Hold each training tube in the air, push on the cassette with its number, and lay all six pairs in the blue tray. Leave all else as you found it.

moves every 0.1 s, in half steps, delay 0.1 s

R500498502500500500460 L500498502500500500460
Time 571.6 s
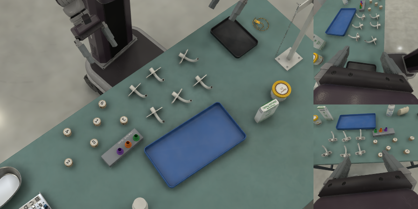C564 R458835460550564442428494431094e412733481 L563840505450560437438526574094e576739550

R500498502491488511460 L497502494502500500460
R498498500477470527473 L494508483506498497460
R498500500462452544500 L491514471510498497474
R500500502453440555500 L488518463512498495500
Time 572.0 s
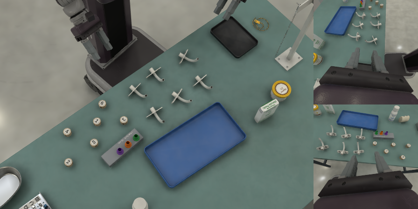C564 R458835459550564442447470421047e415732483 L561842501451563439438524575028e575739547

R503502492465444550500 L487522455514496495500
R507508473488458535500 L487526449515496494500
R515516452503466526500e574478454 L486528445517496492500
R520522438508470523500 L486528443519494492500
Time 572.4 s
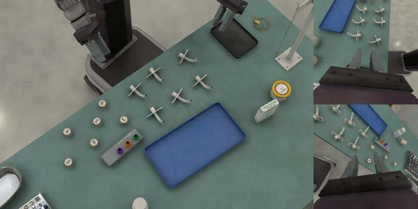C564 R459837456550569448485448416047e422729481 L559847492455570445437518576028e570741539

R523524427508470523500 L486528445517494494500
R524528421508470521500 L486528445517496494500
R526534419508470519500 L484530447517496492500
R525538417508470517500 L484530447517496492500
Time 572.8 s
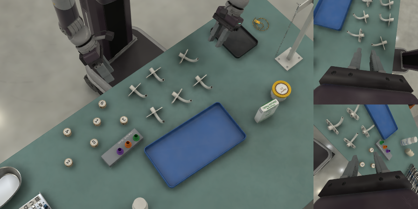C564 R464844439548580465514454412047e436728469 L556854480460580455436511576028e563744528

R524542419508468517500 L485530449515496492500
R522546423508468517500 L487530451515496492500
R519552434510468515500 L489530457515496494500
R516556446509466513500 L490528463514496495500
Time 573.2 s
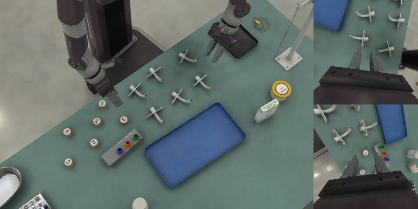C564 R470854422544588482540463416047e445735453 L553861468465587465434504575028e557750519

R510556465509466513500 L493526473512496495500
R502550484509466511500 L494524481508496495500
R500534496497450508500 L495518490506498497500
R498514500476424504500
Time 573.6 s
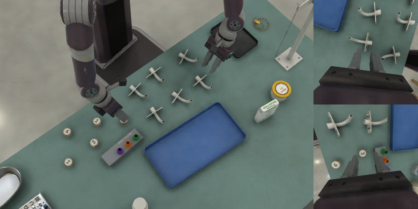C564 R471866415539592500565473429047e449746441 L551868462469591471432500574028e553756513

R498500502462406502500
R498498504458402500500
R500498504458402500500
R500498500460400500500
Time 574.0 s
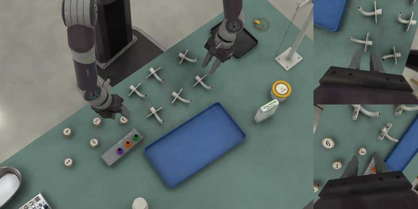C564 R471867415538593501593463496047e450749441 L551868462469591472432500573028e552757513

R500498502460400500500
R498498502460400500500
R498498504460400500500
R500496504460400498500
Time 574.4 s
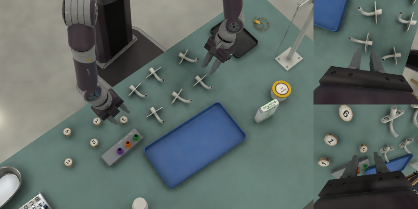C564 R471867415537593502559475577047e450749443 L551868462469591472432500573028e552757513

R500496504460402498500
R500498502458402500500
R500498502458400500500
R500498502460400500500
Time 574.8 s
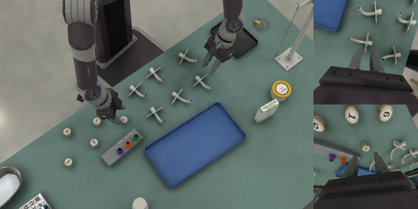C564 R471867415538593501489503599047e450750444 L551868462469591472432500573028e552757513

R498498504460400500500
R500496502460400500500
R500496502460400500500
R500498502458400498500
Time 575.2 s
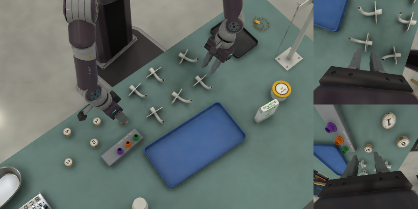C564 R471867415537593502425529560047e450751446 L551868462469591472432500573028e552757513

R500498504460402498500
R498496502460402500500
R500498502460400500500
R500498502458400498500
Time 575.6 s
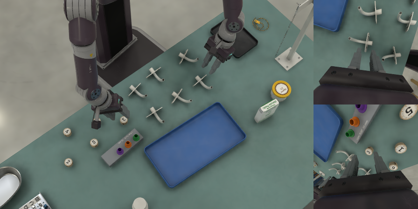C564 R471867415537593502408537484047e450753449 L551868462469591472432500573028e552757513

R500498504460400498500
R500496502460400500500
R500498502460400500500
R500498502460400498500
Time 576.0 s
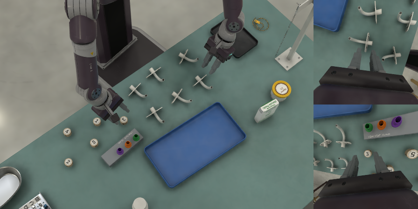C564 R471867415537593502448522417047e450754451 L551868462469591472432500573028e552757513

R498498504462410498500
R498498504468424499500
R500496502480450500500
R500498502492478501500
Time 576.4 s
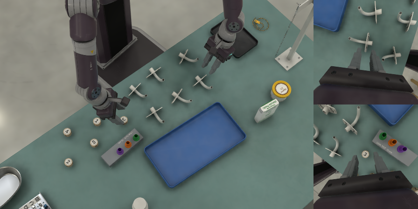C564 R471867415537593501501501400047e450755453 L551868462469591472432500573028e552757513

R500498502498496500500
hold
hold
hold
R500496504
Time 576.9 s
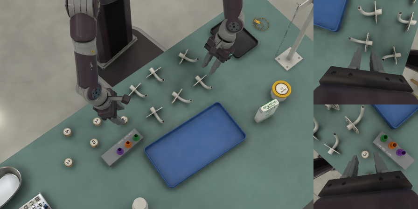C564 R471867415537593501503500400047e450755453 L551868462469591472432500573028e552757513

R501496506 L501496506
hold
R498496504
hold
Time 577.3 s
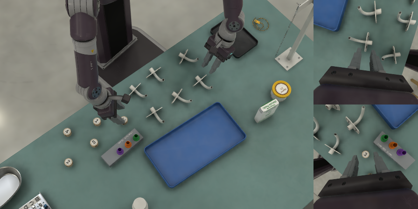C564 R471866415537593501503500400047e450755454 L551868462469591472432500573028e552757513

hold
R504516504 L496518500
R509534505 L494536501
R511542505 L492546499
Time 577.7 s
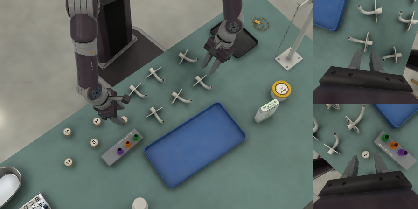C564 R472870416537593502503500400047e451758453 L550872462469591472432499573028e552761512

R509542505 L492544497
R507534505 L494536499
R504522504 L496524500
R502510504 L498512502
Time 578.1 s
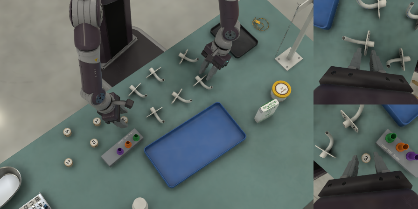C564 R474878416537593502503501400047e451765451 L549880461469591472432500574028e552768510

hold
hold
R498496500500500500460 L500496502498500500472
R498498502500500500460
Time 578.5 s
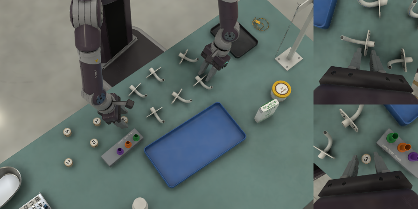C564 R474879416537593502503500400042e451765451 L549881461469591472432500573020e552769511

R500498502500500500460
R500498504500500500490
R500498502498500500490
R500498502498500500490
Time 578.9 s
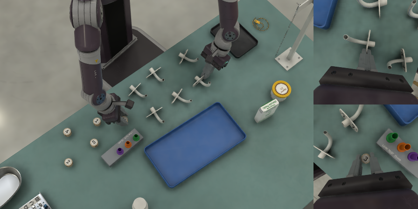C564 R474879416537593501503500400026e451765451 L549881461469591471432500573001e552769511

hold
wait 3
R500488504 L494478501
R502476504 L486458497
R505464508502500498500 L477454496505490508500
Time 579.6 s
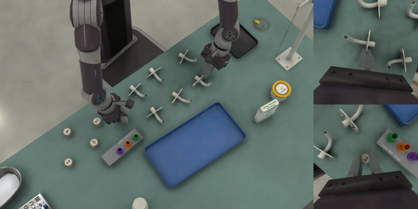C564 R474878416537593501503500400026e452764452 L549879461469591471432500573001e551767511

R507460511502498496500 L471460495508480515500
R511458511505496489500 L469466493508474521500
R513458511508494485500 L471470493508472523500
R513458513508492481500 L471474493510472523500
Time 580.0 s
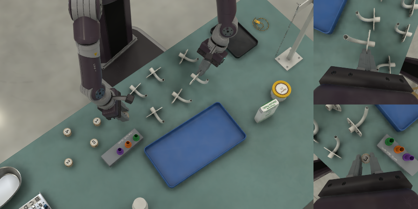C564 R475870417541591503504501400026e451758453 L543870459464589471424490564001e549760510

R516458514508492479500 L471474491508474521500
R518460516508494479500 L469474493508474521500
R518460516510494481500 L469476493508472521500
R518460516510492481500 L469476491508472521500
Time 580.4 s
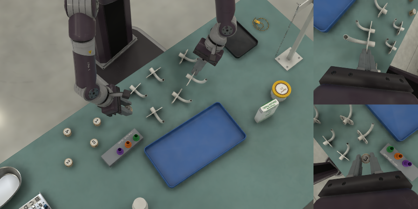C564 R479861420553584510510506401026e449755454 L537865457457585469415473546001e548758510

R518462516508492481500 L469476491508472523500
R520464518508494479500 L469478491508472523500
R522462518508494479500 L467478493508472521500
R520464520508492481500 L467478493508472521500
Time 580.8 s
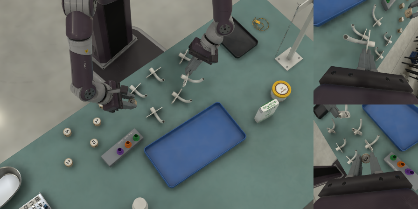C564 R483853423565574519516511402026e448754453 L529860454450579464414455522001e545755510

R522464520510492481500 L467480491508474521500
R522466520510494481500 L467480491508474521500
R522468520508494479500 L467480491508472523500
R524468522508494479500 L467480491508472523500
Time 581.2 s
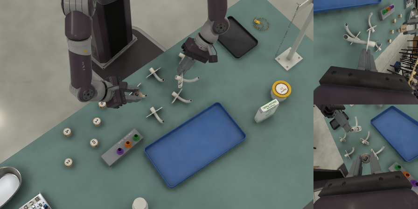C564 R488845427573563527523515404026e448753453 L522856452446573459420441500001e542753510

R527468523508492481500 L467480491508472521500
R529472525508492481500 L467480493508472521500
R529476525508494481500 L465480494508472521500
R529482525508494481500 L467482491508472521500
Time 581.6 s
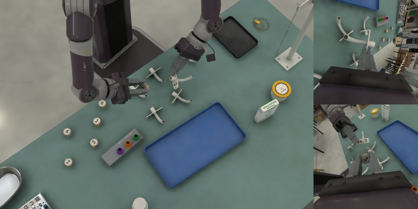C564 R494839431579550534530517406026e449754452 L515852450444567451432429480001e538751509

R529490523506494483500 L467480489508474521500
R522500520 L465482492506482515500
R516506514502500498500 L467484493503490510500
R509504509 L479488496500494504500
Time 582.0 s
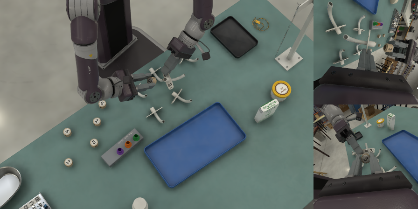C564 R499838435582541539535517408026e451757452 L507848447444563446447423465001e533749509

L492494501500498502500
R500498504
hold
hold
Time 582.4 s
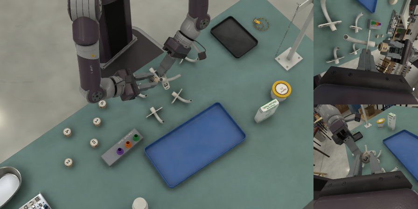C564 R500839436582541539535518408026e452757452 L505848447444562445448422464001e532749509

R507500505498498504500
R515502508497496510500
R519504508497496512500
R519504510497496512500
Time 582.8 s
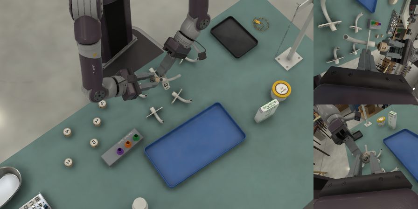C564 R502839437580546540535518408026e454755452 L505848447444562445448422464001e532749509

R515506508
R509506507
R507502507500500500500
R509498507
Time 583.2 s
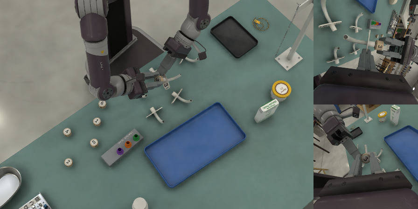C564 R505841438577549541536519409026e457755453 L505848447444562445448422464001e532749509

R507502507 L500496502
R505508508502498500500
R507514507504498500500
R509514509504498500500
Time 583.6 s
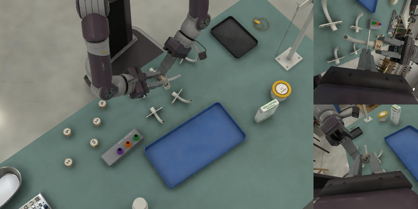C564 R506842439577549542537520409026e457757452 L506848447444563446448423463001e532749509

R509514511504498500500
R511514511504498502500
R511514511502498502500
R511514511502498500500
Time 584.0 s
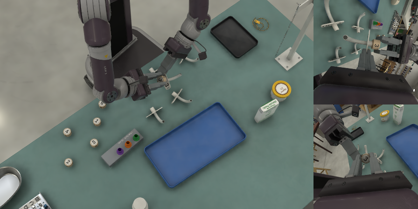C564 R507844439576547544538523410026e458759451 L506849447445564446448423462001e532749509

R509512511502498500500
R507508509
R498496504494504503500
R492486501488506503500
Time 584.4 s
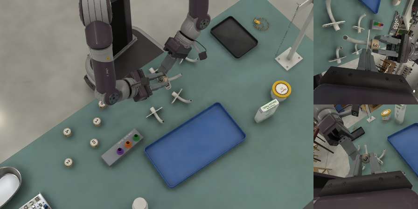C564 R508845439576546546539524411026e459760450 L506849447446564446448424461001e532749509

R492486501490504501500
R494490501496502500500
R496494500
hold
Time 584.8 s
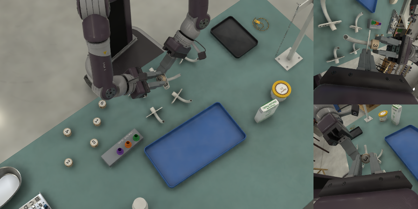C564 R507843439577550540536519409026e458756453 L505847447444562446448422464001e532749509

hold
hold
R500498504500500500508 L502500504500498500510
R500500504 L504502504500498500509
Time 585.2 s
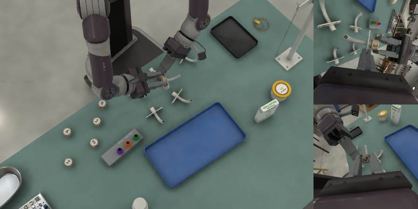C564 R507843439577550540536519409026e458756453 L505847447444562445448422465001e532749509

hold
R500498502 L503498506
L516486518
R504498500 L531476531500502498500
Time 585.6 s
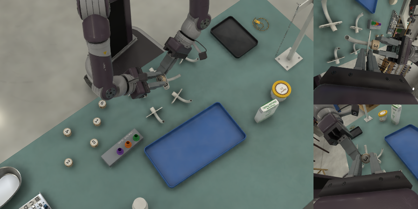C564 R507843439577550540536519409027e458756453 L506847447444562445448422464010e533749509

R523500492498510504500 L538482536497508492500
R544504481495520511500 L538492534497514486500
R557506472494528515500 L535500528494520481500
R565506467494532517500 L528506521493524475500
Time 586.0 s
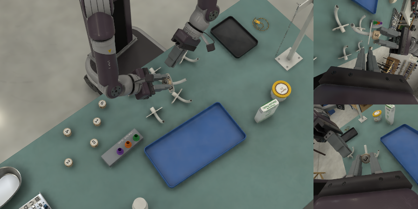C564 R513844436577554532526519405027e460755454 L514844454445565448441425470010e538744512

R567508467494534517500 L522508518493526475500
R567510467494534515500 L520510516493526475500
R567510465492534515500 L520512516491526475500
R567510465492534517500 L520514514491526475500
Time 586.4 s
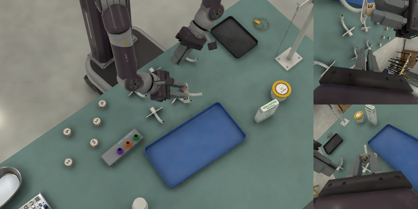C564 R529847427575566509498516401027e472752458 L520847457449573454421439490010e540743514

R569512467492534517500 L520516514493526475500
R569512467492534517500 L520516514493526475518
R567516467494534517500 L519516512491524473500
R565516469494534515500 L517518512491524473500
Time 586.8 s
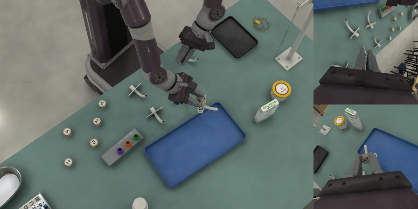C564 R542850420567574491475511404027e480752461 L524850460454579459412453507025e540743514

R565520469492534517500 L515520510493526475500
R565522469492532517500 L515520510493526475500
R561530469493524511500 L515520510493524475500
R556534474497514506500 L515520510491524475500
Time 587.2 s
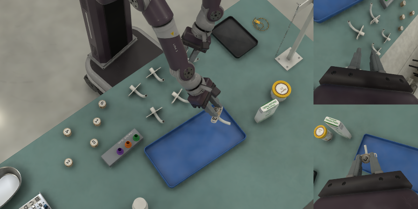C564 R556856413553580474453502412027e493756463 L527855461462585462408471527028e540744513

R540536480 L515520508491526475500
R521534490498502500500 L513522509493526475500
R504528500 L511522509493526475500
R491524507 L511520509491524475500
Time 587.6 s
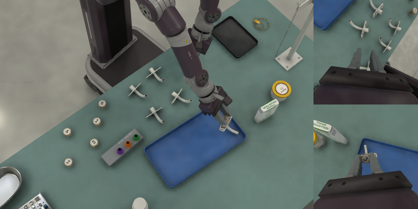C564 R563865409550581471450500414027e502766460 L531861463472589463413493549028e538747513

R485524510 L507512507494514485500
R485528512
R489530509
R491530507500500500508
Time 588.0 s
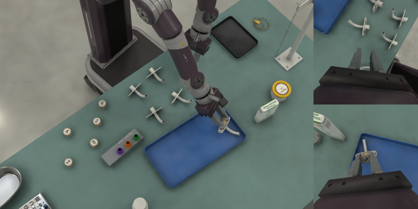C564 R561871410551581471450500414027e500771461 L532863463476590463416500554028e537748513

R493528507
R497524506500500500512
R498514504
L500498504
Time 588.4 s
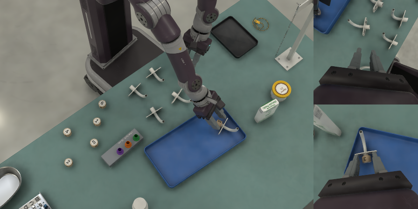C564 R560876411551581471450501414039e499777461 L532863463476590463416500554028e537748513

hold
hold
hold
R482478504
R462460504
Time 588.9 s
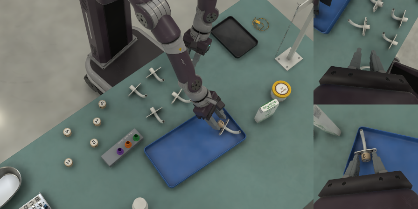C564 R559876411551581471450500414039e498775462 L532863463476590463416500554028e538748513

R436452501
R411458495
R396466491500496504500
R390474487501492506500
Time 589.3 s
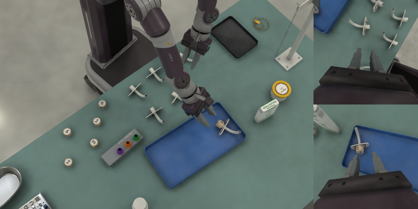C564 R544866410551581471450500414039e487765462 L532863463476590463416500554028e538748513

R390480487503490508500
R390486487503490508500
R388488488503490508500
R388490486503490508507
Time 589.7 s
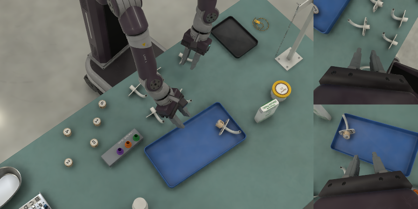C564 R521863407549583475456499410039e474757458 L532863463476590463416500554028e538748513

R388492486503492508500
R388496486503492508500
R388496484503490508500
R388498484503490508500
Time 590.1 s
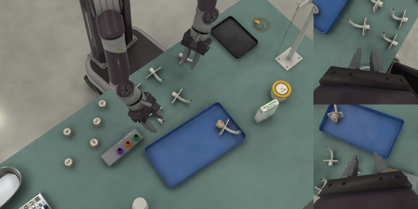C564 R497861403547586480462499407046e461754453 L532863463476590463416500554028e538748513

R388500486503490508500
R388500486503490508500 L498498500
R388502484503490510500 L492500485
R388506484503492510500 L486502465
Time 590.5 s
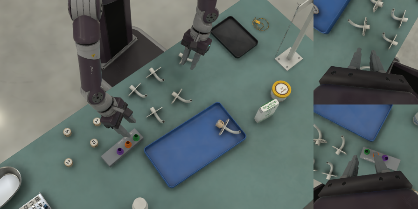C564 R477862400545588485469500405046e451754449 L532863463476590463416500554028e538748513

R392508483503492508500e443526490 L481506450
R398510485501492508500 L480510442
R414514489501492506500 L483518450
R435516493501494506500 L488522465
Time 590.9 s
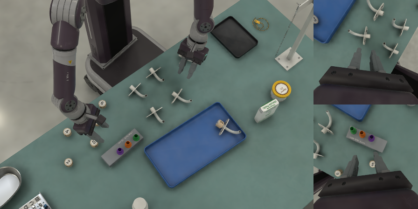C564 R452864395541591490476500403046e436760446 L528865451476590464416500554028e534754507

R466510498 L494516485
R488502501500500502500
hold
L500496502
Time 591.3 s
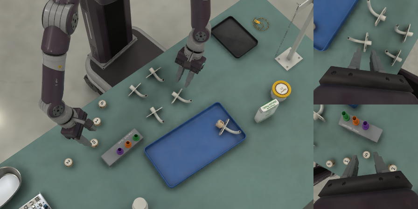C564 R445866394540591491478500402046e434762446 L526868448476590463416500554028e533757506

R500498502
hold
hold
hold
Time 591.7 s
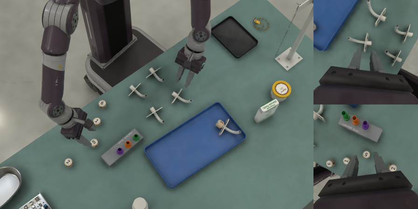C564 R445866394540591491478500403046e434762446 L526868448476590463416500554028e533757506

R504514502 L498516502
R508534501 L498536498
R508542499 L498546496
R508540499 L498544496
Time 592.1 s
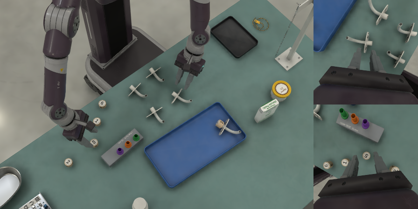C564 R447871394540591492478501402046e434766445 L526873447476590463416500554028e533761505

R506532501 L496536498
R504522504 L498524500
R502510504 L500510500
L500502502
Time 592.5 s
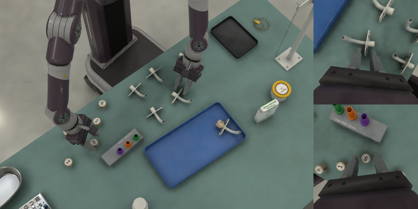C564 R448878394540591491478500402046e435773444 L526881446476590463416500554028e533770504

hold
R500498502500500500460 L498498504500500500472
R500498502500500500460
R500496502500500500460 L500498502
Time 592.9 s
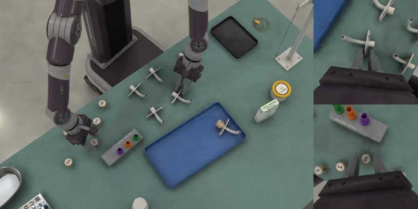C564 R448879394540591491478500402026e435773444 L525881446476590463416500554002e532770504

hold
hold
R500498504
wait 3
R505482506 L496476502500498502500
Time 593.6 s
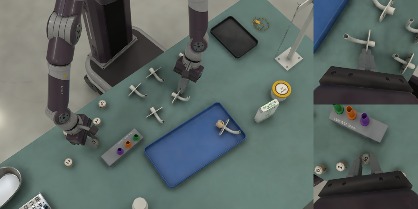C564 R448878394540591491478500403026e435773444 L526881446476590463416500554001e533770504

R509464509 L492456503501494506500
R520450518500498498500 L490454503503486514500
R531444527501494492500 L488464503506478521500
R540444532506488485500 L488470503507474525500
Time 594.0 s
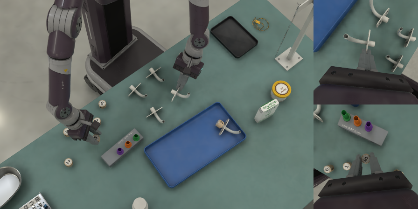C564 R452869397542591491479500402026e437763446 L524872446472588463411490545001e533763505

R546448535510484479500 L486472503507472527500
R548450537510482477500 L484470500507472527500
R548452539509482475500 L482470500507474527500
R549454541509482475500 L482472502507474527500
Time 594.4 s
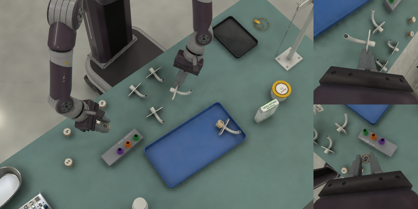C564 R462859404555583503492509401026e438758447 L520866445462584461408470525001e534760506

R551454541509482475500 L484472502507474527500
R553456543509482475500 L484472502507474527500
R553458543509482475500 L482472502507474525500
R553462543507482475500 L480474500507474525500
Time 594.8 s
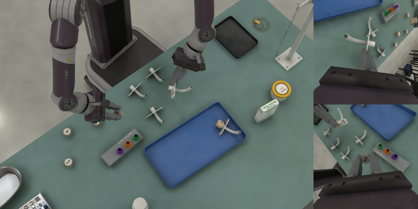C564 R473850413568572516506516401026e440755448 L517861445455578457413451504001e535757506

R555464545509480473500 L478474500507472527500
R555464545509482473500 L480474500507472527500
R555466545509482475500 L480476502507474525500
R557470546509482475500 L480474502507474525500
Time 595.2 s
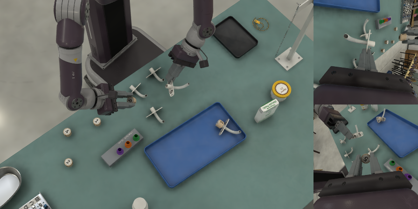C564 R483844420576559528521519404026e443755447 L513856445450572452424437486001e535755507

R557474546507482475500 L480474502507474527500
R555480545508484477500 L478474500507474527500
R549488541508486481500 L476476501507474525500
R538498532505492487500 L476476501504478522500
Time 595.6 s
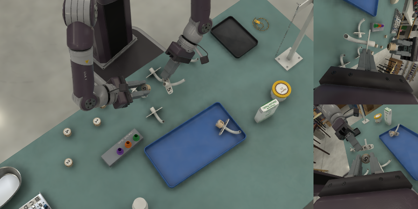C564 R496839430580543542537520409026e450758446 L508850444447564444444424466001e533752508

R527506523 L476476501504484516500
R516504514 L486484501501492508500
R505500508 L494492503
hold
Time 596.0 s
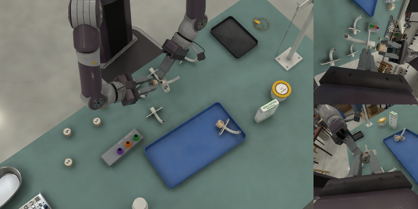C564 R500840433581541543538520410026e452759447 L505847444447561441453421461001e531750508

L500498502
hold
hold
R507498505499498506500
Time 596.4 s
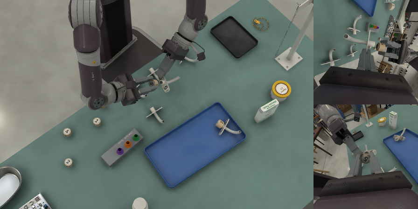C564 R500840433581541543538520410026e452759447 L505847444447561441453421461001e531750508

R517498506497496510500
R521496506495496513500
R519496506495496513500
R513502509
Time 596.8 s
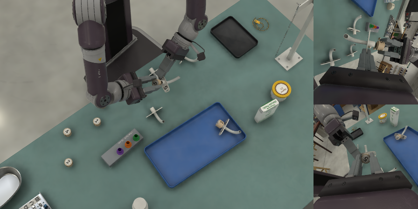C564 R503840434576548544539521410026e455756447 L505847444447561441453421461001e531750508

R509506507
R509502507500500500500
R509498507
R507502509
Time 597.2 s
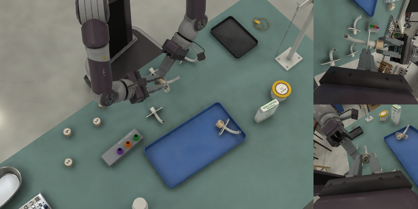C564 R506841435575550544539521411026e458755448 L505847444447561441453421461001e531750508

R503510508502498500500
R505514508504498500500
R507516509504498502500
R509514511504498502500
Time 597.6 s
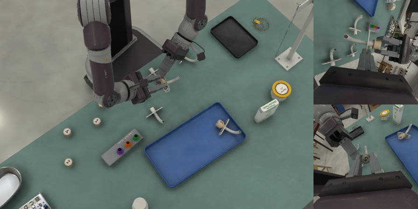C564 R506843436574548547541523412026e459758447 L505848444447562442453421460001e531750508

R509514511
R509514513502498500500
R509516513502498500500
R507512509502498502500
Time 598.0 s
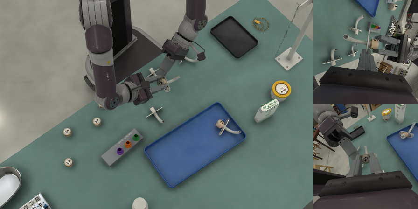C564 R507845437574546549542525413026e459760446 L505849445448562442453422459001e531750508

hold
R500498504494504503500
R494486501488508501500
R492486499490506501500
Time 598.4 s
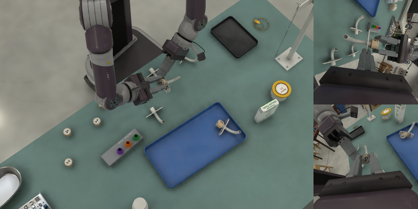C564 R507844436574548547541524412026e459759447 L505848444447562442453422459001e530750508

R494488501
R496494500498500500500
R498496500
hold
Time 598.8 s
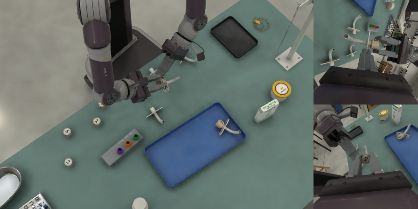C564 R506843436575550544539521410026e458756448 L504847444446560441453421462001e530750508

hold
hold
R498500504500500500508 L503500506502500500510
R500502504 L503502506502500500509
hold
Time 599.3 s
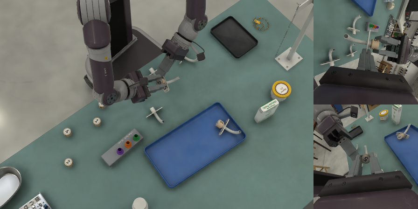C564 R506843436575550544539521410027e458756448 L504847444446561442452421461011e531750508

L503498506
L516486518
R502498500 L529476531
R518500484496504504500 L529482529495510492500
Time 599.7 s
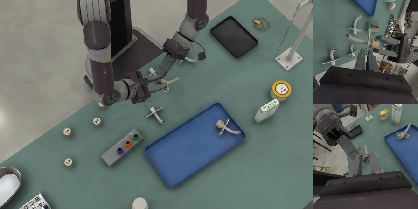C564 R506843436575550544539521410027e458756448 L507846446446561442452421461010e533747510

R537504466493510511500 L520494520490522483500
R552510444490518515500 L515504510490526477500
R563512429486522518500 L511508507490528477500
R568514422482524520500 L509510507490528477500
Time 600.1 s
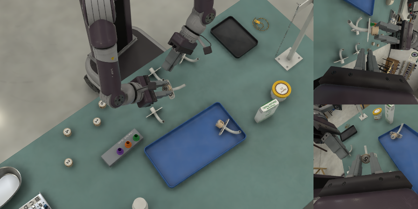C564 R515845426573558535530519406027e465757447 L511845449446564446438426475010e536746511

R572516422482526522500 L509510505490526477500
R572518422482526522500 L506512501490526477500
R572522422482526520500 L502512500490528477500
R570526422482526520500 L502514500490528477500
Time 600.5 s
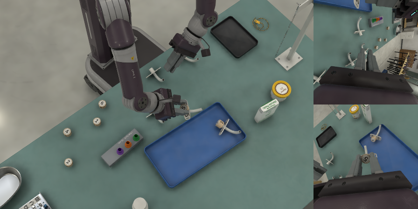C564 R530850409567572516511511401027e476760447 L513848449446569451423437495010e536747510

R567530427482524518500 L502514500488528477500
R558536436485518514500 L502512500488526477500
R549538449491512509500 L500512500490526477500
R533538466 L500512498490526477500
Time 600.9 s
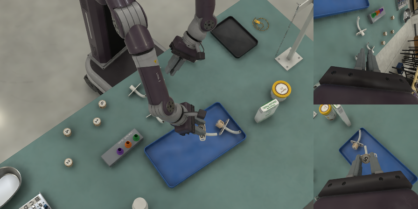C564 R543856396559580501497503400027e484768446 L513851449449573456415449514010e535749510

R516536480496504500500 L500512498490528477521
R499530492 L500512498490528477500
R488526501 L500512500488526477500
R482526504 L500512500488526477500
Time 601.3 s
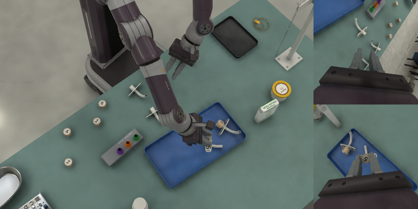C564 R547865390558582497494500400027e486781444 L513854448453579460413468539031e532750508

R482528504 L498512498490526477500
R484530504 L500512496490526477500
R488530503 L500512496490526479500
R492530505500500500508 L500512498490528479500
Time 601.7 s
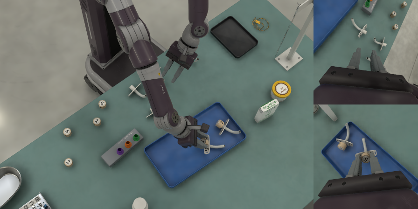C564 R543871390558581497494500400027e485784444 L513857447459583462418485555031e530752508

R496524504500500500512 L500512498488528477500
R498514504 L500512498488526477500
L498512498490526477500
L498512498490526477500
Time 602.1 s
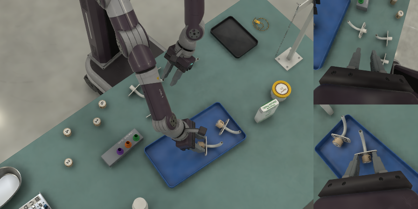C564 R543876390558581497494501400039e484790444 L513861445466586463432505573031e527754507

L498510498490526479500
L500506500493516487500
hold
L500498504
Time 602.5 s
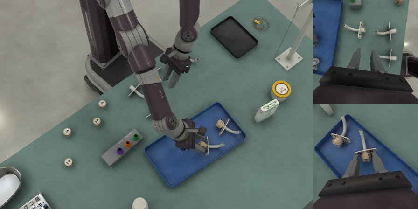C564 R542876390558581497494501400039e484790444 L513863444471588462445517582031e526755506

hold
R496494502
R484480502
R468464501
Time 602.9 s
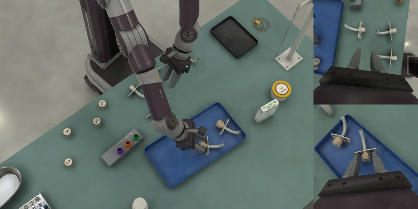C564 R542876390558581497494501400039e483788444 L513863445471588462445517582031e526755506

R443456498
R419458496
R405464494500504502500
R399472493500510504500
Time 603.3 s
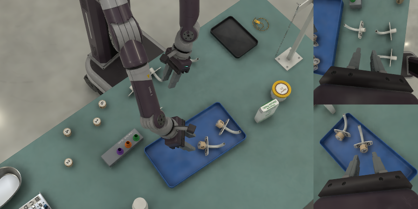C564 R528868389558581496494500400039e475775442 L513863445471588462445517582031e526755506

R396478491503512506500
R396482491503512506500
R396484491503514506500
R396488491503514506500
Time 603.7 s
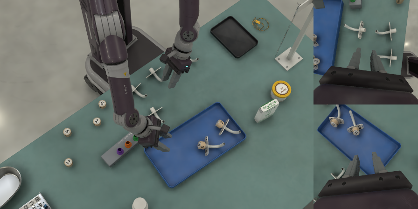C564 R506863386555583492484501401039e463767441 L513863445471588462445517582031e526755506

R396490491501514506500
R394492491501514506507
R394494491503514506500
R394494489503512506500
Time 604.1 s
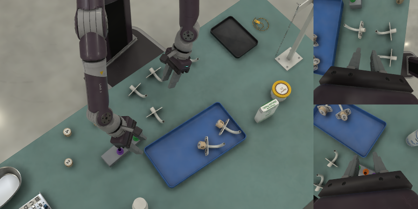C564 R484862384551585487474501404046e451764441 L513863445471588462445517582031e526755506

R394496489503514506500
R394498489501514506500
R394500489501514506500
R394500489501514506500 L498498500
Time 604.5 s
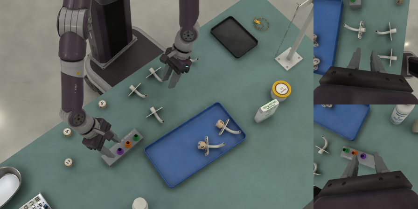C564 R462862381547587483464501407046e440764441 L513863445471588462445517582031e526755506

R394502491501514506500 L492500485
R394504491503514506500 L487502467
R400508488503514506500 L483506450
R408510489501512506500 L480510442
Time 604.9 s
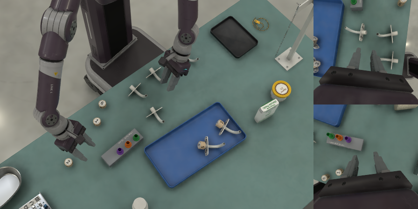C564 R439863378542588480455501411046e429768442 L511863439471588462445517582031e524759504

R425514494501510506500 L481518452
R443516498500510504500 L486522465
R470510499 L494514485
R490500501
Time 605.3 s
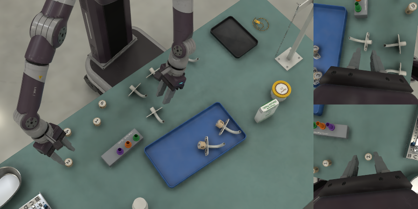C564 R424866376538590478448501414046e423774442 L507868429471588463445517582031e522769502

L500498502
hold
R500498504
R500500504 L498500502
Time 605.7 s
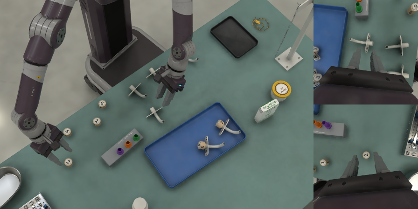C564 R424866376538590477448500415046e423774442 L507868429471588462445517582031e522769502

R504516502 L498514500
R508532499 L496530498
R508540499 L496540496
R508542499 L496540496
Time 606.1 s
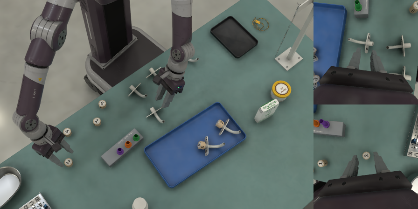C564 R425871376538590478448501414046e423780442 L507873428471588462445517582031e521776501

R506532499 L496532498
R504522502 L498520500
R502510504 L500510502
hold
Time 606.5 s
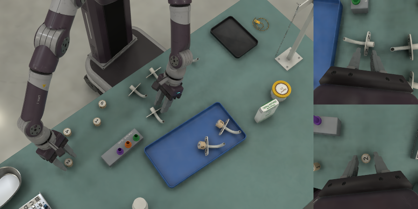C564 R426878375538590478448501414046e424786442 L506879427471588463445517582031e521783502

hold
R500496504500500500460 L500496504498500500469
R500496504500500500460
R500498502500500500462
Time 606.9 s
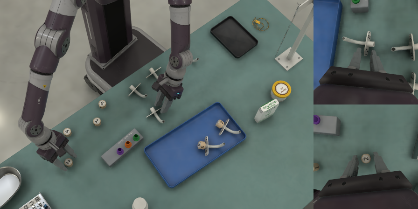C564 R426879375538590478448500414027e424786442 L506880427471588462445518582002e521782502

hold
hold
hold
R505484510 L499480506502498502500
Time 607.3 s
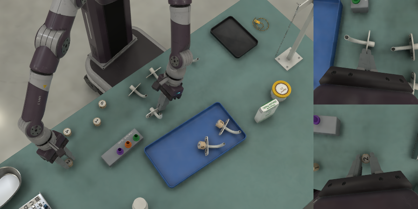C564 R426879375538590478448500414026e424786442 L506880427471588462445518582001e521783502

R512470517 L499464510505492506500
R525458524 L499464512507484513500
R536454532 L499474512510478521500
R544452538501492494500 L499478510510474523500
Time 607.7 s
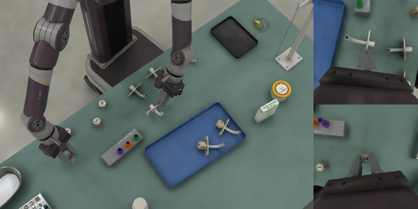C564 R431871380537590477448500415026e426773442 L506873429467587463435508576001e522776502

R548454539505484485500 L499478510510472523500
R550458539506478481500 L499478508511472525500
R553460541504478479500 L497480508513474525500
R555460541504478479500 L497478508512474523500
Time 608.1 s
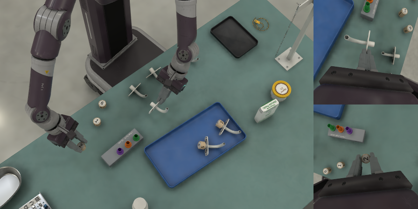C564 R441863388550585485460507409026e428765444 L505869430459583463421489561001e525773502

R555460541504478479500 L499478510512472523500
R557464542506478481500 L499480510510472523500
R557464540506478481500 L499480508510474523500
R555466541504478479500 L499480510513474525500
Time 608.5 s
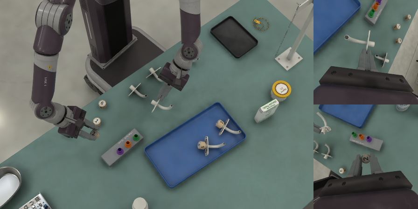C564 R453855396562578496476515404026e431760445 L505865431453579461414470541001e527769502

R555466541504478479500 L497478510513474525500
R557468542506478479500 L497480510510472523500
R557468542506478479500 L499480508510472523500
R559470542504478479500 L499478508510474523500
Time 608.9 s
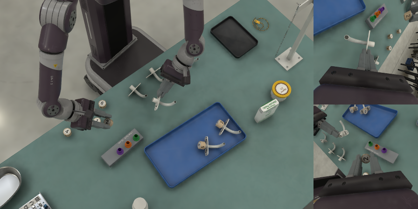C564 R464850403571570508491520402026e433758445 L505862433449575458414454522001e528767503

R559470542504478479500 L497478510512474523500
R559470542504478479500 L497480510512474523500
R559472542504480479500 L497480508510474523500
R559476542504478481500 L497480510511472525500
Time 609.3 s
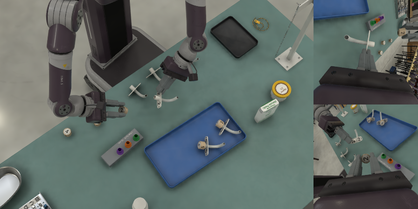C564 R476844411578559521509522403026e438757444 L504857434445570454421438501001e530763504

R559478544506478481500 L499480510513472525500
R559480544506480479500 L499480510512474523500
R557482542504480479500 L497478508510474523500
R552488539502482484500 L495480511510474523500
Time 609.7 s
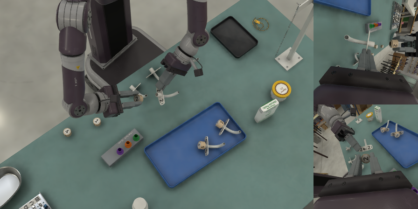C564 R489840420581547535527523407026e444758443 L504853435444564448435426479001e531760505

R546494535503488490500 L497480510510474523500
R533502529501494494500 L497476510510478519500
R522506522 L497476510508482515500
R511504513 L497484508
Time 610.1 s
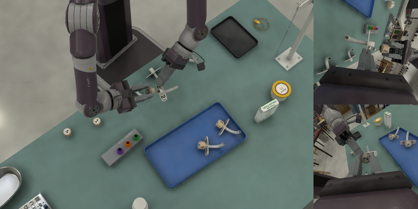C564 R498840427581540542536522409026e451760443 L503848437444559442454420462001e530754506

hold
hold
L500498502500500500500
R502498502
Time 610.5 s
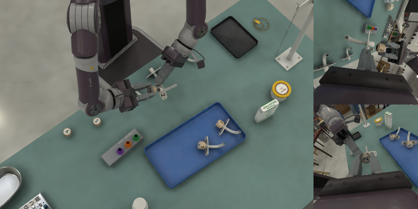C564 R498840427581541542536522409026e451760443 L503848437444559442455420461001e530754507

R508500503499498506500
R514500503497496512500
R516500502497494514500
R517500504497494512500
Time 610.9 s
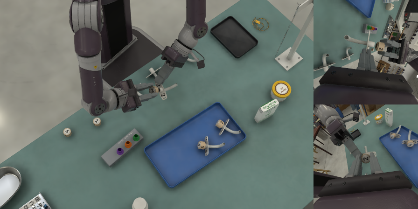C564 R501841427578546543536523410026e453759443 L503848437444559442455420461001e530754507

R513504507
R509506507 L498498504
R507502507
R507498509
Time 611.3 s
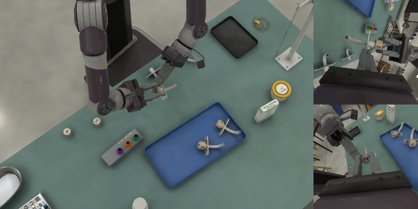C564 R503842428575549544538524410026e456758444 L503848438444559442455420461001e530754507

R505504510502500500500
R505510508
R505514508504498500500
R507518511506498499500
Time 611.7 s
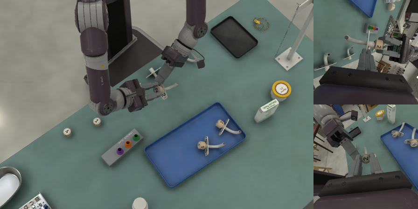C564 R504843428575548545538525411026e457759443 L503849438445560442455420460001e530754507

R509520513504498500500
R512518515504498500500
R512518515504498500500
R512520515504498502500
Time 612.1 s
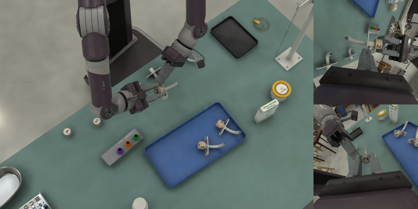C564 R505845429575545549540529413027e457763442 L504850439446562443455421458002e530754507

R510518515
R509512513
R503500510492504503500
R496488502484506504500
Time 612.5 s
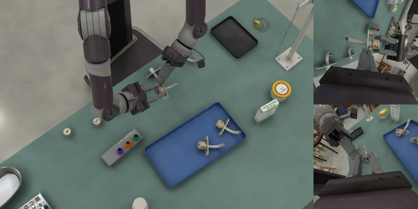C564 R505845429575545549540529413027e458763442 L504849438446561443455421458002e530754507

R496484500486506503500
R498488500
R498494500
hold
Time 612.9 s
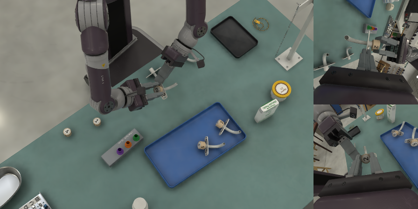C564 R504843429575549544537524410027e457759444 L503848438444559442455420461001e530754507

R500498502498500500500
hold
hold
R503504506506498497500
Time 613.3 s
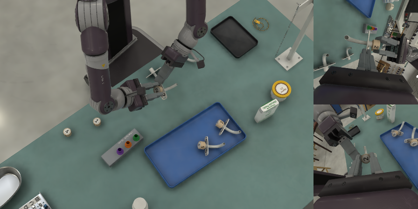C564 R504843429575550544537524410027e457758444 L503848438444559442455420461001e530754507

R507510507512496495500
R509514509512496497500
R509514509508498497500
R509512511504498502500
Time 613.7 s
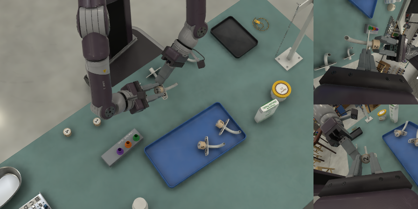C564 R505845429575544549540529413027e457764442 L504849438445561442455421459001e530754507

R509510513500498504500
R507508511502496502500
R505508510506498499500
R505508508506502495500
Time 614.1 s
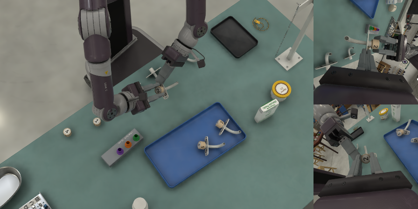C564 R505846430574543552542532415027e458766441 L504849439446561443455421458002e530754507

R505506508499504494500
R505504510494504499500
R507504511492504503500
R507506509498500502500
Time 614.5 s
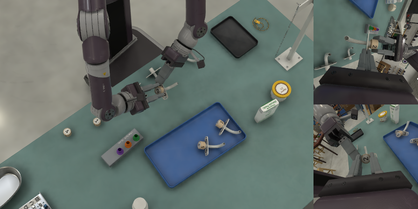C564 R505846430576542549540529413027e457765442 L504849438445561443455421458002e530754507

R507508509506494501500
R507510509508496501500
R507506507502498502500
R500494504490504505500
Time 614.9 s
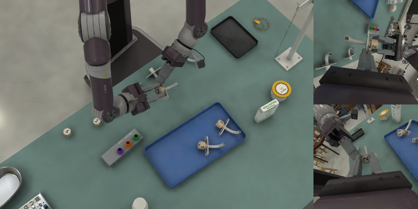C564 R506847430575541552542532415027e458767441 L504849438446561443455421458002e530754507

R494482501481508508500
R494482499483506506500
R496486498
R498492498498500500500
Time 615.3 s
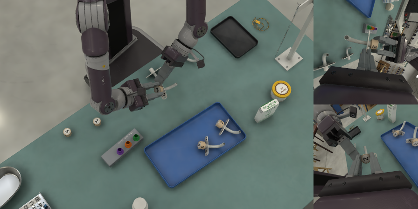C564 R505844430575549544537524410027e457760444 L503847438444559442455419461001e530754507

R498496498
hold
hold
hold
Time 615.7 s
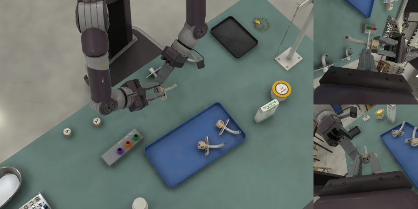C564 R504844429575549544537524410027e457759444 L503847437444559442455419462001e530754507

R500498502500500500508 L503502506502500500510
R500500502 L503504506502500500509
R500500502
L503498508
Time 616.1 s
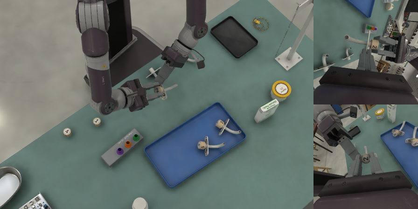C564 R505844429575549545537525410027e457760444 L503848437444559442455419461001e530754507

L514490523
R500498498 L528482541
R510500479495508507500 L543482562
R523504455491516513500 L550490577500502498500
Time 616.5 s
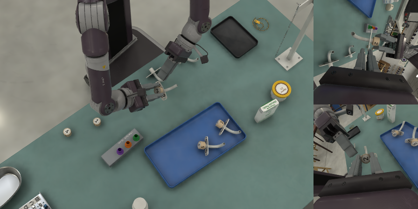C564 R505845428575549544536525410027e457760444 L507846443444559442455420461010e533751508

R532506436488522517500 L544498570499512488500
R536510424486528520500 L532506555496522478500
R536514418484530520500 L525510544495524474500
R535514416482530520500 L520510542497526474500
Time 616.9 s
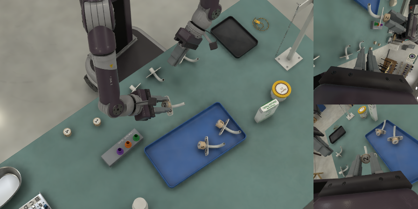C564 R513847411573564524515519403027e462759443 L517846457446565447441425469010e540745514

R538518418482530520500 L521512544497526472500
R538518420484530522500 L521514544495526472500
R536522422484530522500 L521516544497526472500
R536528422482530520500 L522516542497526472500
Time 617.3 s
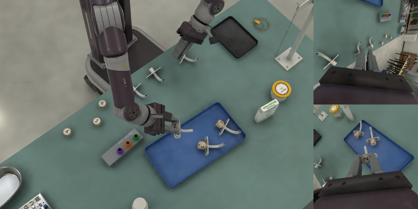C564 R521852393565576502492509401027e470762442 L521849466450574455423439485010e542742516

R533534428486524516500 L521518544497524474500
R528538439489518511500 L519518542495524474518
R518540458 L516520541495526472500
R510538477496504502500 L518520540497526472500
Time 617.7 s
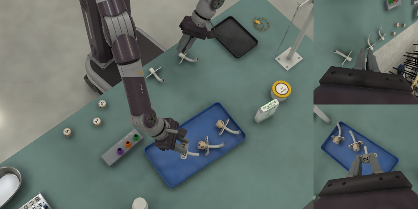C564 R527861380557581489480501402027e475773440 L526854474458581460411455503028e542741518

R497532492 L519520542497524474500e502498500
R486528503 L519522542495524474500
R481526508 L516524541495524472500
R481530508 L516526539497524472500
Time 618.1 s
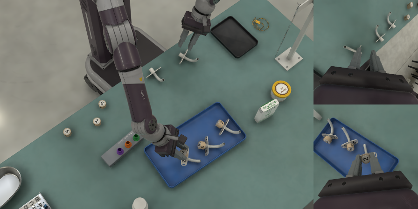C564 R525867379557581488479500402028e475779440 L529858482466587464406471519028e543740518

R485528506 L516526537497526472500
R488530505 L516528537495526472500
R492528505 L514530535495524474500
R496526504498500500512 L511530529498522476500
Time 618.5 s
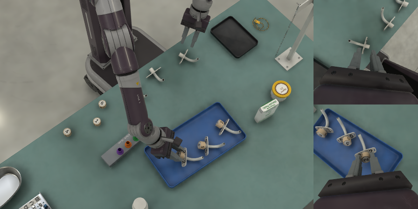C564 R522875380557581488479500402027e473785440 L533865490479592466408493539028e541744522

R498516504 L506520517498514484500
hold
hold
hold
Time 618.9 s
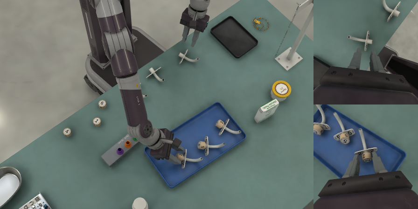C564 R522877380557581488479500402039e473788440 L534868491483593467411500545028e539746523

R483478506
R463458512
R438450519
R414456525502500502500
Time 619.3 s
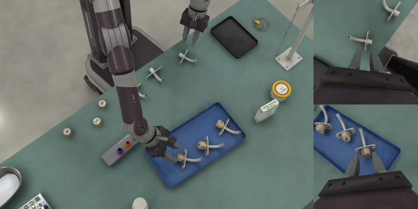C564 R515871381557581487479499402039e469777440 L534868491483593467410500545028e539746523

R400464529502500504500
R395470531503500506500
R393478531503502508500
R393482531503502510500e445468516
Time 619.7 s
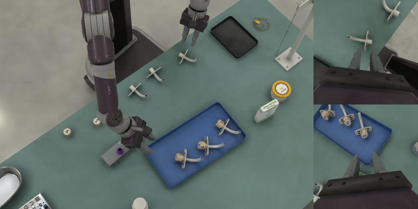C564 R493864387554583487477499403039e457765441 L534868492483593467410500545028e539746523

R391486532505500510500
R391490532505500508507
R391494532503502508500
R391496532503502510500
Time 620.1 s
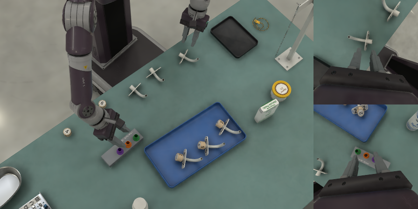C564 R472862392550586488476500403046e448760444 L534868492483593467410500545028e539746523

R389496532503502510500
R389498532503502508500
R391502532503502508500
R391504532503502510500
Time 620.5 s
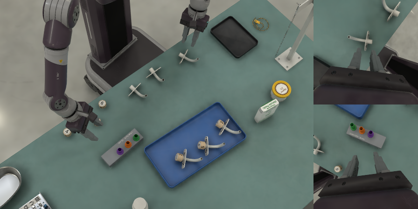C564 R446862399544589488474500403046e432757448 L534868492483593467410500545028e539746523

R393508531503502510500
R400510529503500508500
R418516525503500508500
R438518519
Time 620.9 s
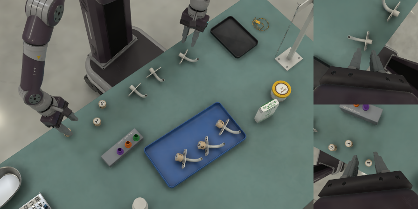C564 R425865404540591489474500404046e421759451 L534868492483593467410500545028e540746523

R467512511500502504500
R488502505
hold
hold
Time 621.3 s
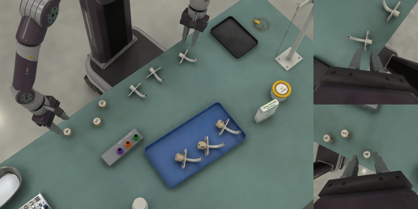C564 R421867405538592489473500404046e419760452 L534868492483593467410500545028e540746523

R504516502 L498516500e499516488
R506534499 L496536496e502534478
R508542497 L495544494
R508540497 L497544494
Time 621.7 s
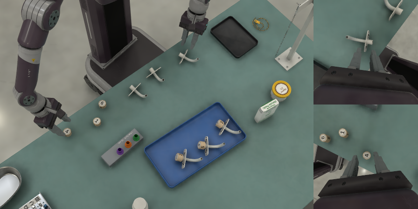C564 R422872405538592489473500404046e419764451 L533873491483593467410500545028e540750521

R506532501 L498534496
R504524504 L498524500
L498512502
R500500502
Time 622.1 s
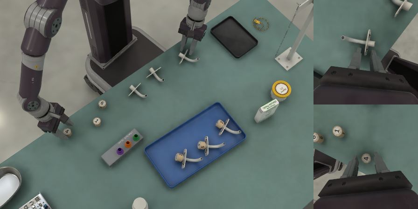C564 R423879405538592490473500404046e420770449 L533880490483593467410500545028e540758518

R500498502
R500498502500500500460 L500498502500502500472
R500498502500500500460
R500498502500500500462
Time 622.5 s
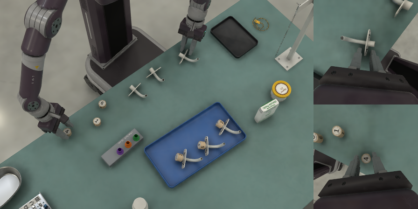C564 R423879404538592489473500404026e420771449 L533880489483593467411500545002e540758518

hold
hold
hold
R507480505 L493476495
R517462510 L486456485500498500500
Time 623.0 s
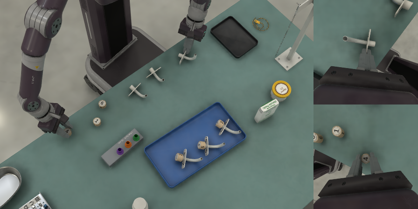C564 R423879404538592490473500404026e420771449 L533880489483593467411500545001e540758518

R532448519500496496500 L482450478501490510500
R549442525501492492500 L477456472500482520500
R559442528505486485500 L473462469501476526500
R566446531506480477500 L471466469503474528500
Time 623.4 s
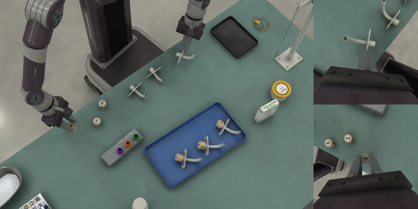C564 R431867408541591491476501403026e424758452 L528870484478591466407491536001e538749516

R568450533507478473500 L470468467503474528500
R568450535507478473500 L470470467501474530500
R570452535505478473500 L472472467501474530500
R572454537505476473500 L472472467501474528500
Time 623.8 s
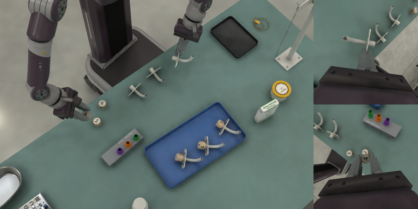C564 R445857415557582502492508401026e428753452 L522864476466586462406471517001e537746514

R574458536505476473500 L470472467501474528500
R574458536505478473500 L470474465501474528500
R572460537507478473500 L470476465503476530500
R572462537505478473500 L470474465501476530500
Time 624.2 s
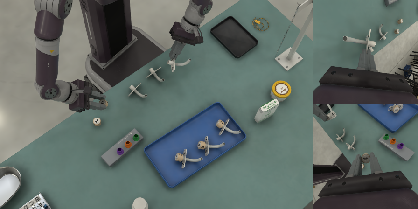C564 R459849421568572514508511401026e431751452 L516859469458580457411454500001e536746513

R576464538505476473500 L470474465501474528500
R576466538505478473500 L470476465501474528500
R576470538505478473500 L468476465501474528500
R576472538505478473500 L468476465501474528500
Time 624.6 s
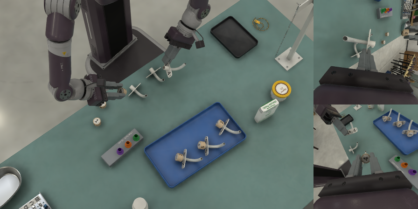C564 R475842428577558528526512404026e438751450 L510854461451571450425436483001e534747512

R570480539505480475500 L468476465503474528500
R564488536504484479500 L470478465503476528500
R551498529503490488500 L472480467500482520500
R535506523 L473482471499488512500
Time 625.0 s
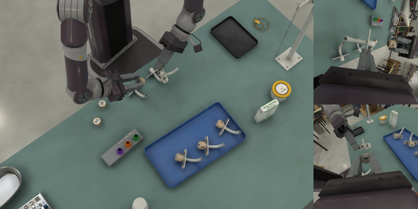C564 R490838436580543541541509409026e446754448 L503850453447562442444423469001e530749510

R518504514 L484488484
L494494497
hold
hold
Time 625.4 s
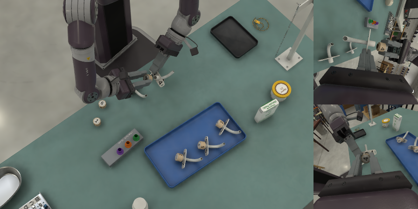C564 R495839438580541543543509410026e449755448 L499847448447559439450420466001e527749509

hold
hold
R508498503498498504500
R515498505497498508500
R519496506497498512500
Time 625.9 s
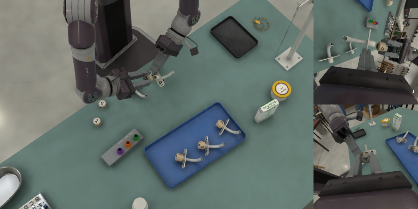C564 R496839438579543543544510411026e451754448 L499847448447559439450420466001e527749509

R517496508497498512500
R513502509
R509506507498498502500
R507502507
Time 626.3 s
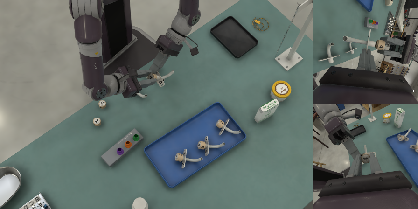C564 R500840439575549544544511411026e454752449 L499847448447559439450420466001e527749509

R509498507
R507504507502500500500
R505510506
R507514507502498500500
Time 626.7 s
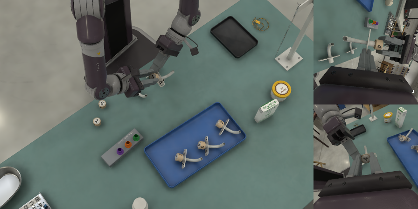C564 R501841440575549545545512411026e455753449 L499848448447559439450421466001e527749509

R509514507502498500500
R511514509502498500500
R511514509502498502500
R511516511502498502500
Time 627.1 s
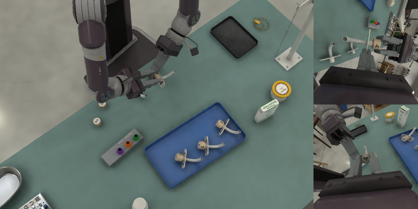C564 R502843441575547547546513412026e456755448 L500848449448560440450421464001e527749509

R511516511502500502500
R509512509502500502500
R507508507
R500498504494504501500
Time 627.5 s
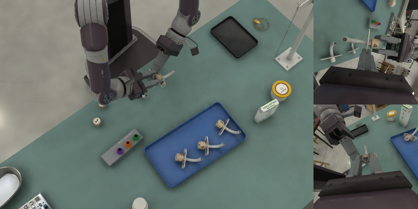C564 R503844441574546549548516414026e457757447 L500849449449561440450422463002e527749509

R494486499488508501500
R492486499490506501500
R494488499
hold
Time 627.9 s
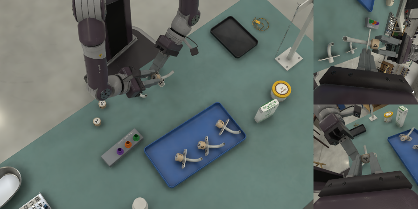C564 R502842441575549544544511411026e455753449 L499847448448560439450421465001e527749509

hold
hold
hold
R498498504500500500508 L503500506500500500510
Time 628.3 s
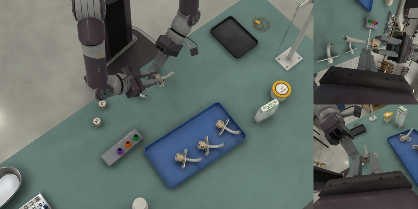C564 R501842440575549544544511411026e455753449 L499847448447559439450420466001e527749509

R500500504 L503502506500500500509
hold
L503498508
L514488523
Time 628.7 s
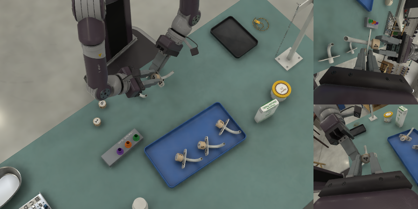C564 R501842441575549544544511411027e455753449 L499848448447559439450420466010e527749509

R502500502500502500500 L526478537
R517502490498514504500 L527482543497508494500
R534504476497526510500 L523492544495516488500
R543506467497532512500 L516502537494524483500
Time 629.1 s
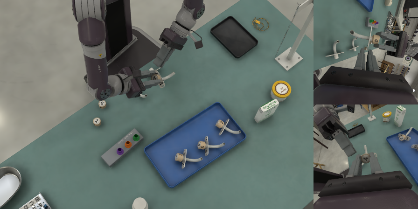C564 R504843439577551539538512408027e457752450 L504845456447560440446421469010e532744513

R547508465497534512500 L511508527494528479500
R546508463495536513500 L508510519494530479500
R545510465495536513500 L506512519492530479500
R545510465497536512500 L504514520492528479500
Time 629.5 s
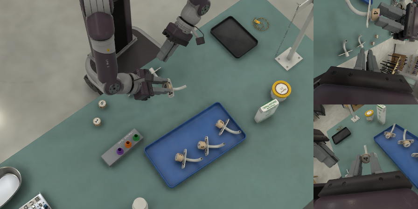C564 R514845431579559518513513402027e463750453 L507847461444565448431429486010e534744513

R545510467497538512500 L502516520494528477500
R545510465495538513500 L502516518494530477500
R545512465495536513500 L502516518492530479500
R545512467497536512500 L502518516492528479500
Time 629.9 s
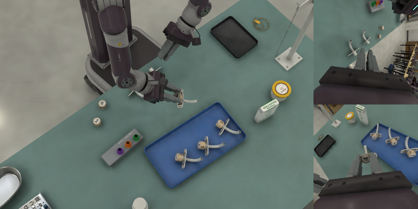C564 R524849423574567497486511402027e471749456 L507850464445571456419442507010e534744513

R545512467497536514500 L500518516492528479518
R545514467495536515500 L500518516494530479500
R545516467495536513500 L499520514494528479500
R543518467497536512500 L499520512492528477500
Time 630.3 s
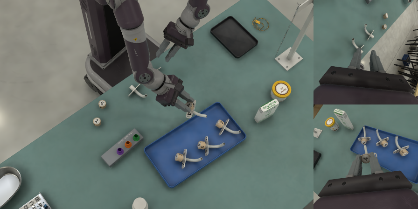C564 R532852416565573480463507407027e478750459 L508854467448577463415454526028e533745513

R543522467497536512500 L499518512492528477500
R543528469497528510500 L499518512492528479500
R541534472497518506500 L499520512494530479500
R532536479498510502500 L497522510494530479500
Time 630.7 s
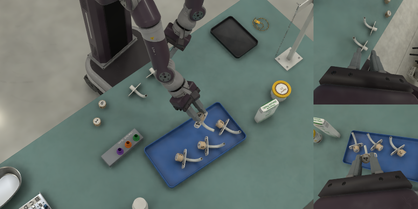C564 R543859408551578464441501419027e489759462 L508859469454583469417473549028e530746511

R519536488 L497520508492528479500
R504530500498502500500 L497520510492528477500
R493522507 L497520510492528477500
R487522511 L499520508492528479500
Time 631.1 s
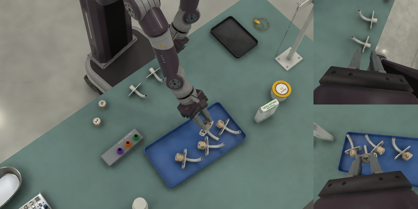C564 R546866405549578462438500421027e491766462 L507864471462589473427489567028e526748511

R487526511 L499520506494526481500
R491530511 L500512502497516486500
R493530509 L500504504
R497526506
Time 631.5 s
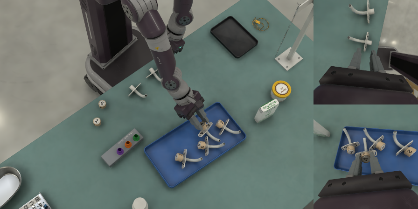C564 R543872407549578462438500421027e489772463 L507868471469592475437500578028e523750510

R497524506500500500512
R498514504 L500498502
hold
hold
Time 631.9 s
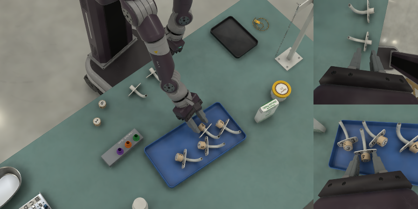C564 R543877408549578462438500421039e489775463 L507868471469592475437500578028e523750510

hold
hold
hold
R486478505
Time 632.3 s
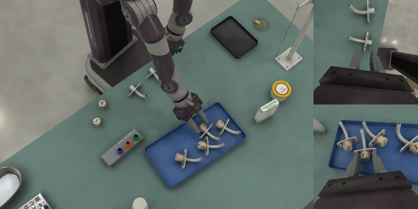C564 R543877407549578462438500421039e489775463 L507868471469592475437500578028e523750510

R469460509
R443454514500498502500
R421458514500496502500
R407464514503492506500
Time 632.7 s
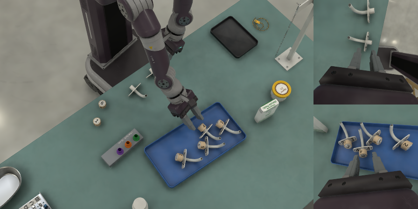C564 R534869409549578462439500421039e482765464 L507868471469592475437500578028e523750510

R403474512505488510500
R401480510505484510500
R397486511505484510500
R395488511505484510500
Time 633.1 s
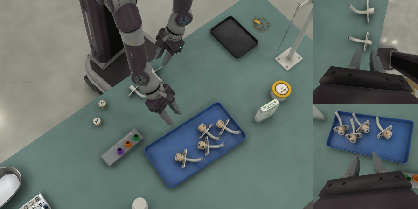C564 R516864411549581467445499416039e474756461 L507868471469592475437500578028e523750510

R395490511505484512507
R394492509505484512500
R394496509505486512500
R394500509505486512500
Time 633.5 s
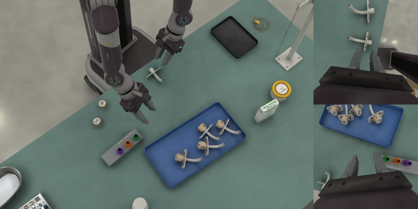C564 R494862412546585476456498410046e461750456 L507868471469592475437500578028e523750510

R394502509505484512500
R394504509505484512500
R394506509505484512500
R398508509505484510500
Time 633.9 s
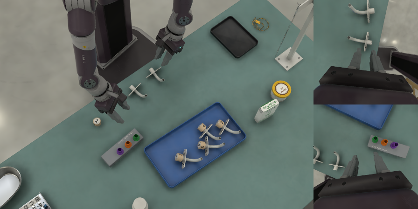C564 R468862414542590484468498405046e445747452 L507868471469592475437500578028e523750510

R405510510505486510500
R422516508505488510500
R442518506503492508500
R468512503
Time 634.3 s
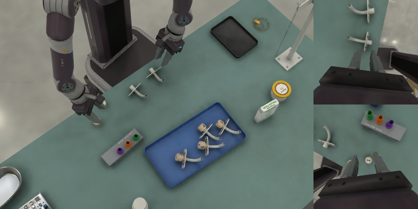C564 R450865415538592491478500403046e435750449 L507868471469592475437500578028e523750510

hold
R498500504500500502500
R500498504
R500500502 L500502502
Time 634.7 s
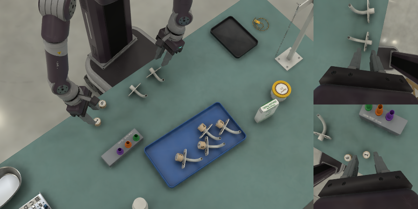C564 R448867415537593492478500402046e434750449 L507868471469592475437500578028e523750510

R502516502 L498516500498502500500
R504532502 L496534498
R506540501 L494542499
R506542501 L494542499500500500500
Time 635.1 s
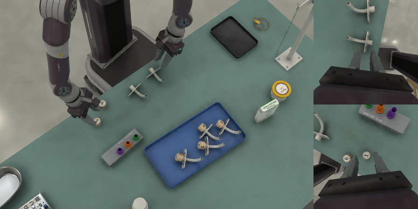C564 R448872415536593492478500402046e434756448 L506873471469592475438500578028e523756509

R506534503 L496534498
R504524504 L498524500
R500510502 L500512502
hold
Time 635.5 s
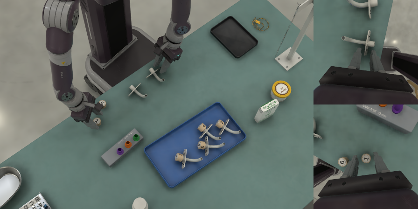C564 R449878415537593492478500402046e435761446 L506880470469592475438500578028e523761508

hold
R500498502500500500460 L500498502500500500472
R500498502500500500460
R500498502500500500471
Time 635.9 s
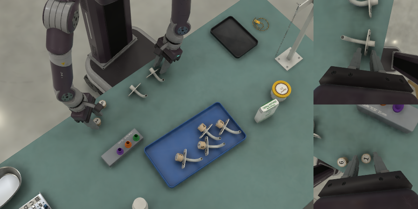C564 R449879415536593492478500402027e435761446 L506881470469592475438500578011e523762508

hold
hold
hold
R502486504 L498478500500498502500
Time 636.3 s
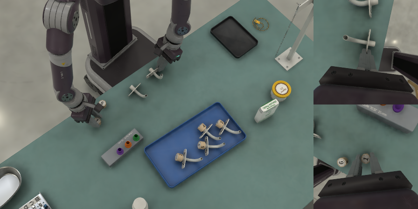C564 R449879415536593492478500402027e435761446 L506881470469592475438500578001e523762508

R505472506 L498458496500494504500
R511460509500498498500 L497458494505486510500
R520454514500496496500 L495470494508478517500
R526454515503494490500 L497474492510472521500
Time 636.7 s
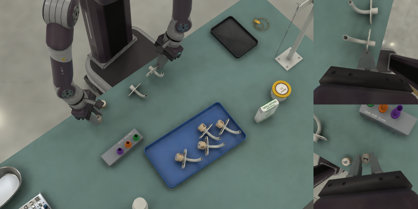C564 R452872416537592492479500402027e436754448 L505873468465590475431493572001e524756508

R530456517506490483500 L497474492510472521500
R530458517506486479500 L495476490510472521500
R530458519506486479500 L495476488508472521500
R532460521506486479500 L495476490508472521500
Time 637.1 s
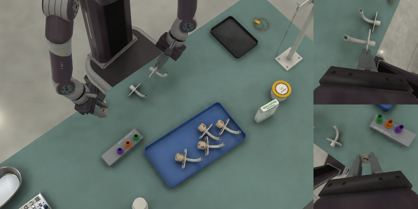C564 R458863419549587499488506401027e436750449 L504868466456586473419476554001e527754508

R535460523506486477500 L497474490508472521500
R535462523506486477500 L497474488508472521500
R534462521508488479500 L495476486508472519500
R536464520508488479500 L495478486510472519500
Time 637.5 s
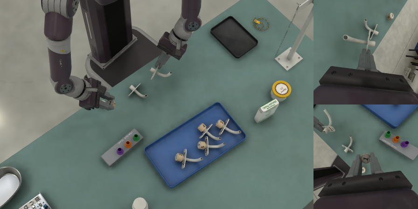C564 R465855423561578508499512401027e436747450 L503863463450581469415460534001e529752508

R537466522506486477500 L495478486510472521500
R537466524506486477500 L497478486508472521500
R539466524506486479500 L497478486508472521500
R539468524506488479500 L495476486508472521500
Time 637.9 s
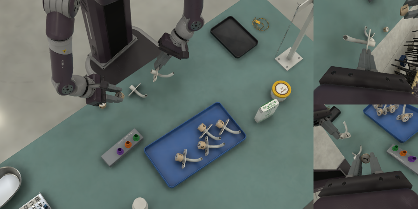C564 R473848427571568518511515402027e438747449 L502858459445575464417445512001e530752508

R539470524506488479500 L495478486508472521500
R539472524506486479500 L495478486508472521500
R541472524506486477500 L495478486510472519500
R543476526506488477500 L494478485510474519500
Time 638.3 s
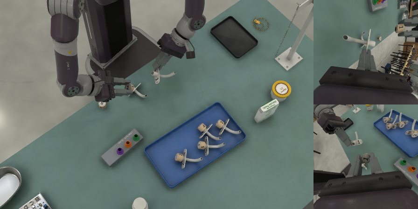C564 R482842432579555528523517404027e441748448 L501854456443570457426433490001e530750509

R543480526506488479500 L494480485508474521500
R541484526504490481500 L494480485508472521500
R537490524505492485500 L494478485508472519500
R528500521503494492500 L492476485506478515500
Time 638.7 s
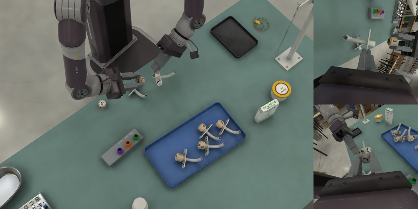C564 R490839436582544535531517406027e444751447 L500850452442565451439425473001e530750509

R520508516 L494478485505484512500
R511506509 L497486488
L498494498500498502500
hold
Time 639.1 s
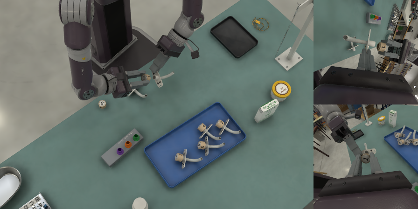C564 R494840439583542538534517407027e447753446 L499847449443563447447422465001e529748509

hold
R509496505498500504500
R519496506497498508500 L500498502
R521496508497496510500
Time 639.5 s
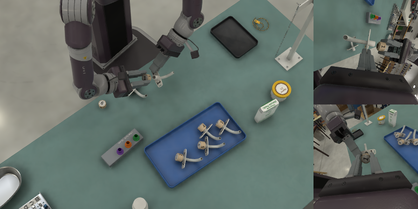C564 R495840439581545538534517407027e449751446 L499847449442562447447422465001e529748509

R521498508497496510500
R515500506499498508500
R509504507
R509502507
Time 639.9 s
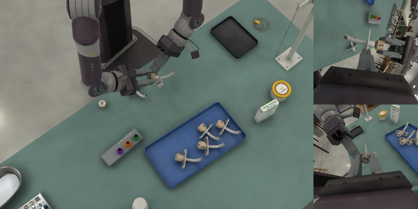C564 R499841440578550539534518408027e453749447 L499847449442562447447422465001e528748509

R509498507
R507502505
R507508507502498498500
R507512507504498498500
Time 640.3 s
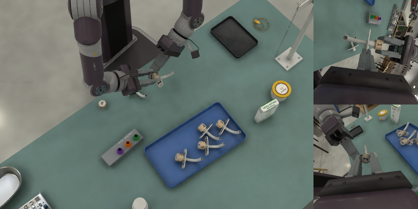C564 R500841441578549539535519408027e454750447 L499847449443563447447422465001e529748509

R509514509504498500500
R511514509504498500500
R511514511504498500500
R513514511502498500500
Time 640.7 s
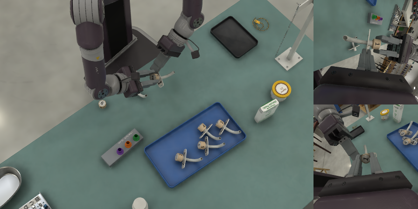C564 R501844441577547543537521409027e454753445 L500848450443564448447423463001e529749509

R513514513502498500500
R509512511 L494488499
R507508507
R500496502494504503500
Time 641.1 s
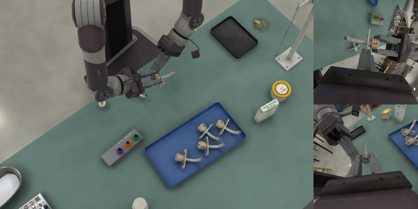C564 R502845442577546544538523410027e455755445 L500849450444564448447424462002e528748509

R494486499488508503500
R492484499
R494488501496502500500
hold
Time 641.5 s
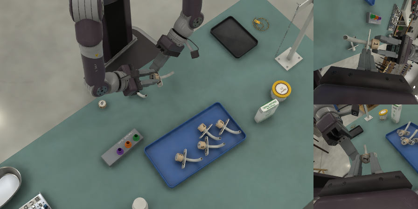C564 R501842441578550539534518408027e454751447 L499847449443563447447422465001e528748509

R498496500
hold
hold
R500498504500500500508 L503502506500498500510
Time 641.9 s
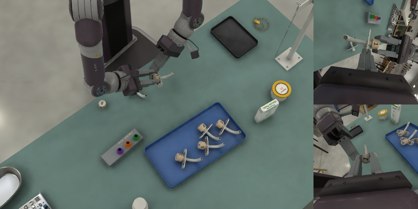C564 R501842441578550538534518408027e454750447 L499847449442562447448422466001e528748509

R500500504 L503502506500498500509
hold
L502496504
L512486517
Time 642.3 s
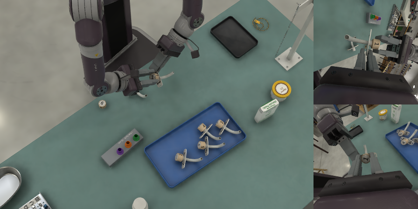C564 R501843441578550539534518408027e454751447 L499847449443562447448422465010e529748509

R502498500500502500500 L521478530500502498500
R512500485499514506500 L511490533497508494500
R523504465497526514500 L493510529495516488500
R525506455498532516500 L486518518494522483500
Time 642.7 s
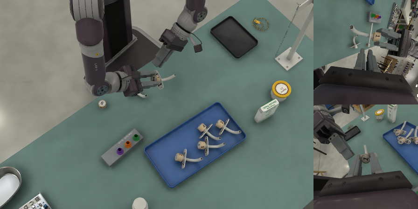C564 R502843438579552533527519406027e454750447 L502845454442563448444423469010e531745511

R527506453498536516500 L485518508492524479500
R527508453498536518500 L484516504490526477500
R527506455498536518500 L486516503492526477500
R527506455496536519500 L486516503492526477500
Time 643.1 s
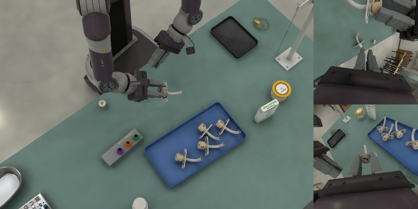C564 R509846426576564511497520402027e460746450 L498850456444570455426433488010e527746510

R527508453496536519500 L486518503490524477500
R527510453498536518500 L486518501490524477500
R527510453498536518500 L486516501492526477500
R527510455496536519500 L486516501492526477500
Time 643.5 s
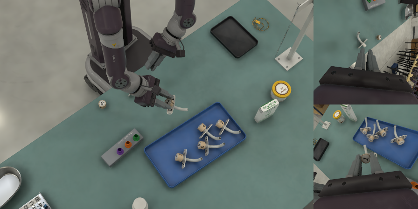C564 R515848416567574491469516406027e468744452 L495854456449576461416447507010e523748509

R527510455496536519500 L486516501492524477518
R527512455496536519500 L486518501492524477500
R527514455496534519500 L486518499490526477500
R526516457498534518500 L488518499490526479500
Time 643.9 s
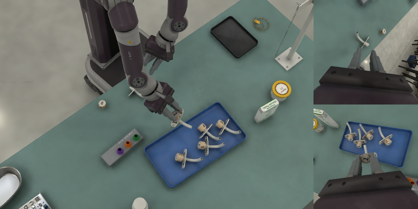C564 R520851407554581476448510415027e474744454 L492858455454581464411461525028e519749508

R527518455498534516500 L488516501492526479500
R527526455497530514500 L488516501492524477500
R526532457497522510500 L488518499490524477500
R521536466497512506500 L488518499490526477500
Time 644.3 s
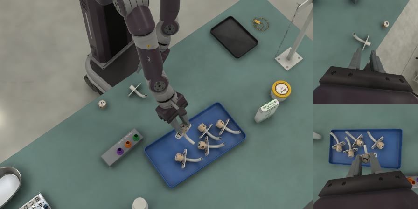C564 R526857397537586466430502429027e484749452 L490862455462586466413478544028e515751508

R512536479 L488518501492526477500
R500530498 L490520503492524477500
R491526511 L494518503492522479500
R488524515 L496510502495514486500
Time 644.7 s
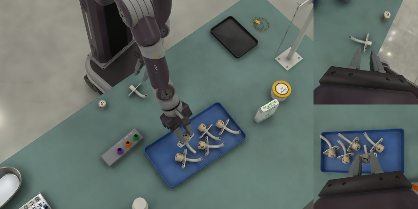C564 R527866394535586463427500431027e487759450 L488868454471590467422498563028e508755507

R488528517 L498502504
R490532515
R491532511
R495530509
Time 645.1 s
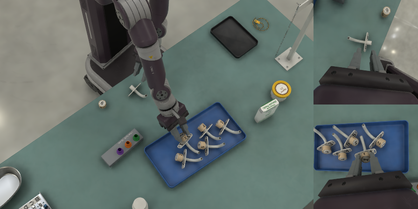C564 R525872396535586463427500431028e486763452 L487868454472590467423500564028e508755507

R497526506500500500512
R498516504
hold
hold
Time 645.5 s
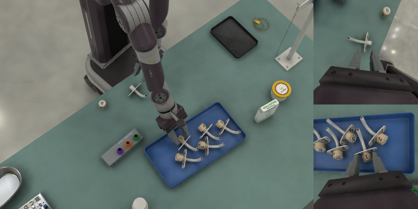C564 R525877397535586464427500431039e485769452 L487868454472590467423500564028e508755507

hold
hold
R489478509
R476458519
R455450529500498500500
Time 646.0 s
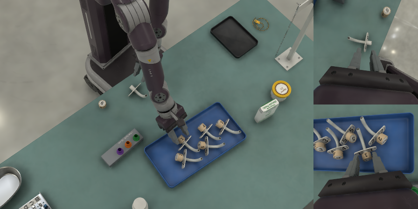C564 R523874397535586463427500432039e483765454 L487868454472590467423500564028e508755507

R436454539500492502500
R422462544502484504500e452442507 Le500502502
R414472547503478506500
R410480548505476508500
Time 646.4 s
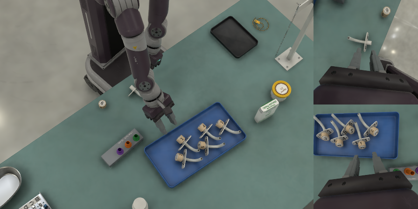C564 R509865405536587466433499426039e473753457 L487868454472590467423500564028e508755508

R411486550505474508507
R409490550505474508500 L500498502
R407494550505474508500
R407498550505474508500
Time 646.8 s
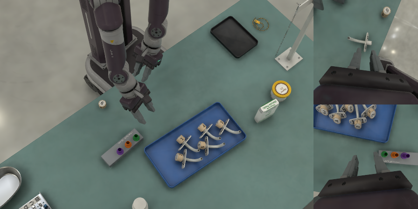C564 R489862415538589475448498415046e460746458 L487868454472590467423500564028e508755508

R407500550505474508500
R406502548505474508500
R408506548505474508500
R412510547505474508500
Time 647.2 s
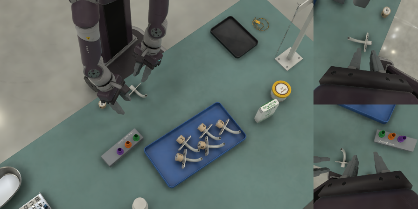C564 R470862424537591485465499406046e447744457 L487868454472590467423500564028e508755508

R418514545505476506500
R434518537503480506500
R451520527503486506500
R473512515502492504500
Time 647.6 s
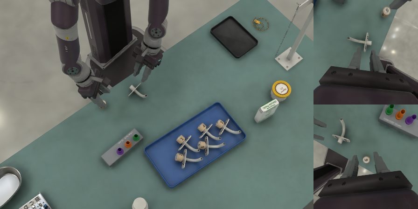C564 R454865432536593492481499402046e437745457 L487868454472590467423500564028e508755508

R491504507
hold
hold
R502516504e500502500 L498516502e497514488
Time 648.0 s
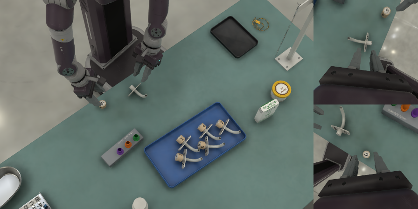C564 R452867433536593494483500401046e436746457 L487868454472590467423500564028e508755508

R506536501e501534486 L498536498e497532486
R506546499 L496546496e497542486
R506544501 L496544496
R506532501 L498532496498500500500
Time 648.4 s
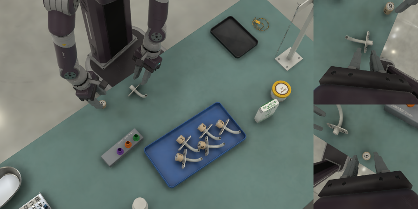C564 R453874433535593495483501401046e437754454 L487876453472590467423500564028e507763505

R504522504 L498524500
R502510504 L498512502
hold
hold
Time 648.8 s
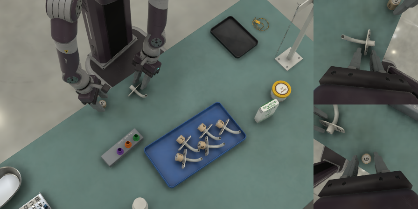C564 R454879433535593494483501401046e437758453 L486881453472590467423500564028e507767504

R498498502500500500460 L500496502500500500472
R498498502500500500460
R500498502498500500462 L500498502
hold
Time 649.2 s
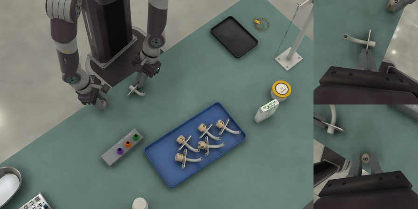C564 R453879433535593494483501401026e437757453 L486880453472590467423500564002e507767504

R500498502500500500500
hold
R500498504
hold
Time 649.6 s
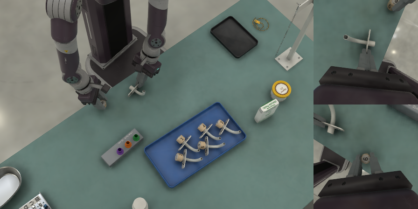C564 R454879432535593494483500401026e437758453 L486881452472590467423500564001e507767504

hold
R502484502 L502480504500498502500
R506468503 L504462502501494506500
R513454505502498496500 L504458504505486514500
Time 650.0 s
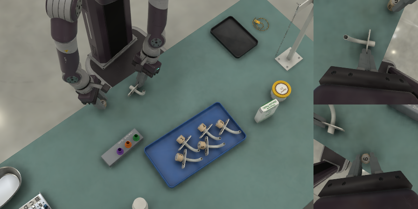C564 R454878433535593494483500401026e437756454 L486879452472590467423499564001e507766504

R521450506503496490500 L506466503508478519500
R525450505504492483500 L508472503510474523500
R527452507506490477500 L506472501511474525500
R529454507507490475500 L506472501511474525500
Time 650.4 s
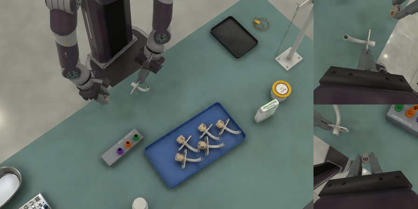C564 R458867433543590497487503401026e437747455 L488871452464587467414483549001e512759504

R531454509509490473500 L508470501510474523500
R533454509507488473500 L510472501512474523500
R535456510507488475500 L508472501510474523500
R535458510507490475500 L510472501511474525500
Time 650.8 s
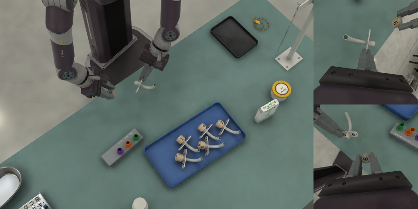C564 R465857434559581506496510401026e436745454 L490865452456583467411465529001e517755505

R537460510507490473500 L510472501511474525500
R537460510507490473500 L512474501510474523500
R539462510507490473500 L512474501510474523500
R541462510507490473500 L512472503510474523500
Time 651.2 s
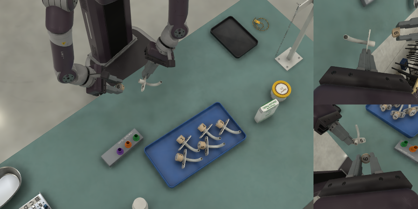C564 R472850436570570514504516401026e437745453 L492860451449578464414449510001e520753505

R541464512507490475500 L510472501510474523500
R544468514507490475500 L512472501511474525500
R546470513507490473500 L512474501511474525500
R546476515505490475500 L512474501510474523500
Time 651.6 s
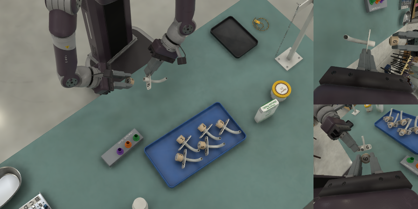C564 R482842438581553524516520403026e440748450 L495854451443571459427433487001e526750507

R544486516506492477500 L514474501510474523500
R538498516505494485500 L514472501508480519500
R528504513501498494500 L514474501505486514500
R513504509 L508482501503492508500
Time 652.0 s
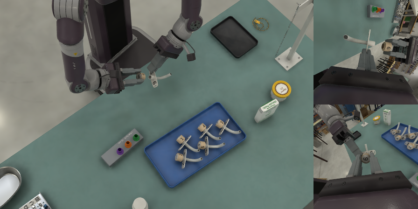C564 R490840440586542530524521405026e443751448 L497849451440566454440425471001e528748508

hold
hold
hold
R510498503500498504500
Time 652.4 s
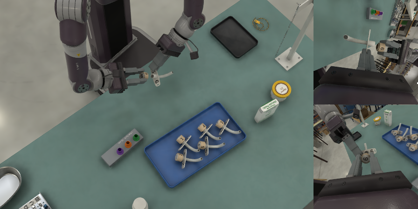C564 R492841441586541530524521405026e444752448 L498847450440564453444424468001e529747508

R518496502499496510500
R523496504499494512500
R521496504499496512500
R515500505499498506500 L500498504
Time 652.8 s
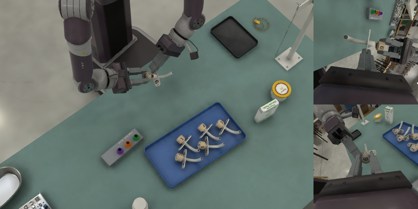C564 R495840441583546533525522406026e448750448 L498847450440564453444424468001e529747508

R509504505
R509502505500500500500
R509498505
R507502507
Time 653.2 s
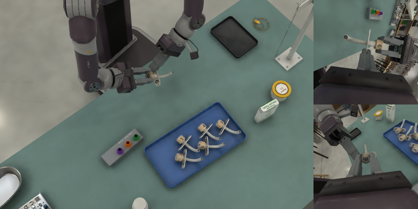C564 R498841442581549533525523406026e451749449 L499847451440564453444424468001e529747508

R507508507502498500500
R509512507504498500500
R511514507504498500500
R511514509504498498500
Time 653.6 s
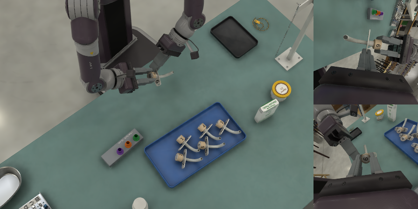C564 R499843442580548535527524407026e452751447 L499847451440565453444424467001e529747508

R511514511
R513514511502498500500
R513516513504498500500
hold
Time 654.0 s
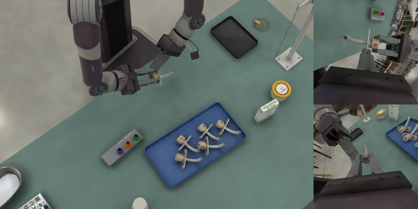C564 R500845443580546538528526408026e453753447 L499848451441566453443425466001e529747508

hold
R500496504494504503500
R492486501488506505500
R492486499490506503500
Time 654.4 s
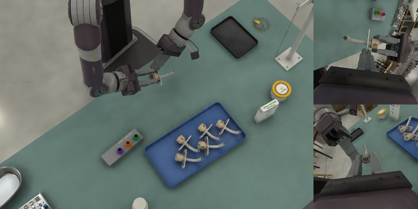C564 R500845443581546537528526408026e452753447 L499848451441566453443425465001e529747508

R494488499
hold
hold
hold
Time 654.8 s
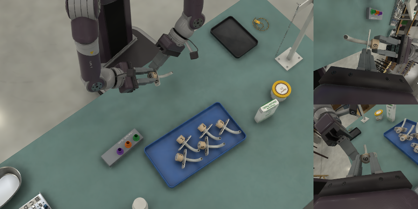C564 R499843442581549533525522406026e452750448 L498847450440564453444424468001e529747508

hold
R498498504500500500508 L501500506500500500510
R500500504 L503502506500500500509
hold
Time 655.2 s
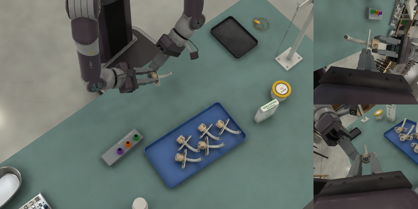C564 R499843442581549533525523406027e452750448 L498847451440564453444424468012e529747508

L502496504
L514482515
R500498500 L527468529502498498500
R504490483499512506500 L537462542509500489500
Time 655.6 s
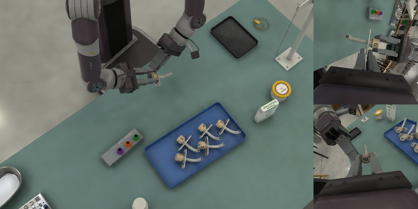C564 R499843442581549533525523406027e452750448 L500846452440564453444424468010e530746509

R508482465499524512500 L537460548518500478540
R509484453500530516500 L536458553523500473540
R508492445498532518500 L534460555523500471540
R510498441498534518500 L531464551523502471514
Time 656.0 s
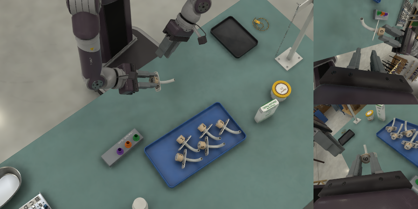C564 R501841435581555522510524403027e453746450 L508837461449576460435435460046e531732517

R512500440498534516500 L527470545520502476500
R512504440498534516500 L517482528512500485500
R510504441498534518500 L505494514
R510506443498534518500
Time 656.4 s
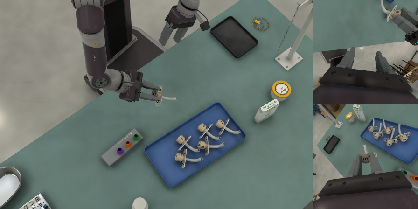C564 R503842421575567500480523405027e457741452 L514831470463588470425453453060e528722524

R510508443498534518500
R512510442498534518500
R510510443498534518500
R510512443498534518500
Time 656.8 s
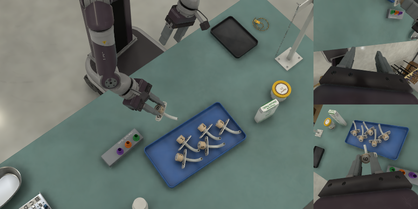C564 R506845408563576483454518413027e463741452 L514831470463588471425453453060e528722524

R510514445498532518500
R510518445498532518500
R510520445498534518500
R511524447498534518500
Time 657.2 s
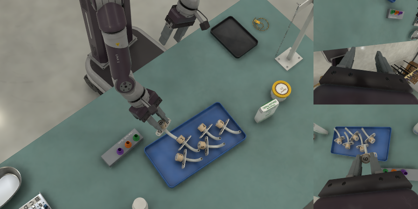C564 R508849395546583469433510426027e471744450 L514831470463588471425453453060e528722524

R511528449498532518500
R511538451497524512500
R509546455497514508500
R507544467
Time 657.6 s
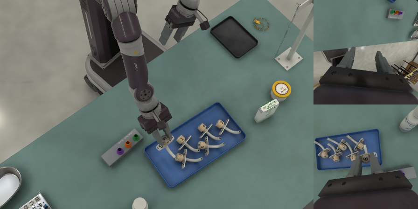C564 R509856385531587462420502440027e477749446 L514831470463588471425453453060e528722524

R502540484498502500500
R498532500
R491528513 L500498504
R490524519
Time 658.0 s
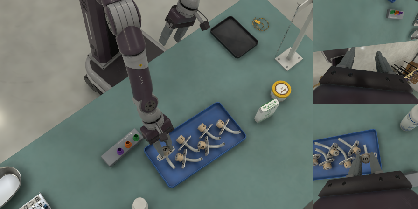C564 R510865381528587460418501443027e478759443 L513831470463588471425453453060e528722524

R488528519
R490532517
R491534513
R495532509
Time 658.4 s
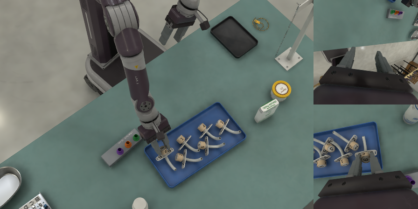C564 R508871384529587460418501443027e477764445 L514831470463588471425453453060e528722524

R499528506500500502512
R499516506
hold
hold
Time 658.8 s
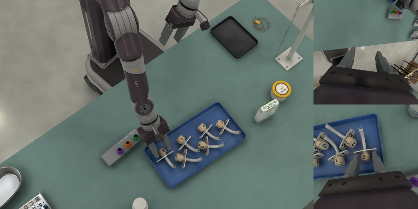C564 R507877384528588460418500442039e477769445 L514831470463588471425453453060e528722524

hold
hold
R497472508
R493444513
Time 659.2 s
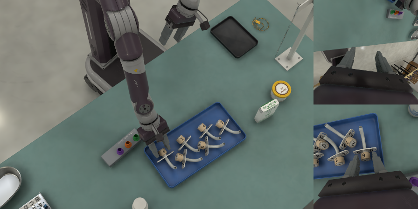C564 R507877385528588461418500442039e477769445 L514831470463588471425453453060e528722524

R490418519
R486402524500500500521
R484396524
R484402524
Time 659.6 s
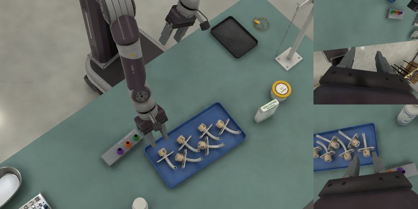C564 R504856388528587460418500443060e474749450 L514831470463588471425453453060e528722524

R486416522
R490434517
R495464513
R499488508
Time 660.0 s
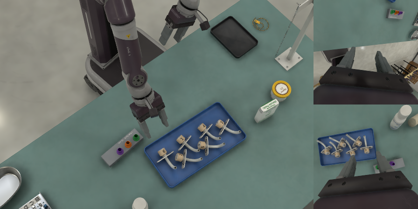C564 R502842391528587460418500443060e472736453 L514831470463588471425453453060e528722523

hold
hold
hold
hold
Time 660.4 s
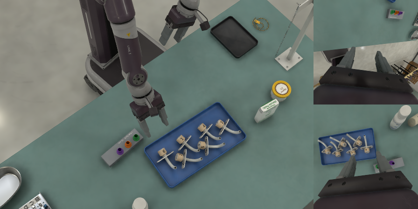C564 R502842392528587460418500442060e472735454 L514831470463588471425453453060e528722524

hold
hold
hold
hold
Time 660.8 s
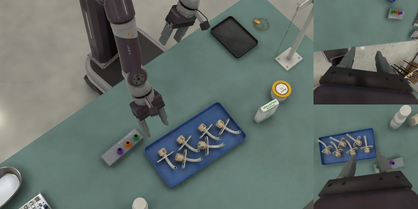C564 R502842392528587460418500442060e472735454 L514831470463588471425453453060e528722524

hold
hold
hold
hold
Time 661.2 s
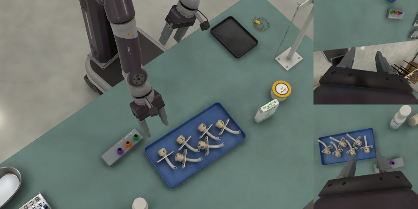C564 R502842392528587460418500442060e472735454 L514831470463588471425453453060e528722524

done
